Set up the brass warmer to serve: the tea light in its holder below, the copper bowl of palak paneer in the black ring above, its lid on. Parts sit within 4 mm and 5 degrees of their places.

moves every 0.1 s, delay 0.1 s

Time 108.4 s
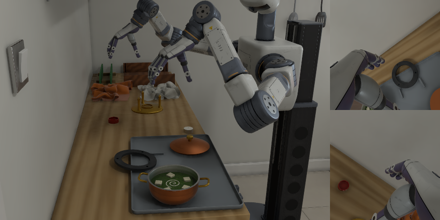C520 R457576637500600500401500488096t515488623i521606624m504606625r487607622l472604602e510569707 L504574531500600500599500512096t515512623i521394624m504394625r487393622l472396602e563587490

hold
R500498500 L500498500
R500492500e500492500 L500492500e500492500
R500484500e500484500 L500485500e501484500
R500478500e500478500 L500478500e501478500
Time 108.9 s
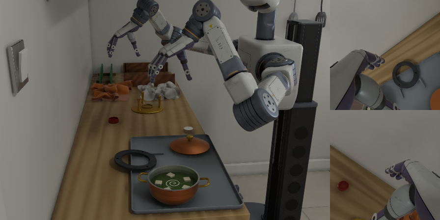C520 R457574637500600500401500488096t515488623i521606624m504606625r487607622l472604602e510567707 L504572531500600500599500512096t515512623i521394624m504394625r487393622l472396602e562585490

R501474500e500475499 L501473500e499475501
R500471500e500473499 L500471500e497473501
R500472500e500474499 L500473500e498474501
R500476500e500476500 L500476500e499476500
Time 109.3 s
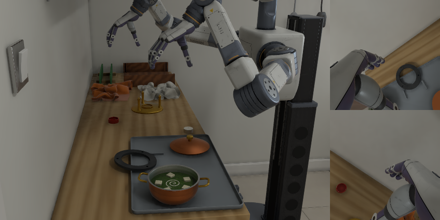C520 R457562637500600500401500488096t515488623i521606624m504606625r487607622l472604602e510557707 L504560531500600500599500512096t515512623i521394624m504394625r487393622l472396602e562575490

R500479500e500478500 L500478500e500478500
R500479500e500479500 L500479500e500479500
R500480500e500479500 L500480500e500480500
R500480500e500480500 L500480500e501480500
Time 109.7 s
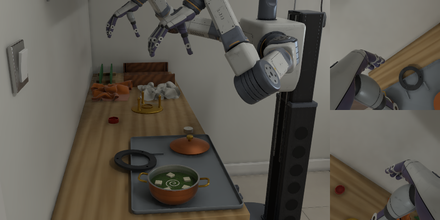C520 R457553637500600500401500488096t515488623i521606624m504606625r487607622l472604602e510548707 L504551531500600500599500512096t515512623i521394624m504394625r487393622l472396602e562566490

R500481500e500480501 L500482500e502480499
R500485500e500482502 L500485500e504482498
R500492500 L500492500e504489498
Le502496499
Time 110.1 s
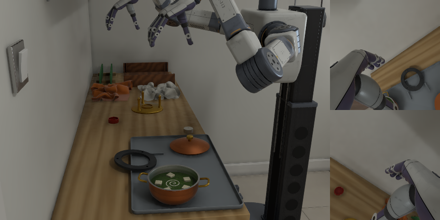C520 R457546637500600500401500488096t515488623i521606624m504606625r487607622l472604602e510539707 L505544531500600500599500512096t515512623i521394624m504394625r487393622l472396602e562557490

hold
hold
hold
hold
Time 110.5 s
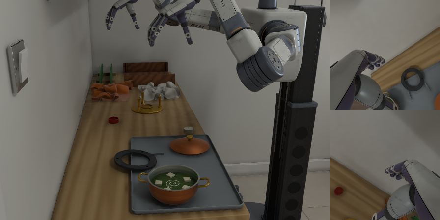C520 R457546637500600500401500488096t515488623i521606624m504606625r487607622l472604602e510539707 L504544531500600500599500512096t515512623i521394624m504394625r487393622l472396602e563557489

hold
Ri501500500r500487501l500497502
Ri502500500m501500500r500460494l502476507
Rm502500500r502439468l506444494
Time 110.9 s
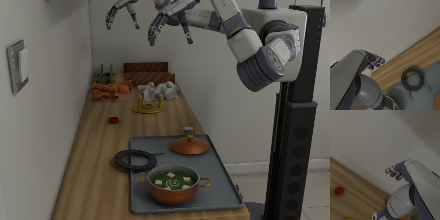C520 R457546637500600500401500488096t515488623i522605624m504606625r487600622l472603603e510539707 L504544531500600500599500512096t515512623i521394624m504394625r487393622l472396602e563556490

Ri502500500r503448451l507438465
Rr502474452l505460454
Rr501494473l502489463
Rr500500490l500500487
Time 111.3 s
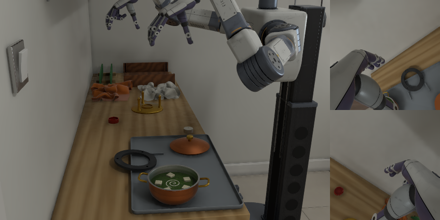C520 R457546637500600500401500488096t515488623i524605624m506606625r490540572l479537569e510539707 L504544531500600500599500512096t515512623i521394624m504394625r487393622l472396602e563556489

Rt500502501i500497501m500498500r500500497l500501494
R499508498t500512501i500485501m500488500
R497520495
R495534491t500514501i500489500m500488500
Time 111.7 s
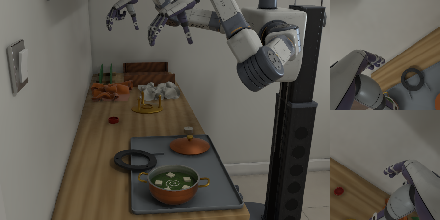C520 R457548637500600500401500488088t515495624i524596626m506599625r490540566l478539560e510539707 L504544531500600500599500512096t515512623i521394624m504394625r487393622l472396602e563556489

R494543488t500503500i500502500m500499500
R493549487t500514501i500496501m500493500r500500498l501501499
R493551486t500501500i500501500m500499500r501500500l501500500
R493552486t500514500i499492500m500492500r500500499l501500499
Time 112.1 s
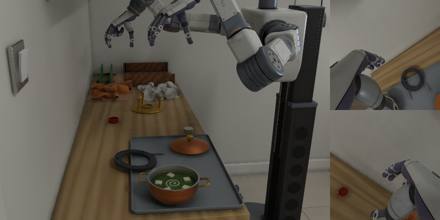C520 R454566632500600500401500488070t515506625i524590626m506591625r490540565l479539559e509547707 L504544531500600500599500512096t515512623i521394624m504394625r487393622l472396602e563556489

R493553486t500497499i500503499m501499500
R493552486t500503500i500500499m500497500r499500500l500500501e499528491
R493552486t500494500i500501500m500501500r500500501l500500501
R493552486t500496500
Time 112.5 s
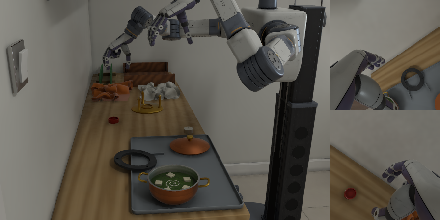C520 R451588626500600500401500488065t515509625i524590625m506588625r490540565l479539559e508558704 L504544531500600500599500512096t515512623i521394624m504394625r487393622l472396602e563556490

R492552487i500499500
R493552486500501501500
R493552486
R493550487
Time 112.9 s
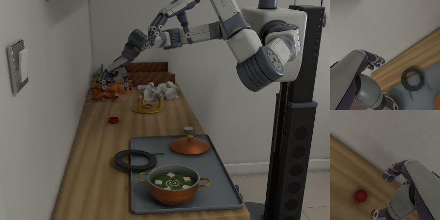C520 R448610620500600500401500489068t515505625i523588625m506588625r490540566l479539560e509568699 L504544531500600500599500512096t515512623i521394624m504394625r487393622l472396602e563556490

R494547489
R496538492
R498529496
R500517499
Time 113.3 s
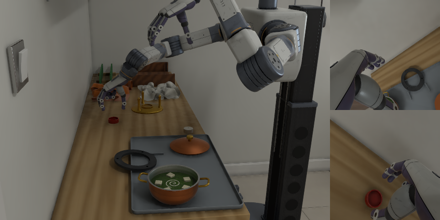C520 R446628616500600500401500489068t515505625i523588625m506589625r490540566l479539560e509576693 L504544531500600500599500512096t515512623i521394624m504394625r487393622l472396602e563556490

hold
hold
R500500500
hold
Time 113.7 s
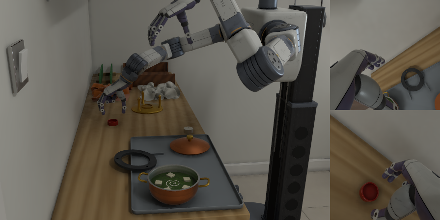C520 R446631616499600500401499489068t515505625i523588625m506589625r490540566l479539560e510578693 L504544531500600500599500512096t515512623i521394624m504394625r487393622l472396602e563556490

hold
R499502495e501505495
R498504491
R498506489
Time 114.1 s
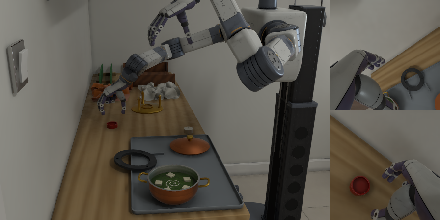C520 R446631615499600500401499489068t515505625i523588625m506589625r490540566l479539560e510579692 L504544531500600500599500512096t515512623i521394624m504394625r487393622l472396602e563556490

R498506490
R499506492
R499506494
R499510497
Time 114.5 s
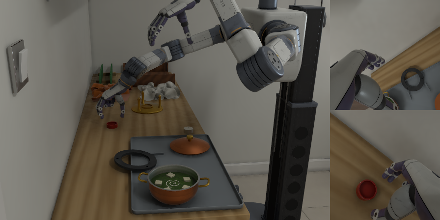C520 R445634611500600500401500489068t515505625i523588625m506589625r490540566l479539560e510580688 L504544531500600500599500512096t515512623i521394624m504394625r487393622l472396602e563556490

R499514499
R500514500
R500510500
R500506500
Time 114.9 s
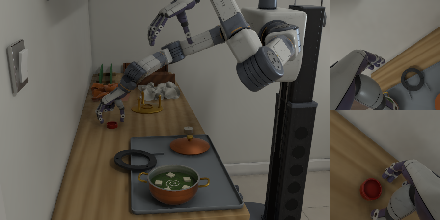C520 R445639611500600500401500489068t515505625i523588625m506589625r490540566l479539560e510582686 L504544531500600500599500512096t515512623i521394624m504394625r487393622l472396602e563556490

hold
hold
hold
R501490496
R501480492
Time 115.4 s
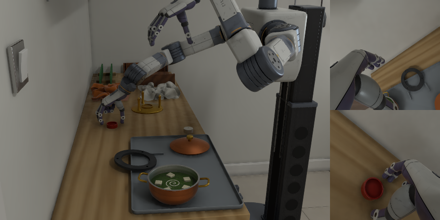C520 R445640611499600500401499489068t515505625i523588625m506589625r490540566l479539560e511583686 L504544531500600500599500512096t515512623i521394624m504394625r487393622l472396602e563556490

R500471488
R501472488
R500485490
R501502494
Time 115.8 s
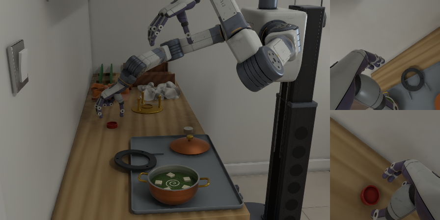C520 R445630607499600500401499489068t515505625i523588625m506589625r490540566l479539560e509578684 L504544531500600500599500512096t515512623i521394624m504394625r487393622l472396602e563556490

R500507497
hold
hold
R500500501
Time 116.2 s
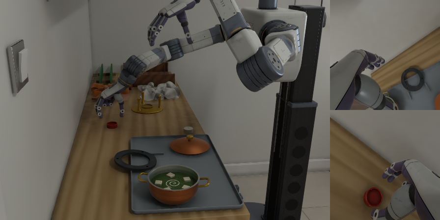C520 R445631605499600500401499489068t515505625i523588625m506589625r490540566l479539560e509578682 L504544531500600500599500512096t515512623i521394624m504394625r487393622l472396602e563556490

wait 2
R500508500
R500515500
R501518500
R500517500
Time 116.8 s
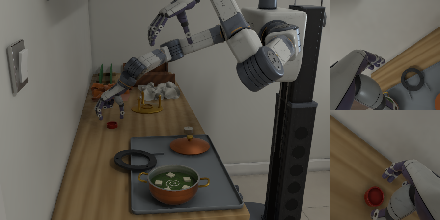C520 R445634605500600500401500489068t515505625i523588625m506589625r490540566l479539560e509579682 L504544531500600500599500512096t515512623i521394624m504394625r487393622l472396602e563557490

R500515500
R500510500
hold
R500502500
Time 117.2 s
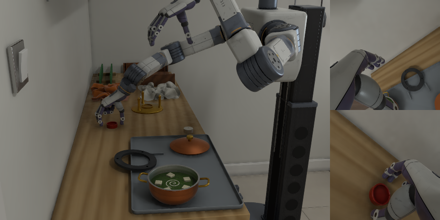C520 R445640605499600500401500489068t515505625i523588625m506589625r490540566l479539560e510582681 L504544531500600500599500512096t515512623i521394624m504394625r487393622l472396602e563556490

hold
hold
Rt500505500i500494500m500494500
Rt500511500i500488500m500488500
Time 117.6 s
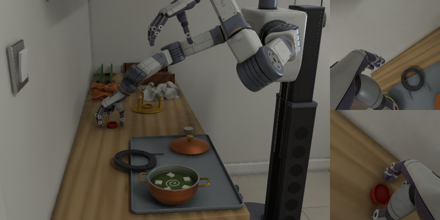C520 R445640605499600500401499489068t515505625i523588625m506588625r490540566l479539560e510582681 L504544531500600500599500512096t515512623i521394624m504394625r487393622l472396602e563556490

Ri500488500m500488500
Rt500510500i500488500m500488500
Rt500509500i500495500m500495500
Rt500509500i500495500m500495500
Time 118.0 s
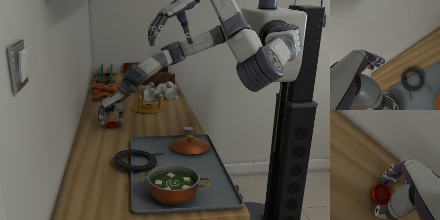C520 R445640605499600500401499489043t515517625i524574625m506574626r490540566l479539560e510582681 L504544531500600500599500512096t515512623i521394624m504394625r487393622l472396602e563556490

Rt500500499i500499499m500498499
Rt501505498i500496499m500495498r500500498l500500499
R500500500t501510498i499493499m500493498r500500497l501500497
Rt501514497
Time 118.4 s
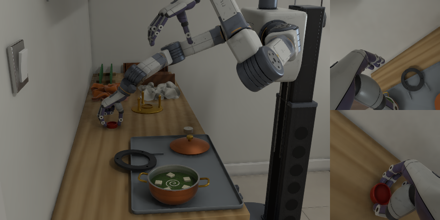C520 R445640605499600500401499489041t515517624i524573625m506573625r490540565l479539559e510582681 L504544531500600500599500512096t515512623i521394624m504394625r487393622l472396602e563556490

R500499500t501515498i499493499m500493499r500500497l501501497
R500494500i499493499r500500497l501500497
R500488500i499492499m500492498
R500481500r500500497l500500498e498495503
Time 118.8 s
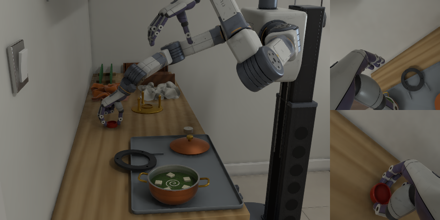C520 R445639605499600500401499489039t515518624i524572625m506572626r490540561l479539555e510582681 L504544531500600500599500512096t515512623i521394624m504394625r487393622l472396602e563556490

R500477500
R500476500r500501497l500501498
R500479500
R500488500
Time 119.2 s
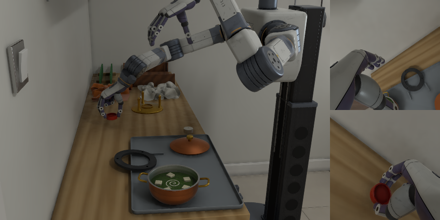C520 R445630605499600500401499489039t515518624i523572626m506572625r490540558l479540553e509579682 L504544531500600500599500512096t515512623i521394624m504394625r487393622l472396602e563557490

Rr499501499l500501499
R500500500
hold
R501499501t500515497r500501499l500501499
R505493507
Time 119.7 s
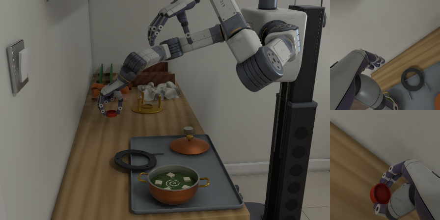C520 R445627605499600500401499489039t515518624i523572626m506572625r490541557l478541552e508577682 L504544531500600500599500512096t515512623i521394624m504394625r487393622l472396602e563557490

R510487514500502500500
R518486526500507500500r500502499
R525489537500512499500
R530490544500515499500
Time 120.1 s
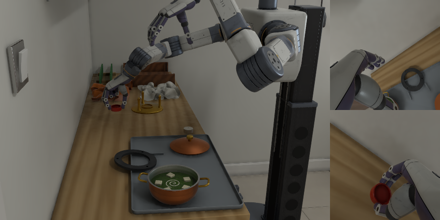C520 R451623613499600500400499496039t515518624i524572626m506572625r490543556l478542551e509576689 L504544531500600500599500512096t515512623i521394624m504394625r487393622l472396602e563557490

R531490546500516499500e511503536
R532491546500517500500
R532491546500518500500
R532491545500518499500e512493533
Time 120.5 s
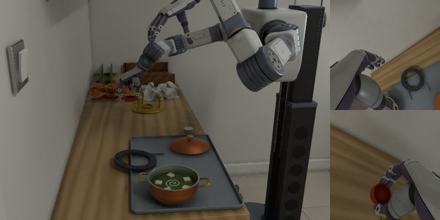C520 R464619632499600499402499519039t515518624i524572626m506572625r490543556l478542551e513577705 L504544531500600500599500512096t515512623i521394624m504394625r487393622l472396602e563556489

R531490545500517499500e510479534
R530492543501515499500e510475534
R527495539501512499500e511475531
R519505527501508499500e509486520
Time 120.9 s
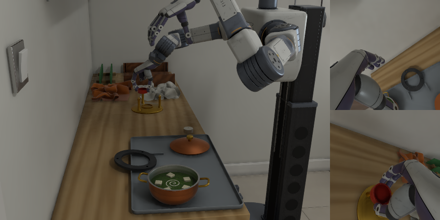C520 R477615650499600500409499541039t515518624i524572626m506572625r490543556l478542551e518570720 L504544531500600500599500512096t515512623i521394624m504394625r487393622l472396602e563556489

R509513513
R503513504
R500505501500500499500
Rt502514498
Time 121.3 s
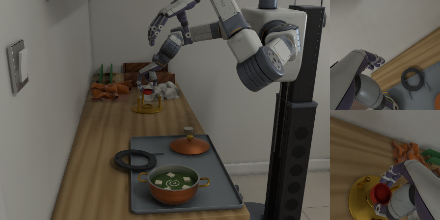C520 R480619655499600500411499545039t515518624i524572626m506572625r490543556l478542551e521568725 L504544531500600500599500512096t515512623i521394624m504394625r487393622l472396602e563556490

hold
R500500501
R499500507
R497500514
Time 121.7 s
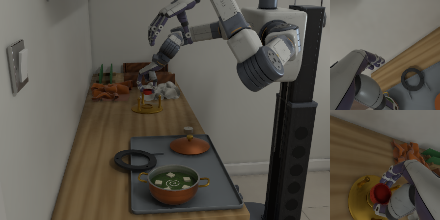C520 R480619656500600500411500545039t515518624i524572626m506572625r490543556l478542551e521568725 L504544531500600500599500512096t515512623i521394624m504394625r487393622l472396602e563556490

R497499518
R497499517
R498499511
hold
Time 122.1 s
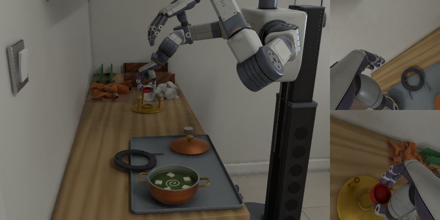C520 R479619662500600500411500545039t516518624i524572626m506572625r490543556l478542551e525566731 L504544531500600500599500512096t515512623i521394624m504394625r487393622l472396602e563556490

R500500500
hold
R500501500
R500508500
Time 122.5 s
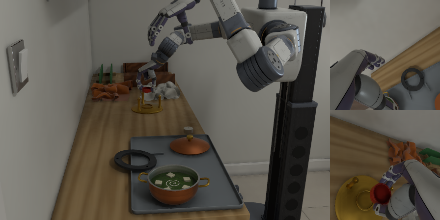C520 R479619663500600500411500545039t516518624i524572626m506572625r490543556l478542551e526566731 L504544531500600500599500512096t515512623i521394624m504394625r487393622l472396602e563556490

R500515499
R500519499
R500519500
R500523500
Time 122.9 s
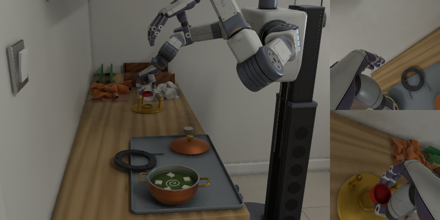C520 R479625662500600500411500545039t516518624i524572626m506572625r490543556l478542551e526568731 L504544531500600500599500512096t515512623i521394624m504394625r487393622l472396602e563556490

R500526500
R500524500
R500519500t500515498i499492498
R500513500
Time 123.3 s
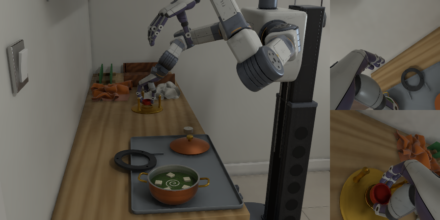C520 R479634662500600500411500545039t516518624i524572626m506572625r490543556l478542551e526572730 L504544531500600500599500512096t515512623i521394624m504394625r487393622l472396602e563556490

R501509500
R500505500
hold
hold
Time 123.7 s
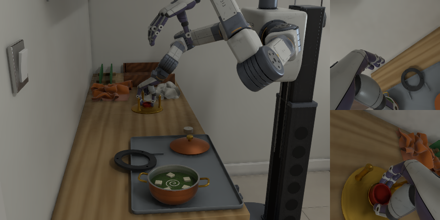C520 R479637663499600500411499545039t514517625i524571625m506571625r490543556l478542551e527574730 L505544531500600500599500512096t515512623i521394624m504394625r487393622l472396602e563556490

Rt501511498i500495499m500495499
Rt500504500i500498500m500498500
Rt500499500i500501500m500501500
Rt500497500i499504500m500503500
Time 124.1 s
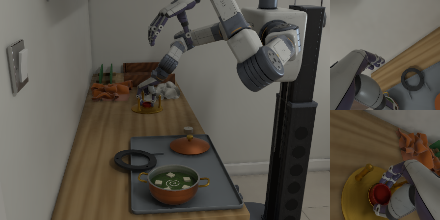C520 R479637663499600500411499545040t514516625i524571625m506571625r490543556l478542551e527574729 L505544531500600500599500512096t515512623i521394624m504394625r487393622l472396602e563556490

Rt500496500i500506500m500506500
Rt500491500i500513500m500514501r500498503l500498504
Rt501493500i500510500m501517501r500499503l500499503
Rt501497500m501515501r500498507l501498506
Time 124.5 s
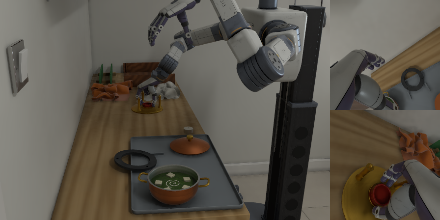C520 R479638662500600500411500545055t514510625i524580626m506580625r490542557l478541553e527574729 L505544531500600500599500512096t515512623i521394624m504394625r487393622l472396602e563556489

Rm501503500r500499503
Rm500497500r500500502l500500503
R500497500r500500502l500500502
R500487500t500501500l500500502
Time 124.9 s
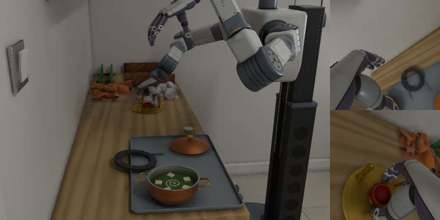C520 R479638662500600500411500545062t515509625i523584625m506586625r490541562l478540557e527574729 L504544531500600500599500512096t515512623i521394624m504394625r487393622l472396602e563556490

R501475499
R506466491500499500500r500500502
R513464479500497500500
R521477466500492500500
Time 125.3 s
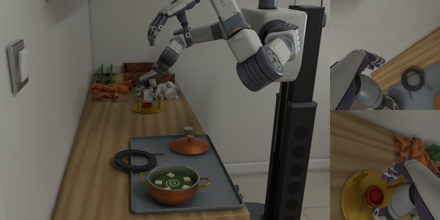C520 R480627660500600500410500544060t515509625i523584625m506585625r490541564l478539559e526571730 L504544531500600500599500512096t515512623i521394624m504394625r487393622l472396602e563556490

R526491457500487500500r500499501
R529499452500484500500
R529500451500483500500r500499501
R530501451500482499500e479494464
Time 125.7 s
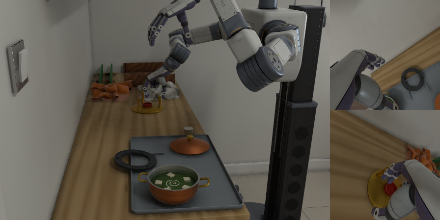C520 R491623642499600500404499526060t515509625i523584625m506585625r490540566l478539559e519571721 L504544531500600500599500512096t515512623i521394624m504394625r487393622l472396602e563556490

R530500452500482499500e480492462
R529499452500483500500e481491458
R530500452500482500500e483490456
R530500452500482500500e486494456
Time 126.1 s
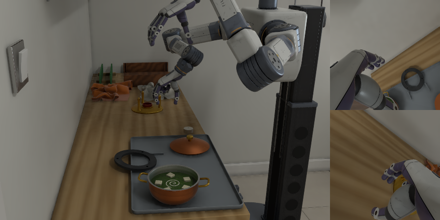C520 R504623622499600500400499501060t515509625i523584625m506585625r490540566l478539559e511570705 L504544531500600500599500512096t515512623i521394624m504394625r487393622l472396602e563556490

R529501453500482499500e491500456
R529500452500482499500
R529501452499483500500
R527505456499486500500
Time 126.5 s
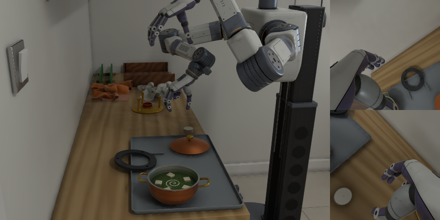C520 R516623602500600501403500475060t515509625i523584625m506585625r490540566l478539559e506568686 L504544531500600500599500512096t515512623i521394624m504394625r487393622l472396602e563556490

R523511462500490500500
R514517477500495500500
R506520491
R501514499
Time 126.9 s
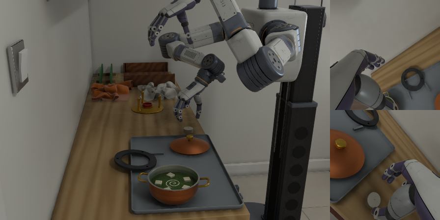C520 R524628589499600501407500464060t515509625i523584625m506585625r490540566l478539559e506571670 L504544531500600500599500512096t515512623i521394624m504394625r487393622l472396602e563556490

hold
hold
hold
R499503503
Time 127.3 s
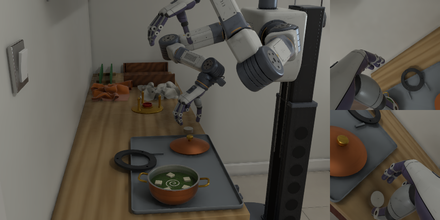C520 R524631589500600500407500464060t515509625i523584625m506585625r490540566l478539559e507573670 L504544531500600500599500512096t515512623i521394624m504394625r487393622l472396602e563556490

R498506506
R498508507
R499509506
R499512503e502509505
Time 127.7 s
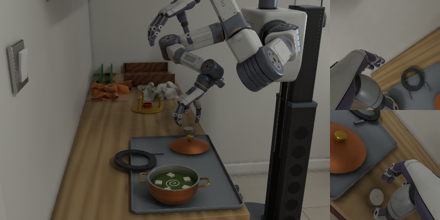C520 R523633591500600500407500464060t515509625i523584625m506585625r490540566l478539559e507573672 L504544531500600500599500512096t515512623i521394624m504394625r487393622l472396602e563556490

R500515500
R500514500
R500510500
hold
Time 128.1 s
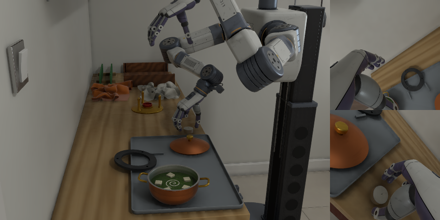C520 R523639591500600500407500464060t515509625i523584625m506585625r490540566l478539559e508577673 L504544531500600500599500512096t515512623i521394624m504394625r487393622l472396602e563557490

hold
hold
Rt500511500i500488500m500488500
hold
Rt500510500i500488500m500488500
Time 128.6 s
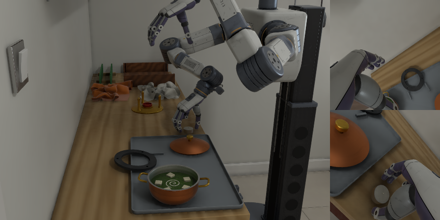C520 R523639591500600500407500464057t515511625i523582625m506583625r490540566l478539559e508577673 L504544531500600500599500512096t515512623i521394624m504394625r487393622l472396602e563557490

Rt500510500m500493500
Rt500504500i500495500m500495500
Rt500504499i500495500m500495500
Rt500504498i500497499m500498499
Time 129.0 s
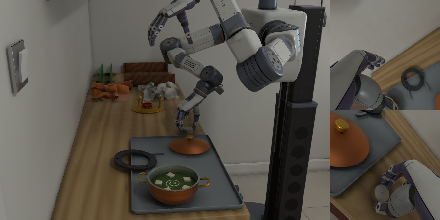C520 R523639591500600500407500464034t515522625i524571626m506571626r490540566l478539559e508577673 L504544531500600500599500512096t515512623i521394624m504394625r487393622l472396602e563557490

Rt501510497i500496498m500496498r500500497l501500498
Rt501516496i499495498m500495497
Rt501514497i499494499r500500497l501500497
R500497500i499493499m500494498r500500497
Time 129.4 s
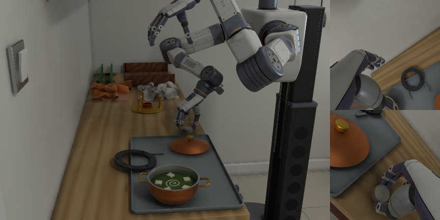C520 R523639591500600500407500464032t515523624i524570625m506569625r490540564l479539558e508577673 L504544531500600500599500512096t515512623i521394624m504394625r487393622l472396602e563557490

R500492500r500500497l500500498
R500485500r500500497l500500498
R500479500
R500477500r500500497l500501498
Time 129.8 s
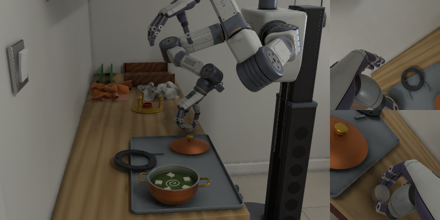C520 R523636591500600500407500464032t515523624i524569625m506569625r490540561l479540555e508576673 L504544531500600500599500512096t515512623i521394624m504394625r487393622l472396602e563557490

R500477500
R500483500
Rr500501498l500501498
hold
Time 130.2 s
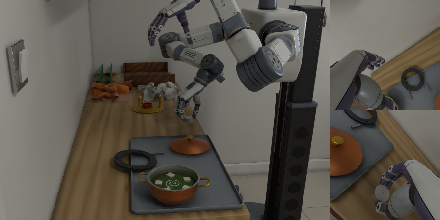C520 R523627591499600500407500464032t515523624i524569625m506569625r490540558l479540553e506571673 L504544531500600500599500512096t515512623i521394624m504394625r487393622l472396602e563557490

hold
R494498510r499502499l500501499
R487496521
R480493533
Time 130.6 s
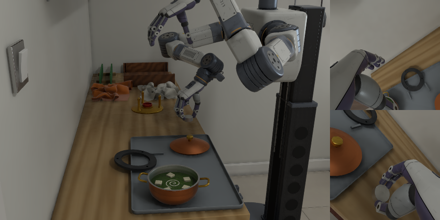C520 R522627592500600500407500464032t515523624i524569625m506569625r490541557l478542551e506570674 L504544531500600500599500512096t515512623i521394624m504394625r487393622l472396602e563557490

R475492540e502488553
R472492544500501500500e507489557
R472492545e511486557
R472491545500501500500
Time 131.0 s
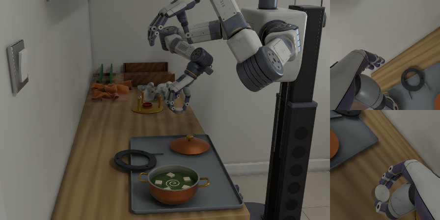C520 R513624608500600500407500464031t515523624i524569625m506569625r490542556l478542551e507565695 L504544531500600500599500512096t515512623i521394624m504394625r487393622l472396602e563556490

R472491546500502500500
R472491546
R472491546500501500500
R471491546500501500500
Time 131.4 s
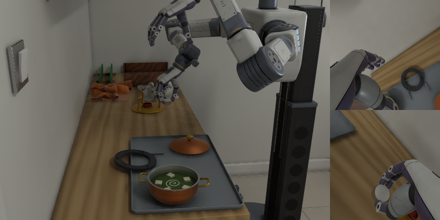C520 R501620627499600500406499466031t515523624i524569625m506569625r490542556l478542551e515559718 L504544531500600500599500512096t515512623i521394624m504394625r487393622l472396602e563557490

R471491546
R472491545500501500500
R472491545500502500500
R473493543
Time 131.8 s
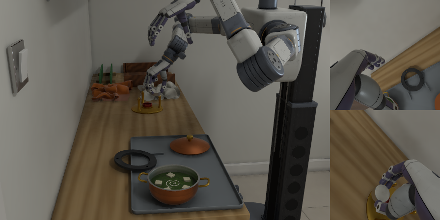C520 R489616646500600500406499467031t515523624i524569625m506569625r490542556l478542551e528554736 L504544531500600500599500512096t515512623i521394624m504394625r487393622l472396602e563557489

R476496538
R484505526
R492513513
R498512503
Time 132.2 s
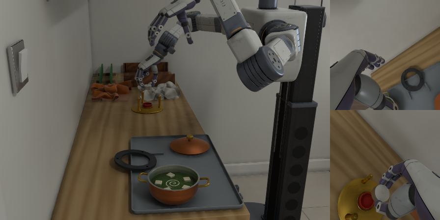C520 R480615662500600499405499468031t515523624i524569625m506569625r490542556l478542551e537552745 L504544531500600500599500512096t515512623i521394624m504394625r487393622l472396602e563556490

hold
hold
R500500500
R500501500t502513498r500501500
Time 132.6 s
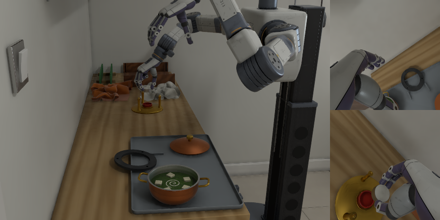C520 R479618662500600500405500468031t515523624i524569625m506569625r490542556l478542551e538553745 L504544531500600500599500512096t515512623i521394624m504394625r487393622l472396602e563556490

R501507500
R501513499
R501516499
R501516500e497503497
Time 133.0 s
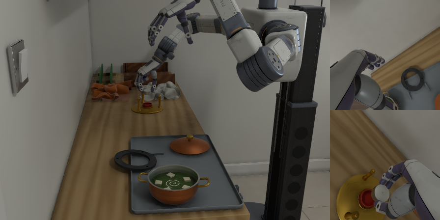C520 R480622662500600500405500468031t516523624i524569625m506569625r490543556l478542551e537554744 L504544531500600500599500512096t515512623i521394624m504394625r487393622l472396602e563556490

R501519500
R500521500
R500520500
R500514500
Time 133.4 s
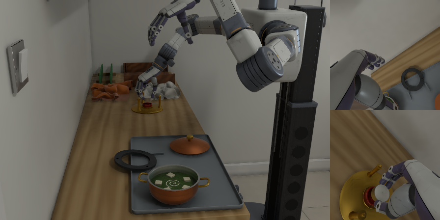C520 R480630662500600500405500468031t516523624i524569625m506569625r490543556l478542551e536557743 L504544531500600500599500512096t515512623i521394624m504394625r487393622l472396602e563557490

R500507500
hold
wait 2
R499501500
R499502501
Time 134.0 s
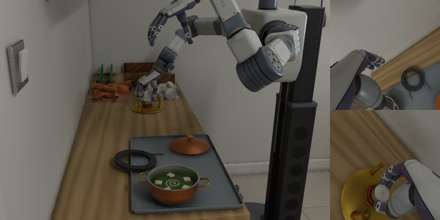C520 R480632662500600500405499468031t516523624i524569625m506569625r490543556l478542551e536558743 L504544531500600500599500512096t515512623i521394624m504394625r487393622l472396602e563557490

R500504501
R500505500
R500504500
R500503500
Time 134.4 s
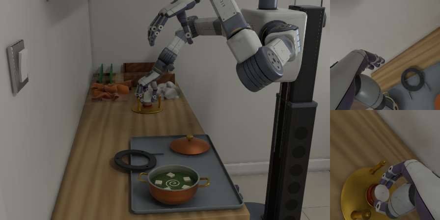C520 R480634662500600500405500468031t516523624i524569625m506569625r490543556l478542551e536559743 L504544531500600500599500512096t515512623i521394624m504394625r487393622l472396602e563557490

R500502500
hold
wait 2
Rt500506499i499496499m500497499
Rt501500500i500499500m500499500
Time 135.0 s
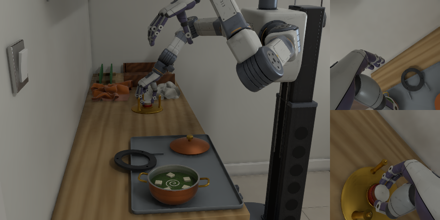C520 R480635662500600500405499468031t516523624i524569625m506569625r490543556l478542551e536559742 L504544531500600500599500512096t515512623i521394624m504394625r487393622l472396602e563557490

Rt500498500i500502500m500502500
Rt500496500i500505500m500505500
Rt499492500i500510500m500510500r500499502l500499501
Ri500508500r500498504l501498505
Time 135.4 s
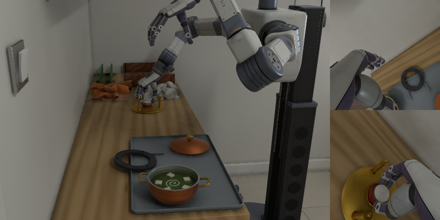C520 R480635662500600500405499468036t516520625i524572625m506571625r490543556l478542551e536559742 L504544531500600500599500512096t515512623i521394624m504394625r487393622l472396602e563557490

Rt499496500r500499503l500498503
Rr500499506l501498505
Rl500499504
Rr500499505l501499504
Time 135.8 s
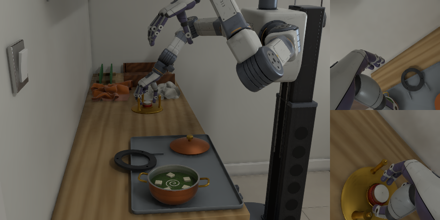C520 R480635662500600500405499468051t515514625i524579625m506580625r490541560l478540555e536559743 L504544531500600500599500512096t515512623i521394624m504394625r487393622l472396602e563557490

R500494500
R500483500r500500502l501500502
R500474500l500500501
R500470500r500500501
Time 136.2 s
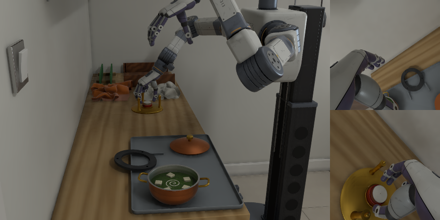C520 R480632662500600500405499469050t515514625i524579625m506580625r490540565l479539559e536558743 L504544531500600500599500512096t515512623i521394624m504394625r487393622l472396602e563557490

R500475500
R500487500
hold
hold
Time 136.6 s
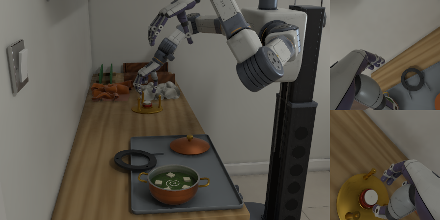C520 R480622662499600500405499468050t515514625i524579625m506580625r490540566l478539560e537555744 L504544531500600500599500512096t515512623i521394624m504394625r487393622l472396602e563557490

hold
L498502500
L493508499500500501500e505500498
L486518498499501501500e513499494
R500500500 L481527497499502502500e520499491
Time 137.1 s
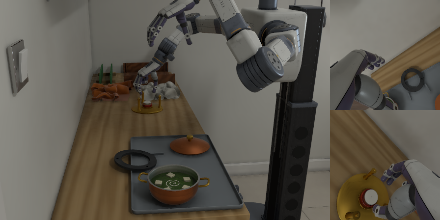C520 R480622662500600500405499468050t515514625i524579625m506580625r490540566l478539560e537555744 L503545531499600500599501512096t515512623i521394624m504394625r487393622l472396602e563557489

L479537495499502503500e526501489
L479545492499502503500e530502488
L481551489500503503500e532501489
L486554487500503502500e534499489
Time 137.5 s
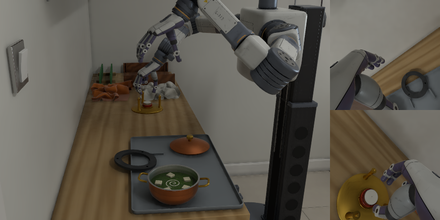C520 R480622662500600500405499468050t515514625i524579625m506580625r490540566l478539560e537554744 L495560529496600498600504509096t515512623i521394624m504394625r487393622l472396602e573557485

L492553486500503502500e531497492
L497549487501503502500e530498493
L501540489501503502500e525498495
L503529492e517498497
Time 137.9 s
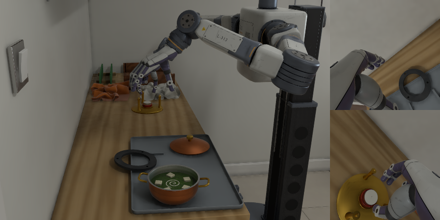C520 R480622662500600500405499468050t515514625i524579625m506580625r490540566l478539560e537554744 L490581524494600499600506504096t515512623i521394624m504394625r487393622l472396602e585556482

L502515496500501501500e510497498
hold
L500501500
hold
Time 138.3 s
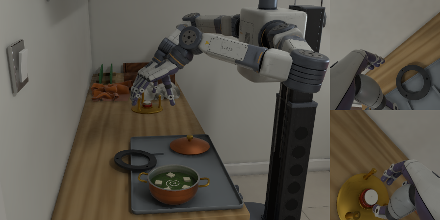C520 R480622662500600500405499468050t515514625i524579625m506580625r490540566l478539560e537554744 L491589522493600499600507502096t515512623i521394624m504394625r487393622l472396602e590555481

hold
hold
Lr500504501
Li501500500m501500500r500524499l501512505
Li502500500m502500500r501558481l505543504
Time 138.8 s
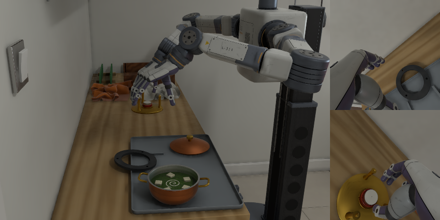C520 R480622662500600500405499468050t515514625i524579625m506580625r490540566l478539560e537554744 L491589522493600499600507502096t515512623i521394624m504394625r487394622l472396602e590556481

Lr502560455l507563481
Li502500500r502540450l506551455
Ll502523457
Lr501501488l500503475
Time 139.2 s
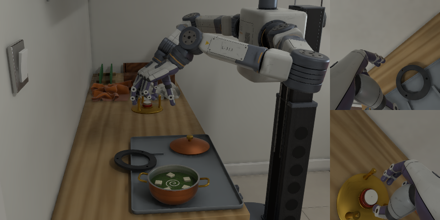C520 R480622662500600500405499468050t515514625i524579625m506580625r490540566l478539560e537554744 L491589522493600499600507503096t515512623i523394624m506394625r489459583l478459587e590556481

Ll500500494
R499498502 L500503500t500492501i500511501m500508500r501499495l501500496
R497490506 L500514500t500488501i500515501m500512500
R495481512 L500526500t500488501i500514500m500512500
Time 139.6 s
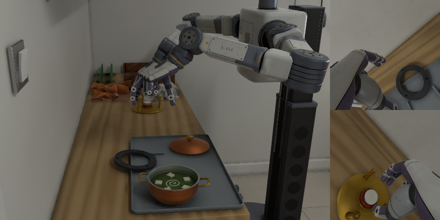C520 R480622663500600500405500468050t515514625i524579625m506580625r490540566l478539560e537554744 L491589522493600499600507502096t515511623i524397625m506395625r490460570l478462562e590556481

R493473518 L500538500501500500500t500488500i500511500m500512500
R492468523 L500546499t500487500i500512500m500512500
R490464525 L500552499t500487500i500512500m500512500
R490464525 L500552500t500488500i500505500m500512500
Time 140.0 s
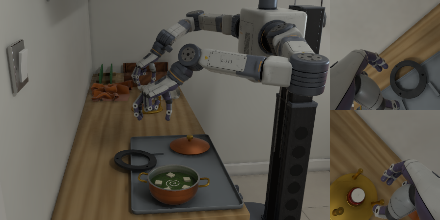C520 R477612669499600500405499468050t515514625i524579625m506580625r490540566l478539560e543550748 L491604522493600500600507503067t515495624i524415625m506411625r491459566l479461560e591558481

R491466523 L500549501t500496500i500504500m500505500
R492471520 L500544500t500497500m500505500
R493477516e507492503 L501534500t500501500i500501500m500501500
R496484511 L500523500t500491499i499505499m500506499r500500499l500500499
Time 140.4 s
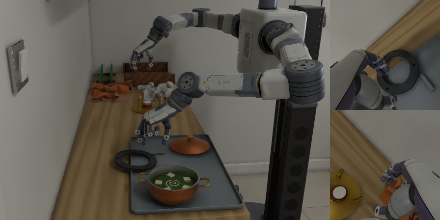C520 R473598679499600500405499468050t515514625i524579625m506580625r490540566l478539560e549547752 L491624522493600500600507503048t515485624i524423625m506421625r491459566l479461560e590564482

R498492506 L500511500t500499500i500501500m500501500r499500500l500499500
Lt500490499i500506500m500505499r500500499l500500499
Lt500502500i500498500m501498500r500500501l500500501
hold
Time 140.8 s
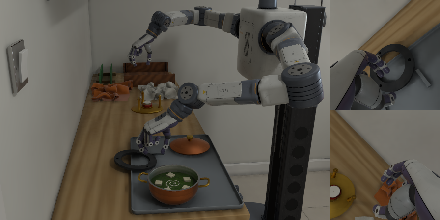C520 R472594682500600500405499468050t515514625i524579625m506580625r490540566l478539560e551545753 L491631522493600500600507503041t515481624i524425625m506425625r490459566l479461559e590565482

Li500497500
L500500500
L499504502500500502500
L496510504499500505500
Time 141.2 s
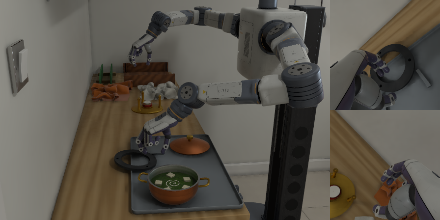C520 R472594682500600500405499468050t515514625i524579625m506580625r490540566l478539560e551545753 L491630522493600500600507503044t515482624i523424625m507424625r490459566l479461560e590565482

L496515504
L498518502500500502500
L500515500
L501511500
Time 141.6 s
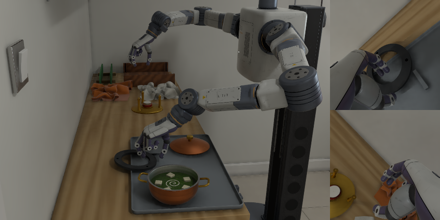C520 R472594682500600500405499468050t515514625i524579625m506580625r490540566l478539560e551545753 L490636523488599499599512502044t515482624i524424625m507423625r490459566l479461560e589568483

L500506500
hold
hold
Lt500498500i500502500m500502500
Lt500488500i500512500m500511500
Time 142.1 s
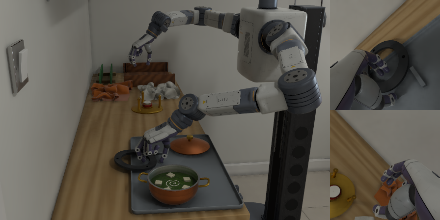C520 R472594682500600500405499468050t515514625i524579625m506580625r490540566l478539560e551545753 L490639523488599500599512503044t515482624i524424625m507423625r490459566l479461560e589570483

hold
Lt500489500i500512500m500511500
Lt500491500i500510500m500511500
Lt500503500i500505500m500504500
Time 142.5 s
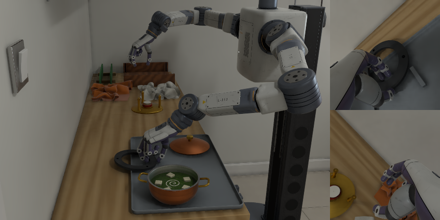C520 R472594682500600500405499468050t515514625i524579625m506580625r490540566l478539560e551545753 L490639523488599500599512503022t515472624i524436625m507434625r490459566l479461560e589570483

Lt500501500i500501500m499500500
Lt501491497i499504498m499503498r500500498l500500499
Lt502480494i499507497m499507497r500500497l501500497
L500496500t502476492i498510496m500510496
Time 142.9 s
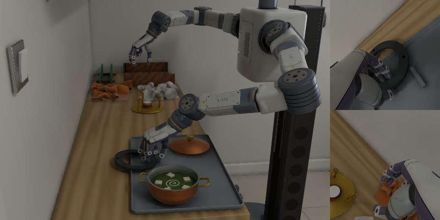C520 R472594682500600500405499468050t515514625i524579625m506580625r490540566l478539560e551545753 L490639523488599500599512503019t515472624i524439626m506438625r490459566l479461560e589570483

L500491500t502481494i499508497m500508497r500500497
L499485500t501489497r500500497l501500497
L499478500t501488496i499506498
L500475500t501488496m499508496r500500497
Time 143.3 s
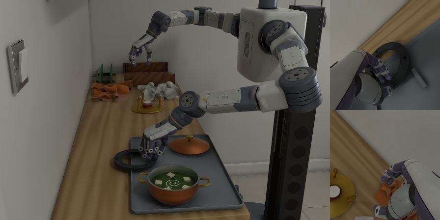C520 R472594682500600500405499468050t515514625i524579625m506580625r490540566l478539560e551545753 L490636523488599500599512502007t516463622i523445623m507439625r490460562l479461557e589568483

L501478500t501492497i499505499m499504499r500500497l500500498
L500485500t499511504i501494502m500495503r499500500l500500499
Lt500507503i501496502m500496503r499500506l499500505
Lt499509504i501496502m501496503
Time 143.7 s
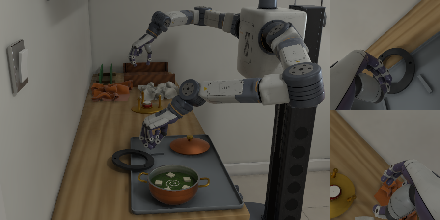C520 R472594682499600500405499468050t515514625i524579625m506580625r490540566l478539560e551545753 L490627523488599500599512502000t516457621i523446623m506446622r491460559l479461554e590565482

Lt500499500i500501500m500501500
Lt500505501i500497500m500496500r500500502
L498500496499505500500t500516500i500484500m500484500
L495500492499511499500t500518501m500483501
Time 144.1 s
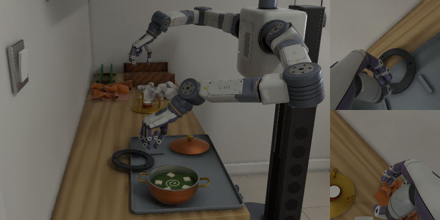C520 R472594682500600500405499468050t515514625i524579625m506580625r490540566l478539560e551545753 L490627523488599500599512502006t515463624i523443625m506443625r490460566l478461559e590565482

L493499490498516499500i500487500
L493499491498518499500t500505500
L494500492498518499500
L495500493498518500500
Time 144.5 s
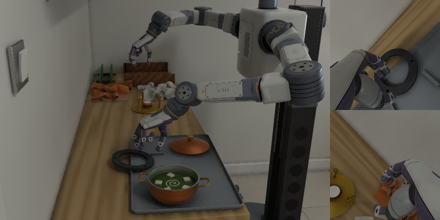C520 R472594682500600500405499468050t515514625i524579625m506580625r490540566l478539560e551545753 L487626519489599499598510482039t515480624i523426625m506426625r490460566l478461559e590564482

L495499493498519500500
L495499493498519500500e491497501
L494500493498519500500
L494500493498518500500
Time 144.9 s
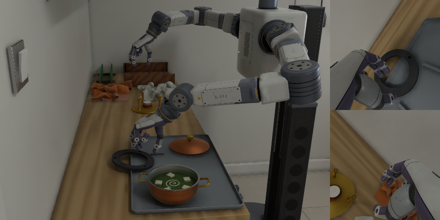C520 R472594682500600500405499468050t515514625i524579625m506580625r490540566l478539560e551545753 L485626517490599499590509457040t515481624i523425625m506426625r490460566l478461559e588563482

L495500493498518500500
L495499493498519500500
L495500493498519501500
L495501493498519501500
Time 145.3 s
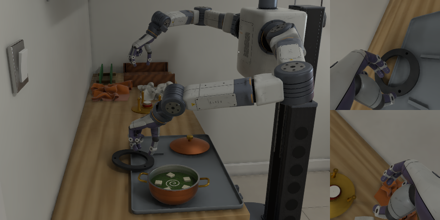C520 R472594682500600500405499468050t515514625i524579625m506580625r490540566l478539560e550545753 L483626513489599499575508435040t515481624i523425625m506426625r490460566l478461559e583565483

L495502493498519501500
L496504494498518501500
L497508495498515501500
L498514496498512500500
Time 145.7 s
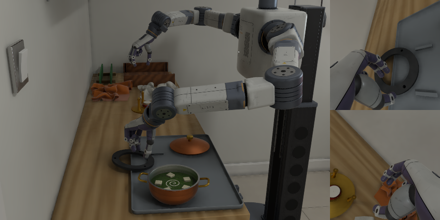C520 R472594682500600500405499468050t515514625i524579625m506580625r490540566l478539560e551545753 L481627511487599500555507417040t515481624i523425625m506426625r490460566l478461559e578568485

L499512498499507500500
hold
hold
hold
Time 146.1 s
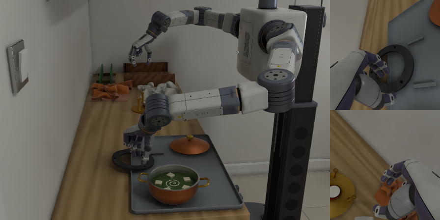C520 R472594682500600500405500468050t515514625i524579625m506580625r490540566l478539560e551545753 L480631510487599500545506411040t515481624i523425625m506426625r490460566l478461559e574570487

L499506500
L499512500
L499517501
L500517500
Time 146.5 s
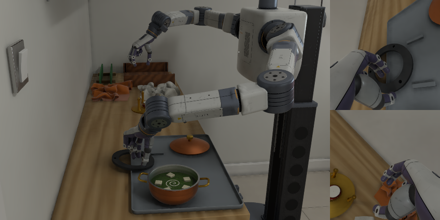C520 R472594682500600500405499468050t515514625i524579625m506580625r490540566l478539560e551545753 L480633510487599500545506411040t515481624i523425625m506426625r490460566l478461559e574571488

L500514500
L500509500
L500505500
hold
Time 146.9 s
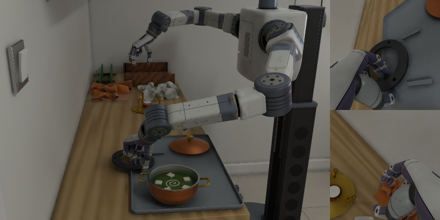C520 R472594682500600500405499468050t515514625i524579625m506580625r490540566l478539560e551545753 L480639510487599500545506411040t515481624i523425625m506426625r490460566l478461559e573574489

L500501500
hold
Lt500494500i500505500m500506500
Lt500488500i500511500m500512500
Li500511500m500512500
Lt500489500i500511500m500512500
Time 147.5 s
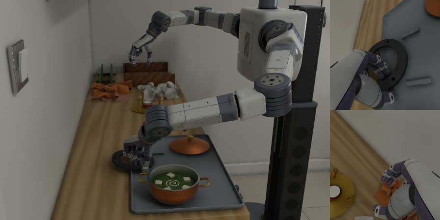C520 R472594682500600500405499468050t515514625i524579625m506580625r490540566l478539560e551545753 L480639510487599499545505411031t515477624i523430625m506431626r490460566l478461559e573574489

Li500505500m500503499
Lt500502500i500502500m500500499
Lt501491497i499503499m500506497r500500499
Lt502483494i499507497m500510496r500500497l501500497
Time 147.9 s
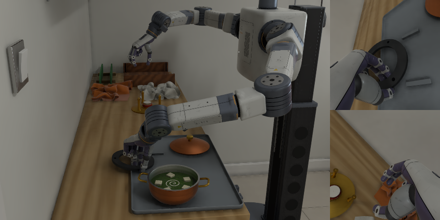C520 R472594682500600500405499468050t515514625i524579625m506580625r490540566l478539560e551545753 L480639510487599499545505411020t515472625i524438626m506437626r490460566l478461559e573574489

Lt503476491i499510496m499513495
Lr500500497
L500499500m499513495r500500497l501499497
L500495500i498510497
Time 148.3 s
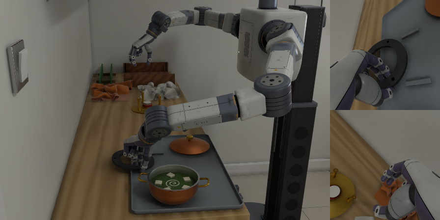C520 R472594682500600500405499468050t515514625i524579625m506580625r490540566l478539560e551545753 L480639510487599499545506411017t515470624i524439625m506438625r490460563l479461557e573574489

L500489500r500500497
L499481500t502478493r500499497l500500498e502489496
L500476500
L500474500t502479493r500499497l500500498
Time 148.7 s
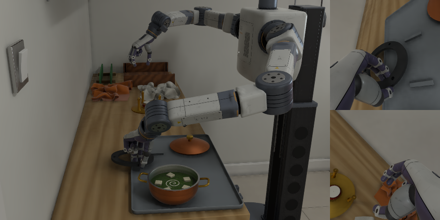C520 R472594682500600500405500468050t515514625i524579625m506580625r490540566l478539560e551546753 L480634510487599499545505411016t515469624i523438625m507438626r490460559l479460554e573572488

L500478500
L500486500
Lr500499499l500499499
hold
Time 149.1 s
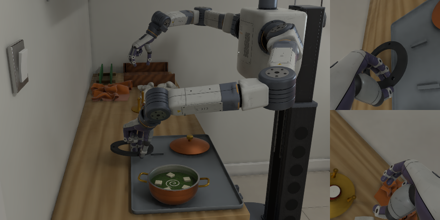C520 R472594682500600500405499468050t515514625i524579625m506580625r490540566l478539560e551546753 L480627510487599499545505411016t515469624i523438625m507438626r490459557l479460552e574569487

hold
R500500500 L501499513m499514493r500499499l500499499
L502498527500499501500
L503497541501498501500
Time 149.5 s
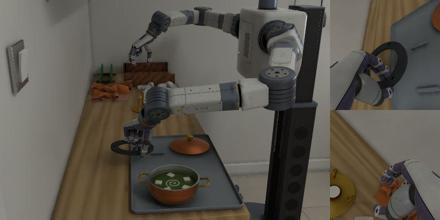C520 R472594682500600500405499468050t515514625i524579625m506580625r490540566l478539560e550546753 L480627513487599499545505411016t515469624i523438625m507438626r490458556l478459551e575569487

L504495548501496500500
L505495554501494499500e498496500
L505494556502492500500
L505495556502492500500
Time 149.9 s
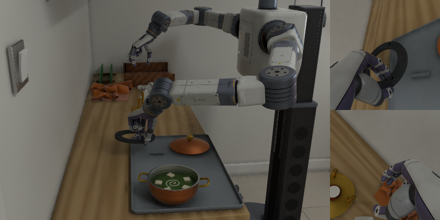C520 R472594682500600500405499468050t515514625i524579625m506580625r490540566l478539560e550546753 L482625533487599499552506415016t515469624i523438625m507438626r490458556l478458551e575568486

L505495557502491500500
L504495557502491499500
L504495557503491499500
L505495557503491500500
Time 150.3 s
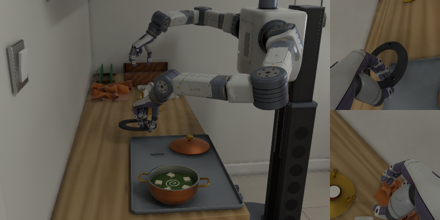C520 R472594682500600500405500468050t515514625i524579625m506580625r490540566l478539560e550545753 L484623557488599500562507422016t515469624i523438625m507438626r490458556l478458551e570569488

L505495556502491500500e474509516
L505495556502491500500
L504495555502491500500
L505496556502491500500
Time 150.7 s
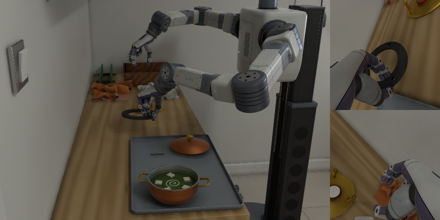C520 R472594682500600500405500468050t515514625i524579625m506580625r490540566l478539560e550545753 L486622581489599501571509430016t515469624i523438625m507438626r490458556l478458551e559573495

L505495556502491500500t501480494i499512496r499499500
L505495556502491500500
L505495555502491500500e467514543
L505495556502491500500
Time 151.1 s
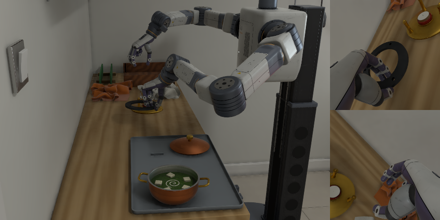C520 R472594682500600500405500468050t515514625i524579625m506580625r490540566l478539560e550545753 L488620604489599502580510440016t515470624i524439625m507438626r490457556l478458551e546582509

L505495556502491500500
L505496556502491500500
L505495557502492501500
L505495556501492501500t503478493i498510497e480505558
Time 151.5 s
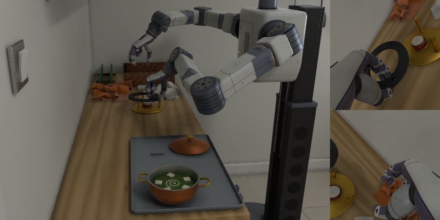C520 R472594682500600500405500468050t515514625i524579625m506580625r490540566l478539560e550545753 L490618627490599503587511452016t514470624i524439625m507438626r490457556l478458551e534587530

L505495556501493501500e483501558
L505496553501494501500e488500555
L505499547e493501549
L503507531501498500500e498503531
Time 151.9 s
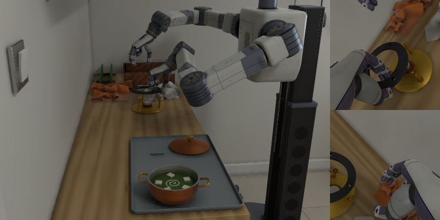C520 R472594682500600500405500468050t515514625i524579625m506580625r490540566l478539560e550545753 L493617650489599503591512460016t515469624i523438626m507438626r490457556l478458551e527589554

L502514516
L501512504
hold
hold
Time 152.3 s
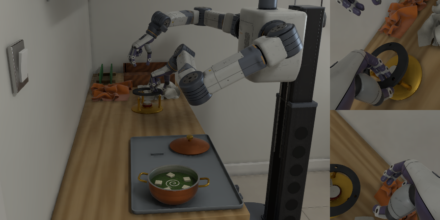C520 R472594682500600500405500468050t515514625i524579625m506580625r490540566l478539560e550546753 L493621657489599504592512461016t515469624i523438626m507438626r490457556l478458551e527591563

hold
L498501501502501500500
L497503501504501499500
L498504500504500499500
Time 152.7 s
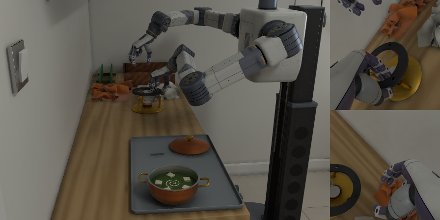C520 R472594682500600500405499468050t515514625i524579625m506580625r490540566l478539560e550546753 L493621657489599506591512461016t515469624i523438626m507438626r490457556l478458551e527591562

L500504500
hold
hold
L500499500
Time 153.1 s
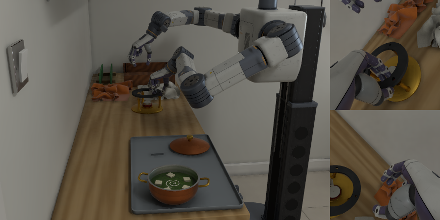C520 R472594682500600500405499468050t515514625i524579625m506580625r490540566l478539560e550546753 L493623657490599508591512461016t515469624i523438626m507438626r490457556l478458551e528593561

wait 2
L500501499
L500502499
L501503500500501500500t501479493i499511496
L501503500
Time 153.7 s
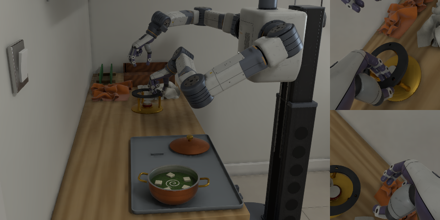C520 R472594682500600500405499468050t515514625i524579625m506580625r490540566l478539560e550546753 L493623657490599508591512461016t515469624i523438626m507438626r490457556l478458551e529593561

L500503500
L500503500
hold
hold
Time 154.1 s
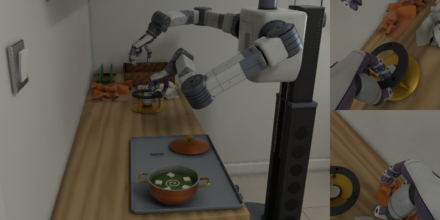C520 R472594682500600500405499468050t515514625i524579625m506580625r490540566l478539560e550546753 L493625657491599508591512461016t515469624i524438626m507438626r490457556l478458551e529593561

hold
L500500500t501484495i499508497m499510496
Lt500495499i500503499m499504499
Lt500501500i500499500m500499500
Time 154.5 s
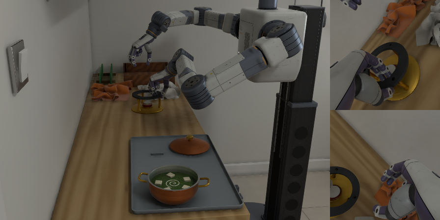C520 R472594682500600500405499468050t515514625i524579625m506580625r490540566l478539560e550546753 L493625657491599508591512461016t515470624i524438625m507438626r490457556l478458551e529594561

Lt500503500i500497500m500497500
Lt500505500i500495500m500495499
Lt500516500i500484500m500484499r500502503l500502504
Lt500519500i500480500m500480499r500501503l500501503
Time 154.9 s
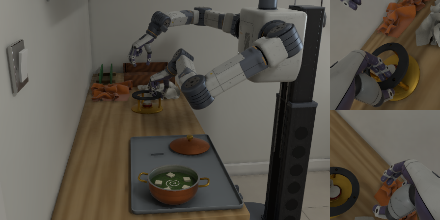C520 R472594682500600500405499468050t515514625i524579625m506580625r490540566l478539560e550546753 L493625657490599508591512461023t515473624i524435626m507435626r490457556l478458551e529594561

Lt500515500r500502507l501502506
Lr500500504l501501503
Lt500502500i500498500r500500504l501500502
Lr500500502l500500502
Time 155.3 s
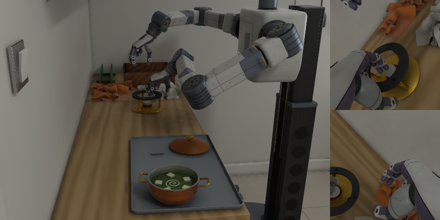C520 R472594682500600500405499468050t515514625i524579625m506580625r490540566l478539560e550546753 L493625657490599508591512461060t515491625i524416626m507416625r490459562l478461556e529594561

Lr500500502
L500498500r500500502
L500489500l501500502
L500478500r500501501
L500470500
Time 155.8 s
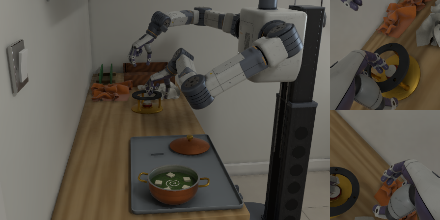C520 R472594682500600500405499468050t515514625i524579625m506580625r490540566l478539560e550546753 L493623657490599508591512461061t515491625i524415626m507415625r490459565l478461558e529593561

L500470500r500501501
L500481500
hold
L500500500
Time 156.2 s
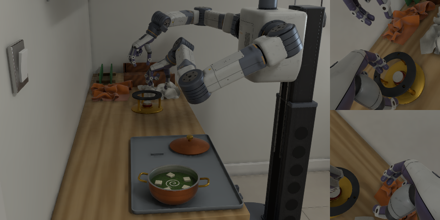C520 R472594682500600500405499468050t515514625i524579625m506580625r490540566l478539560e550546753 L493613657490599508591512461061t515491625i524415626m507415625r490460566l479461559e526589562

hold
hold
B500505500
B500514500
B500525500
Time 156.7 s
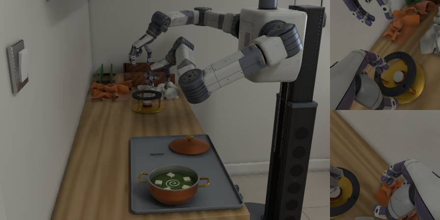C520 R472594681500600499405499468050t515514625i524579625m506580625r490540566l478539560e551546752 L493613656490599508591512461061t515491625i524415626m507415625r490460566l479461559e526589561

B500534500
B501543501
B501551501
B500558500
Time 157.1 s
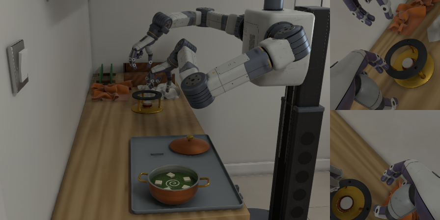C520 R474594665499600499405499468050t515514625i524579625m506580625r490540566l478539560e552546739 L494612640490599508591512461061t515491625i524415626m507415625r490460566l479461559e528589548

B500562500
B501566501
B501568501
B501570500
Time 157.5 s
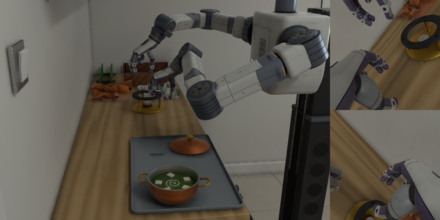C520 R477594638499600500405499468050t515514625i524579625m506580625r490540566l478539560e555546712 L498612613490599508591512461061t515491625i524415626m507415625r490460566l479461559e531589522

B501569500
B500567501
B500563501
B501558500
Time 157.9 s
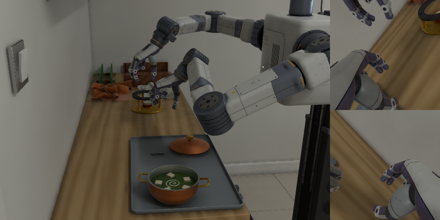C520 R480594609500600500405500468050t515514625i524579625m506580625r490540566l478539560e558546683 L501612584490599508591512461061t515491625i524415626m507415625r490460566l479461559e534589492

B501551500
B501544500
B501535501
B500525500
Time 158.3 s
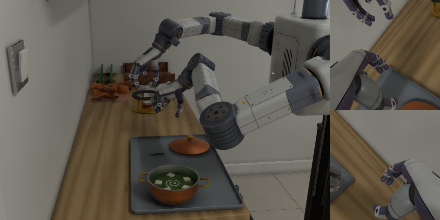C520 R482594587500600500405500468050t515514625i524579625m506580625r490540566l478539560e560546661 L503612562490599509591512461061t515491625i524415626m507415625r490460566l479461559e537589470

B500515500
B500507500
hold
hold
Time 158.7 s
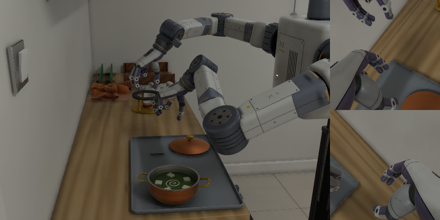C520 R483594582500600500405500468050t515514625i524579625m506580625r490540566l478539560e561546653 L504612557490599508591512461061t515491625i524415626m507415625r490460566l479461559e538589462

hold
hold
Rt500499500i500501500m500501501 L500500497t500502500i500498500m499498500
Rt500492500i500508500m500508501 L497501488500502500500i500497500
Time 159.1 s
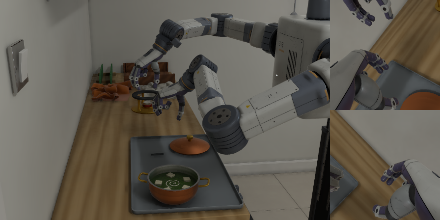C520 R483594582500600500405499468051t515514625i524579625m506580625r490540566l478539560e561546653 L504613557490599508591512461061t515491625i524415626m507415625r490460566l479461559e538589462

L494502477500504500500t500502500
Rm500506500 L492502466500509499500m500499500
R501500497 L492502462500514498500
R505502488500499500500 L491502461500517498500
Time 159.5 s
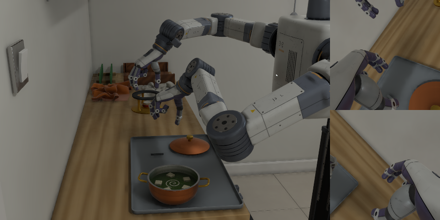C520 R483594582500600500405499468066t515507625i524587625m506587626r490540566l478539560e561546653 L501613547492599509587511453065t515493625i524413626m506413625r490460566l479461559e539589453

R509505476500498500500 L491502464500518498500
R514508464501495500500 L492502465500518498500e509487460
R517509455501491500500 L492502465500518498500
R519510450501488500500 L491502465499518498500
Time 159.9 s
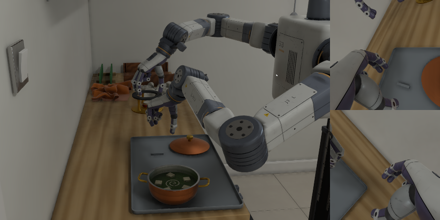C520 R487596571499600500407500463066t515506625i524587625m506588626r490540566l478539560e556546651 L498614532497599510573509432066t515493625i524413626m506413625r490460566l479461559e543586435

R520511448501485500500 L491502465499518498500
R520511448501483501500e471497477 L491501465500518498500
R521511448501483501500e470497474 L492502465500519498500
R521510448501483501500 L492502466499519498500
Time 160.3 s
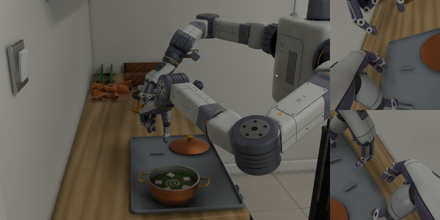C520 R495601549498600502418500443066t515506625i524587625m507588626r490540566l478539560e545546643 L494615517502600509553507415066t515493625i524413626m506413625r490460566l479461559e547581423

R521511448500483500500 L492502466498518499500
R521511448500483501500 L492502466499518499500
R520511449501484501500 L492502466499519499500
R520511448501483501500 L492502465498519499500
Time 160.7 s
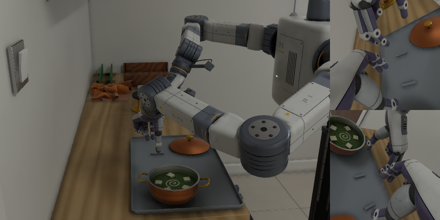C520 R504605528497600503433500425066t515506625i524587625m507588626r490540566l478539560e532547629 L491616503505600507529505404066t515493625i524413626m506413625r490460566l479461559e549579418

R520511448501483501500 L492502465498519499500
R521510449500484501500 L492502466498518499500
R521510449500484501500e480504454 L492503466498518499500
R521511449500483501500e483503451 L492504464498516499500
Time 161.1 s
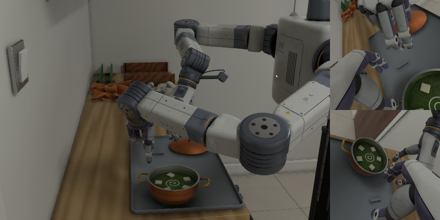C520 R512610506495600503453500412066t515506625i524587625m507588626r490540566l478539560e521549611 L488617488508600502502502400066t515493625i524413626m506413625r490460566l479461559e548578418

R520511448500483501500 L491506463499513499500
R521511448500484501500 L494512473499508500500
R520510449500485501500 L497516486499504500500
R520511452499488501500 L500513496
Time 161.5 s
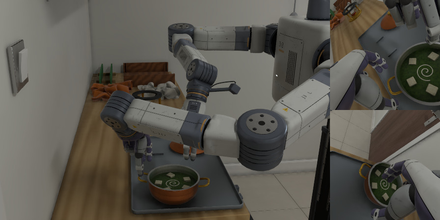C520 R521614484493600503476501403066t515506625i524587625m507588626r490540566l478539560e515551590 L485620475509600500486501401066t515493625i524413626m506413625r490460566l479461559e547576419

R517512457499492501500
R511516472 L500500500
R506519487
R501513497
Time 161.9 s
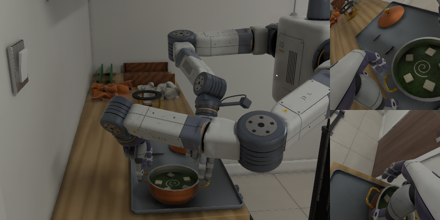C520 R527620469491600502485501401066t515506625i524587625m507588626r490540566l478539560e514555572 L485623474509600499486500401066t515493625i524413626m506413625r490460566l479461559e547577419

R499505500500500500500 L499500501
hold
hold
R499506503500501500500 L500503503500501500500
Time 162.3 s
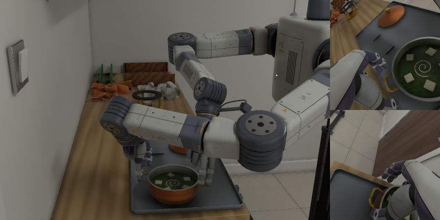C520 R527623468491600502486500401066t515506625i524587625m507588626r490540566l478539560e515557571 L485623474509600499486500401066t515493625i524413626m506413625r490460566l479461559e547577420

R498513506500503500500 L499506507500502500500
R499519505 L499509508500502500500
R499520502 L499510506500502500500
R500519500 L500514503
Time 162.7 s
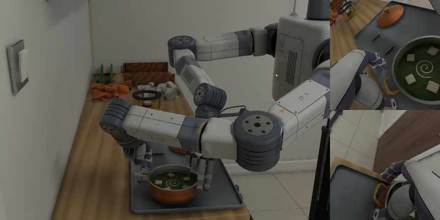C520 R526628470492600502483501401066t515506625i524587625m507588626r490540566l478539560e515560572 L484625477509600499483500401066t515493625i524413626m506413625r490460566l479461559e546578421

R500516500 L500518501e500504503
R500512500 L500519500
R500508500 L500515500
L500512500
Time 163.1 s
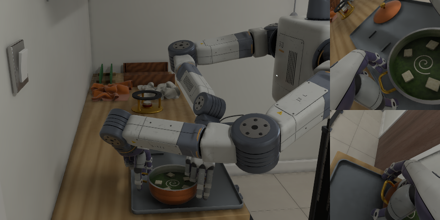C520 R526634470492600502483501401066t515506625i524587625m507588626r490540566l478539560e516564571 L484632477509600499482500402066t515493625i524413626m506413625r490460566l479461559e546580423

L500508500
hold
hold
hold
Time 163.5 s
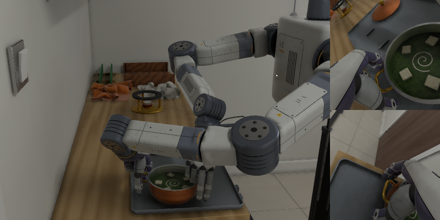C520 R526635470492600502483501401066t515506625i524587625m507588626r490540566l478539560e516565571 L484635477509600499482500402066t515493625i524413626m506413625r490460566l479461559e546582424

Rt500511500i500488500m500488500 Lt500489500i500511500m500512500
hold
Rt500511500i500488500m500488500 Lt500490500i500511500m500512500
Rt500510500i500488500m500487500 Lt500490500i500513500m500512500
Rt500510500i500488500m500487500 Lt500490500i500513500m500512500
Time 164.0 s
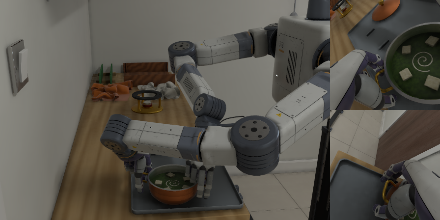C520 R526635470491600502483500401045t515516625i524576625m506576626r490540566l478539560e516565571 L484635477509600499482500402045t515483625i524423626m506424625r490460566l479461559e546582424

Rt500510500i500488500m500487500 Lt500490500i500514500m500512500
Rt500511500i500494500m500493500 Lt500488500i500507500
Rt500510500i500494500m500494500 Lt500501499i500502499m500505500
Rt500501499i500499499m500498499 Lt501497499i499505499m500500499
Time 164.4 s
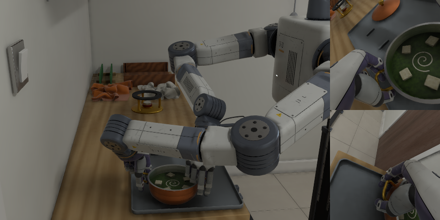C520 R526635470491600502483501401020t515528625i524563626m506562626r490540566l478539560e516565571 L484635477509600499483500402023t515475625i524435626m506438625r490460566l479461559e546582424

Rt500502498i499496498m500497498r500500499l500500499 Lt501493498i498508498m500501499r500500498l500500499
Rt501507497i499495498m499496497r500500497l501500497 Lt502487497i499509498m500503498r500500497l500500497
Rt501509497
Rm500497499r500500497l501501497 Li499508498r500500497
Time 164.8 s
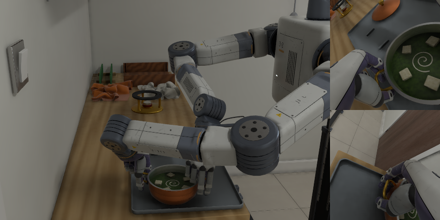C520 R526635470491600502483501401014t515531624i524560624m506559624r490540565l478539559e516565571 L484635477509600499483500402020t515473624i524437626m506440624r490460565l479461558e546582424

Ri499496500r500500497l501501497 Lt501491498r500500497l501499498
R500495500t500505499i499496499m500497499 L501495500l501499498
R500489500r500500497l500500498 L501489500r500500497l501499498
R500480500i499495498r500500497l500500498 L500480499l500500498
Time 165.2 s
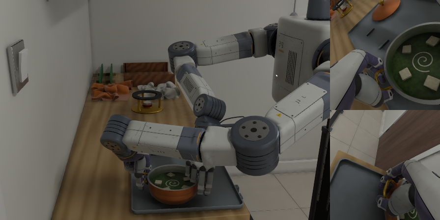C520 R526635470492600502483501401011t516533623i524560625m506558624r490540561l479540555e516565571 L484635477509600499483500402017t515471624i524437626m506442623r490460561l479460555e546582424

R500473501t500506499l500500498 L500473500r500499497l500500498
R500466501r500501497l500501498 L500466500
R500462500 L501461500r500499498l500499498
R500462500 L501462500e498482494
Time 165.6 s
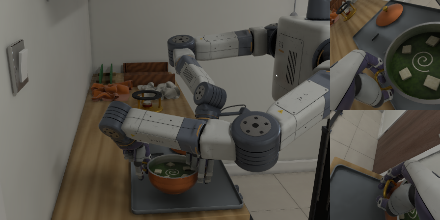C520 R526624470491600502483500401011t515532623i524558624m506558624r490540558l479540552e515558572 L484625477509600499483500402017t515471624i524437626m506442623r490459558l479460553e546578422

R500467500 L501467500
R500478501t500507498i499498500r499501499l500501499 L500477500r500499499l500499499
R500490500
hold
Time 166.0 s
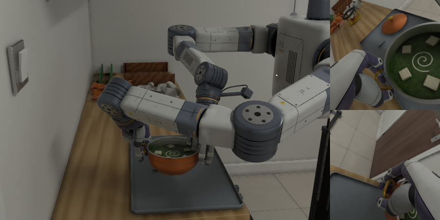C520 R526611470491600502483500401011t515532623i524559624m506558624r490541557l478541552e514550573 L484612477509600499483500401017t514471624i524437626m506442623r490459557l478459552e545572420

Rt500506499i499495499m500498500r500502499 L501499500r500499499
hold
hold
B500498500
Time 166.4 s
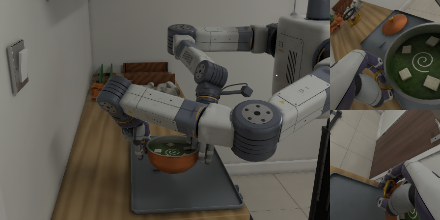C520 R526611470491600502483501401012t515532624i523560625m506558625r490543556l478542551e514550573 L484611477509600499483500402017t514471624i524437626m506442623r490458556l478458551e545572420

B500494500
B500487500
B500480500
B499473500
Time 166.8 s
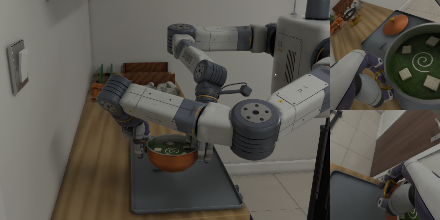C520 R526611473491600502483501401012t515532624i523560625m506558625r490543556l478542551e514550575 L484611480509600499483501401017t514471624i524437626m506442623r490457556l478458551e544572423

B499467500
B500462500
L500499501 B500456500
B499451500
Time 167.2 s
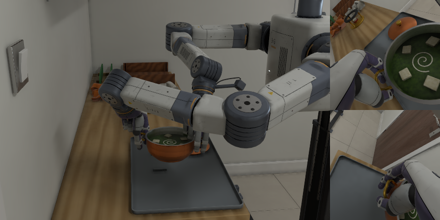C520 R524611488491600502483501401012t515532624i523560625m506558625r490543556l478542551e512550588 L482611495509600499483500401017t514471624i524437626m506442623r490457556l478458551e543572436

B499446500
B499442500
B499438501
B499434501
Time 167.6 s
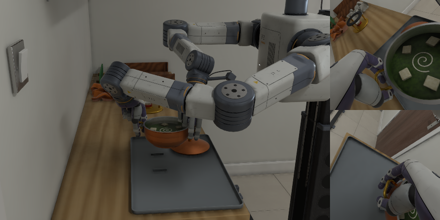C520 R522611511491600502483501401012t515532624i523559625m506558625r490543556l478542551e510550611 L480611519509600499483500402017t514471624i524437626m506442623r490457556l478458551e540572459

B499431500
B499428500
B499427500
Rt499507498 B499427500
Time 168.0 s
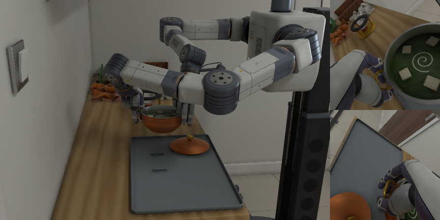C520 R518611541491600502483501401012t515532624i523559625m506558625r490543556l478542551e507550640 L476611548509600499483500401017t514471624i524437626m506442623r490457556l478458551e537572488

B499426500
B499426501
B499427501
B499428500
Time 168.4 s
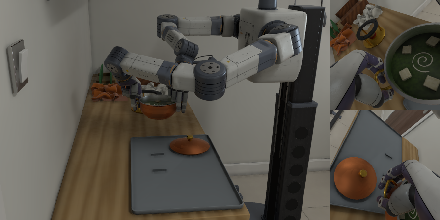C520 R515611572491600502483501401011t514533623i523559625m506558625r490543556l478542551e503550671 L473611580509600499483500401017t514471624i524437626m506442623r490457556l478458551e534572519

B499429500
B499433500
B499436500
Lt501493499i499509497 B499440500
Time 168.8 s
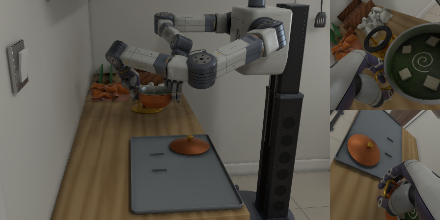C520 R512611602491600502483500401011t514533623i523559625m506558625r490543556l478542551e500550701 L469611609509600499483500401017t514471624i524437626m506442623r490457556l478458551e530572549

B499445500
B499449500
B499454500
B499460500
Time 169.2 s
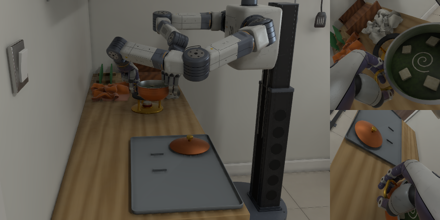C520 R509611625491600502483500401011t514533623i523559625m506558625r490543556l478542551e497550725 L467611632509600499483500401017t514472624i524438625m506442623r490457556l478458551e528572573

B499466500
B500471501
B500478501
B499485500
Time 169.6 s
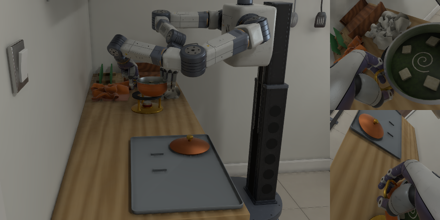C520 R508611639491600502483500401011t514533623i523559625m506558625r490543556l478542551e495550740 L465611646509600499483500401017t514472624i524438625m506442623r490457556l478458551e526572588

B500492500
hold
R500499499
hold
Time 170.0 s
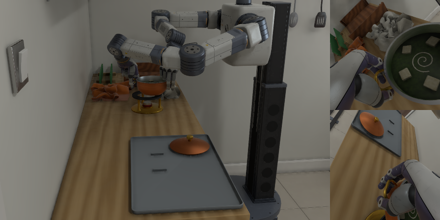C520 R507611642491600502483501401011t514533623i523559625m506558625r490543556l478542551e495550744 L465611649509600499483500401017t514472624i524438625m506442623r490457556l478458551e526572592

hold
Rt500505499i499495498
hold
hold
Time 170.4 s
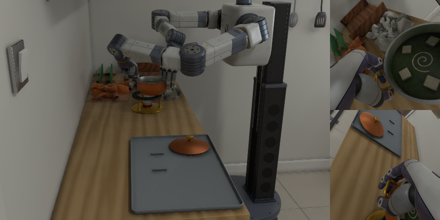C520 R507611642491600502483501401011t514532623i523559625m506558625r490543556l478542551e495550744 L465611649509600499483500401017t514472624i524438625m506442623r490457556l478458551e526572592

hold
R496498512 L496498512
R490497526 L490497526
R485497538 L485496538
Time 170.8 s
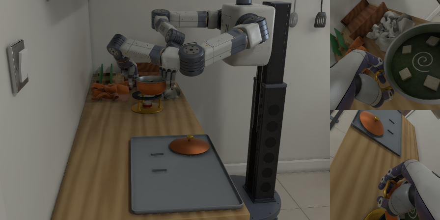C520 R506611644491600502484501401011t514532623i523558624m506558625r490543556l478542551e495549746 L464611651509600499483501401017t514472624i524438625m506442623r490457556l478458551e525572593

R484498542 L484498541
R488504532 L488504532
R493510518 L494510518
R498509506 L498509506
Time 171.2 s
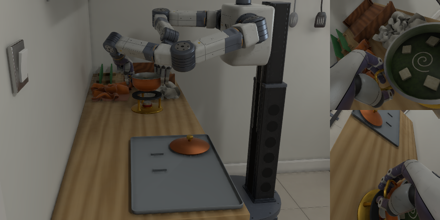C520 R501612659491600502483500401011t514532623i523558624m506558625r490543556l478542551e496549761 L458612666509600498483500401017t514472624i524438625m506442623r490457556l478458551e518571606

hold
R500500500
hold
hold
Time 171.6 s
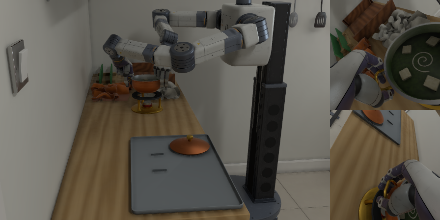C520 R500614659491600502484501401011t514532623i523558624m506558625r490543556l478542551e496550763 L458614667509600499483500401017t514472624i524438625m506442623r490457556l478458551e518572608

hold
R501504500 L501504499
R501508500 L501509500
R501510500 L501510500
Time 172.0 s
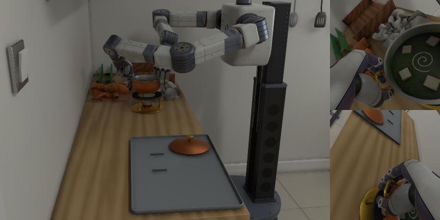C520 R500615660491600502483501401011t514532623i523558624m506558625r490543556l478542551e496551763 L458615667509600499483500401017t514472624i524438625m506442623r490457556l478458551e518572608

R500508500t501506498 L501508500
R500506500 L501506500
R500505500 L501505500
R500504500 L501504500
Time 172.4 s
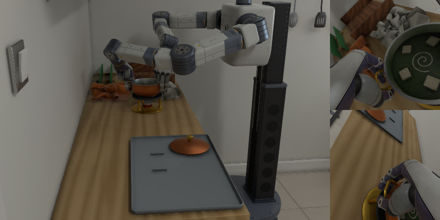C520 R500619660491600502483501401010t515533623i523558624m506558625r490543556l478542551e496553763 L458619667509600499483500401017t514472624i524438625m506442623r490457556l478458551e518574608

R501504501 L501504500
R500502501
hold
hold
R500501500t500503499i500497499 L500501500t501493499i499506499
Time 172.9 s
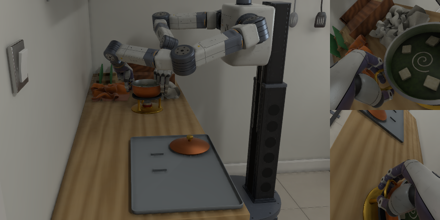C520 R500620660491600502484501401010t515533623i523558624m506558625r490543556l478542551e496555763 L458620667509600499483500401017t514472624i524438625m506442623r490457556l478458551e519575609

Rt500501500i500499500m500499500 Lt500498500i500502500
R500500501t500499500i500501500m500501500 Lt500501500i500499500m500499500
Rt500497500i500504500m500504500 Lt500503500i500497500m500496500
Rt500495500i500505500m500506500 Lt500505499i500496499m500494500
Rt500480501i501520501m500520500r500498504l500499504 Lt501517500i500483500m500480502r500500503l501502503
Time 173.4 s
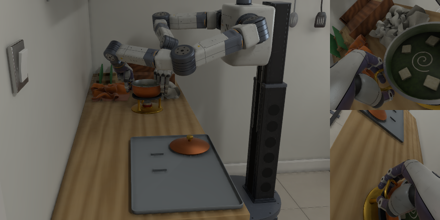C520 R500620660491600502483501401013t515532623i523560624m506559625r490543556l478542551e496555763 L458620667509600499483500401021t514474624i524436625m506441623r490457556l478458551e518575609

Rt500478502i500525501m500522501l500499503 Lt501519500i500479500m500478502r500501504l500501503
Ri500520500m500520500r500498507l501498506 Lt501513500i500484500m500481501r500502507l500501504
Ri500509500m500510500l500500503 L500500500t500505500m500490500r500501504l500501502
Rr500500502l500500503 Lr500500504l501503504
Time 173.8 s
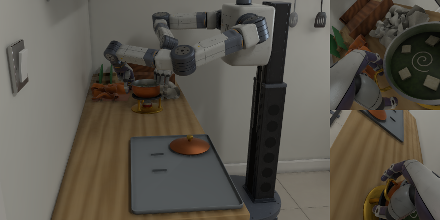C520 R500620660491600502483500401056t514511625i524583625m506581625r490541560l478540554e496555763 L458621667509600499483500401059t515491624i524416625m506419625r490459560l478459554e518575609

Rr500500503l500500502 Lr500500502l501502503
Rr500500503 Lr500500502l501501503
R500498500r500500504 L500498500r500500502
R500488499r500499504l501500501 L500488500r500500502e498491497
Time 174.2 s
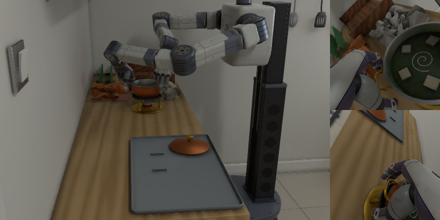C520 R500620660491600502483500401062t514508625i524585625m506585625r490541564l478540558e496555763 L458621667509600499483500401062t515492624i524415625m506415625r490459564l479462558e519575609

R500476500 L500475500l500499501
R501463505r500499500 L501461498m500499500r500501501
R502457513500502499500r500500499l500499501 L504455494
R503463529500506498500 L511459481500498500500
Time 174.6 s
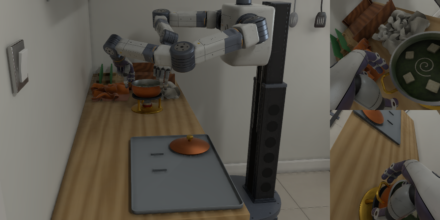C520 R500611660491600502483500401062t514508625i524585625m506585625r490540568l479540559e496549764 L458611667509600499483500401062t515492624i524415625m506415625r490459566l479461559e518571607

R504474542499509497500 L518470468500497500500
R505482550499510496500r500500499 L523484458500495500500e524497456
R506486552499510496500 L526494455500494500500e531502454
R505489551499510496500 L528500452500492500500e536505454
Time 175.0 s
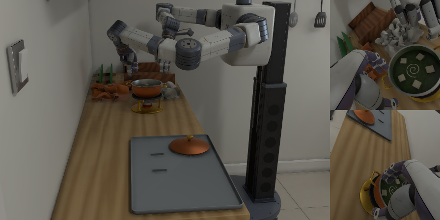C520 R502599676495600501473500404062t514508625i524585625m506585625r490540567l479539560e501542781 L465598655508600499487500401062t515492624i524415625m506415625r490460566l479461559e523567594

R505490546499509496500 L527500452500491501500e540503456
R504492536500507497500 L527500452500491501500e542500459
R503494525 L527500453500491501500e542499464
R501497513 L527501452500491500500e544497467
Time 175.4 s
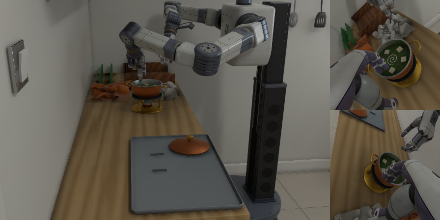C520 R505595695500600499461499408062t514508625i524585625m506585625r490540566l478539560e512541800 L476598635506600500499500400062t515492624i524415625m506415625r490460566l479461559e540568575

L526501452500491500500
L526500452500491501500
R500501500 L527500452500491501500
L528499452500491501500
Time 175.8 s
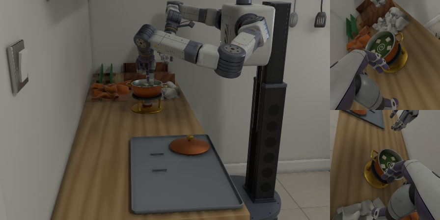C520 R505594698500600500460500408062t514508625i524585625m506585625r490540566l478539560e515541803 L487598615505600501513500401062t515492624i524415625m506415625r490460566l479461559e558566562

L528500453500491500500
L527500453500491500500
L526500453500491501500
L527500453499491501500
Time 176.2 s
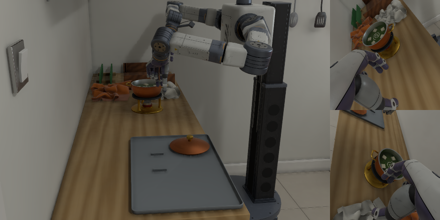C520 R505594698500600500460500408062t514508625i524585625m506585625r490540566l478539560e515541804 L498598595503600501526500403062t515492624i524415625m506415625r490460566l479461559e578561555

L527500453499491501500
L527500452499491501500
L527501453500491501500
L526504454500491501500
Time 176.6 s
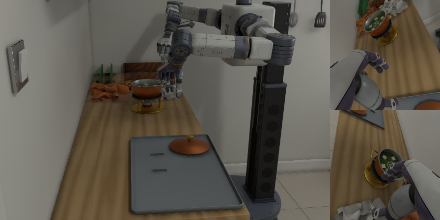C520 R505594698500600500460500408062t514508625i524585625m506585625r490540566l478539560e515541803 L510598575501600501538500408062t515492624i524415625m506415625r490460566l479461559e595553553

L526509455499492500500
L522523462499493500500
L516537471499494500500
R499500500 L509545484
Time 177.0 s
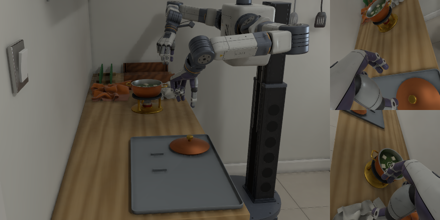C520 R505594698500600500460500408062t514508625i524585625m506585625r490540566l478539560e515541803 L520602557500600501549500413062t515492624i524415625m506415625r490460566l479461559e606546554

L503544494500499500500
L500537499
L500526500
L501514501
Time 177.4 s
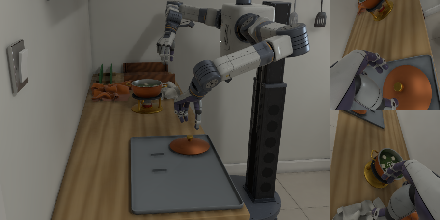C520 R505594698500600500460500408062t514508625i524585625m506585625r490540566l478539560e515541803 L522620552500600501552500414062t515492624i524415625m506415625r490460566l479461559e604547553

hold
hold
hold
L498505500t500494500i500506500m500505500
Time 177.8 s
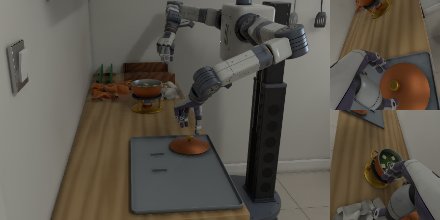C520 R505594698500600500460500408062t514508625i524585625m506585625r490540566l478539560e515541803 L522624553500600500552500414062t515492624i524415625m506415625r490460566l479461559e604548553

L497512500
L498517501i500506500
L499517500t500496500i500503500m500505500
L500514500m500501500r500500499
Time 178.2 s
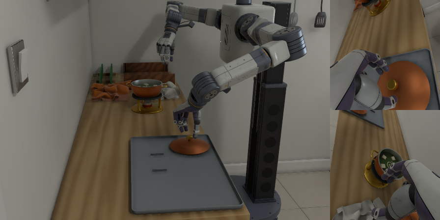C520 R505594698500600500460500408062t514508625i524585625m506585625r490540566l478539560e515541803 L521629553500600500552500414052t515487624i524421625m506419625r490460566l479461559e602550553

L500510500m500503500r499500500
Lt500497500i499502500m500501500
Lt500501500i499500500m500500501
L500500500t500496500i500502500m500501500r500500499
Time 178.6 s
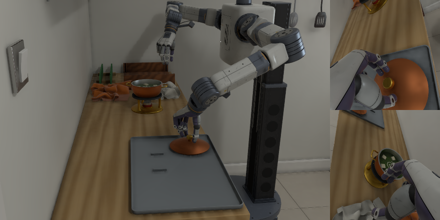C520 R505594698500600500460500408062t514508625i524585625m506585625r490540566l478539560e515541803 L521632553500600500552500414046t515484624i524423625m506422625r490460566l479461559e601552553

Lt501500500i500500501r501500500
Lt500495500i500505500m500506500
Lt500489500i500512500m500512500
Li500513500m500512500
Lt500489500i500512500m500512500
Lt500490500i500505500m500505500
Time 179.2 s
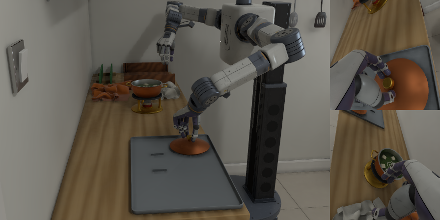C520 R505594698500600500460500408062t514508625i524585625m506585625r490540566l478539560e515541803 L521632553500600500552500414027t515474624i524433626m506432625r491460566l479461559e601552553

Lt500502500i500506500m500505500
Lt500498499i500503499m500501499
Lt501492497i499507498m500504498r499499498l500500499
L500499500t502483495i499507497m500506497r500500497l500500497
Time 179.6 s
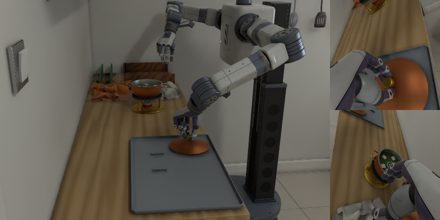C520 R505594698500600500460500408062t514508625i524585625m506585625r490540566l478539560e515541803 L521632553500600500552500414019t515473625i524438626m506439625r491460566l479461559e601552553

L500494500t502482494i498508497
L500488500t502483495i498509497m500506498r500500497
L500481500i498510497r500500497l501499498
L500477500l501499498
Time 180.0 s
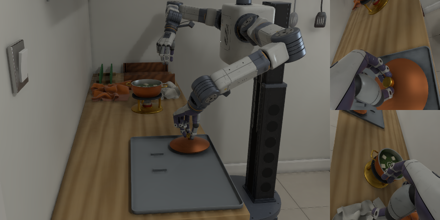C520 R505594698500600500460500408062t514508625i524585625m506585625r490540566l478539560e515541803 L521630553500600500552500414016t515469624i524438626m506440624r491460563l479461557e602551553

L500476500r500500497l501499498
L500478500m499507497l500500498
L500487500
L500495500r500499497l500500498
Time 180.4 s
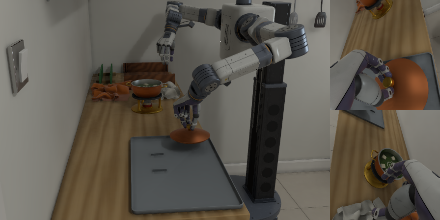C520 R505594698500600500460500408062t514508625i524585625m506585625r490540566l478539560e515541803 L522621553500600500552500414016t515470624i524438626m506440625r490460560l479459554e604548553

hold
hold
L495496511r499499499l500499499
L491492524
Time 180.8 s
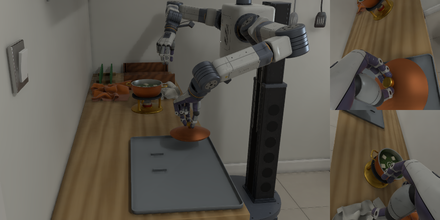C520 R505594698500600500460500408062t514508625i524585625m506585625r490540566l478539560e515541803 L522620553500600500552500414015t515470624i524438626m506441624r491459557l479459552e604548553

L486488536
L483485544r500499499l500499499
L481484548500499500500
L481484549
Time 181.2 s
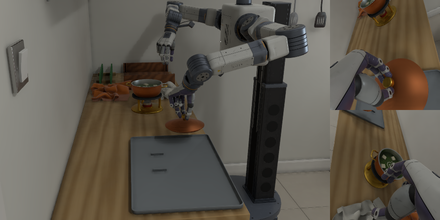C520 R505594698500600500460500408062t514508625i524585625m506585625r490540566l478539560e515541803 L516615566500600500552500414015t515470624i524438626m506441624r490458556l478458551e604548553

L480483550
L480483550
L480484550e477514499
L480484550e472512500
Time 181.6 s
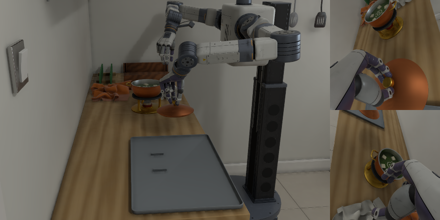C520 R505594698500600500460500408062t514508625i524585625m506585625r490540566l478539560e515541803 L508608587500600500552500415015t515470624i524438626m506441624r490458556l478458551e598553553

L480483550500499501500e469513502
L481483550e465514504
L481483550
L480483550
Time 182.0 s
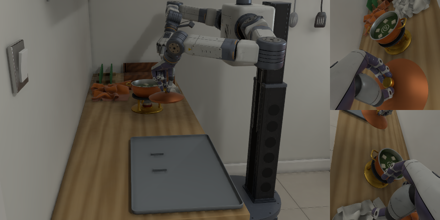C520 R505594698500600500460500408062t514508625i524585625m506585625r490540566l478539560e515541803 L500602608500600500553500415015t515470624i524438626m506441624r490458556l478458551e585558554

L480484551
L480484550
L481483550501499500500
L481483550
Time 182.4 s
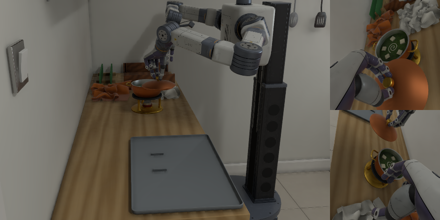C520 R505594698500600500460500408062t514508625i524585625m506585625r490540566l478539560e515541803 L492595629500600500553500415015t515470624i524438626m506441624r490458556l478458551e566564559

L480483550
L481484549
L482485547i498511496r500499500e458494529
L484489543e465492526
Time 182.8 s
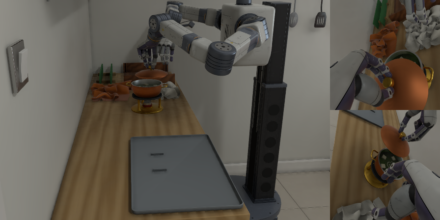C520 R505594698500600500460500408062t514508625i524585625m506585625r490540566l478539560e515541803 L484588650500600501554500416015t515470624i524438626m506441624r490458556l478458551e546565569

L489500528e478498519
L494511515
L498511504
L500505500
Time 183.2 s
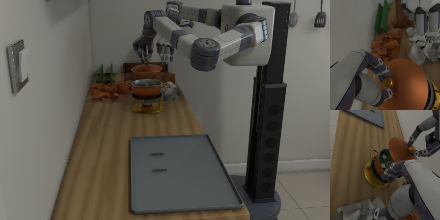C520 R505594698500600500460500408062t514508625i524585625m506585625r490540566l478539560e515541803 L479588663500600500554500416015t515470624i524439625m506441624r490457556l478458551e536564578

hold
hold
L500512500
L500523499
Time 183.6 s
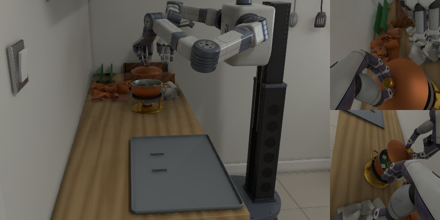C520 R505594698500600500460500408062t514508625i524585625m506585625r490540566l478539560e515541803 L479589663500600501554501416015t515470624i524439625m506441624r490457556l478458551e536565578

L500526499
L500521500
L501515501
L501509500499499500500
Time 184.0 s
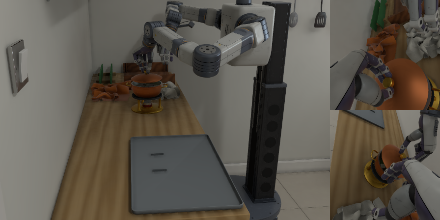C520 R505594698500600500460500408062t514508625i524585625m506585625r490540566l478539560e515541803 L479598663500600501554501416015t515470624i524439625m506441624r490457556l478458551e538570577

L500507500
L500506500
L500505500
L500503500
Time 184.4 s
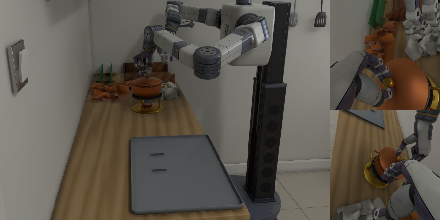C520 R505594698500600500460500408062t514508625i524585625m506585625r490540566l478539560e515541803 L479602663500600500555500416015t515470624i524439625m506441624r490457556l478458551e538571577

hold
hold
hold
L500500500t501492498i499505498m500503499
Lt500499500i500501500m500501500
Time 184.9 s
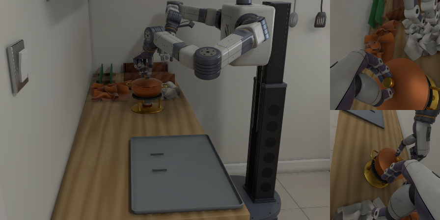C520 R505594698500600500460500408062t514508625i524585625m506585625r490540566l478539560e515541803 L479603663500600500554500416015t515470624i524439625m506441624r490457556l478458551e538571577

Lt500502500i500498500m500498500
Lt500504500i500496500m500496500
Lt500510500i500488500m500487500r500501502l500501501
Lt500514500i500485500m500483501r500503503l501502505
Lt500509500i500489500r500501505l500501503
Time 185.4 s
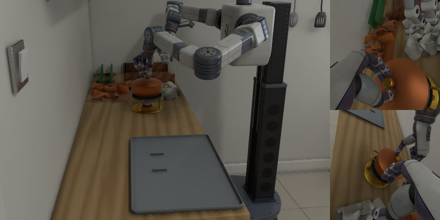C520 R505594698500600500460500408062t514508625i524585625m506585625r490540566l478539560e515541803 L479603663500600500555500416025t515475624i524434625m506436624r490457556l478458551e538571577

Lm501493501r500501503l501502505
Lr500500502l500500503
Lr500499504l500500503
L500494500r500500504l500500502
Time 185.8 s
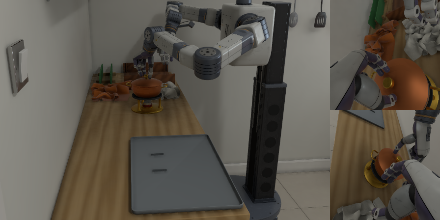C520 R505594698500600500460500408062t514508625i524585625m506585625r490540566l478539560e515541803 L479603663500600500555500416046t515484624i524423625m506422626r490459561l479460556e538571577

L500482500
L503470497
L509461491r500501501l500500501
L519464481r500501501
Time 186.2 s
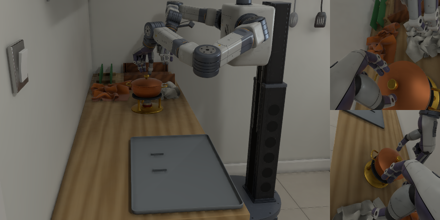C520 R505594698500600500460500408062t514508625i524585625m506585625r490540566l478539560e515541803 L479596662500600500554500416046t515484624i524423625m507422626r490459565l478460558e538569577

L529477471
L534487464r500500501l501501501e538489470
L535492464
L530493470
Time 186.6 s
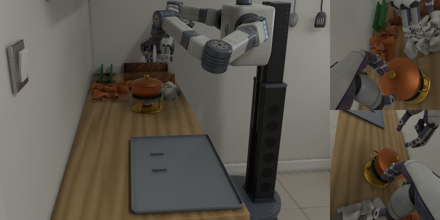C520 R505594698500600500460500408062t514508625i524585625m506585625r490540566l478539560e515541804 L490585652500600500555500416046t515484624i524423625m507422626r490460566l478460559e548563568

L522495478
L513497486
L505499494
hold
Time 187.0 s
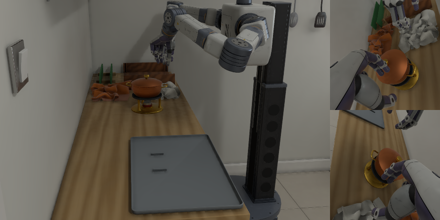C520 R505594698500600500460500408062t514508625i524585625m506585625r490540566l478539560e515541804 L499583642500600500555500416046t515484624i524423625m507422626r490460566l479461560e560561561

L500500500
hold
hold
hold
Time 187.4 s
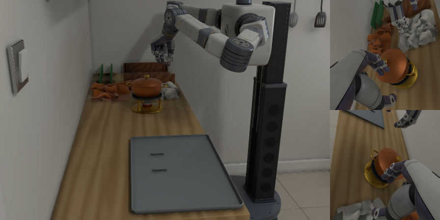C520 R505594698500600500460500408062t514508625i524585625m506585625r490540566l478539560e515541803 L500583641500600500554500416046t515484624i524423625m507422626r490460566l479461560e561560560

hold
hold
hold
hold
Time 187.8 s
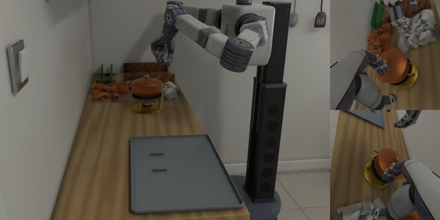C520 R505594698500600500460500408062t514508625i524585625m506585625r490540566l478539560e515541803 L500583641500600500555500416046t515484624i524423625m507422626r490460566l479461560e561560560

hold
hold
hold
hold
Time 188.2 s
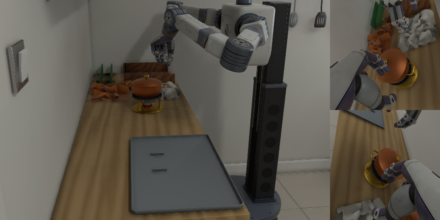C520 R505594698500600500460500408062t514508625i524585625m506585625r490540566l478539560e515541803 L500583641500600500555500416046t515484624i524423625m507422626r490460566l479461560e561560560

done
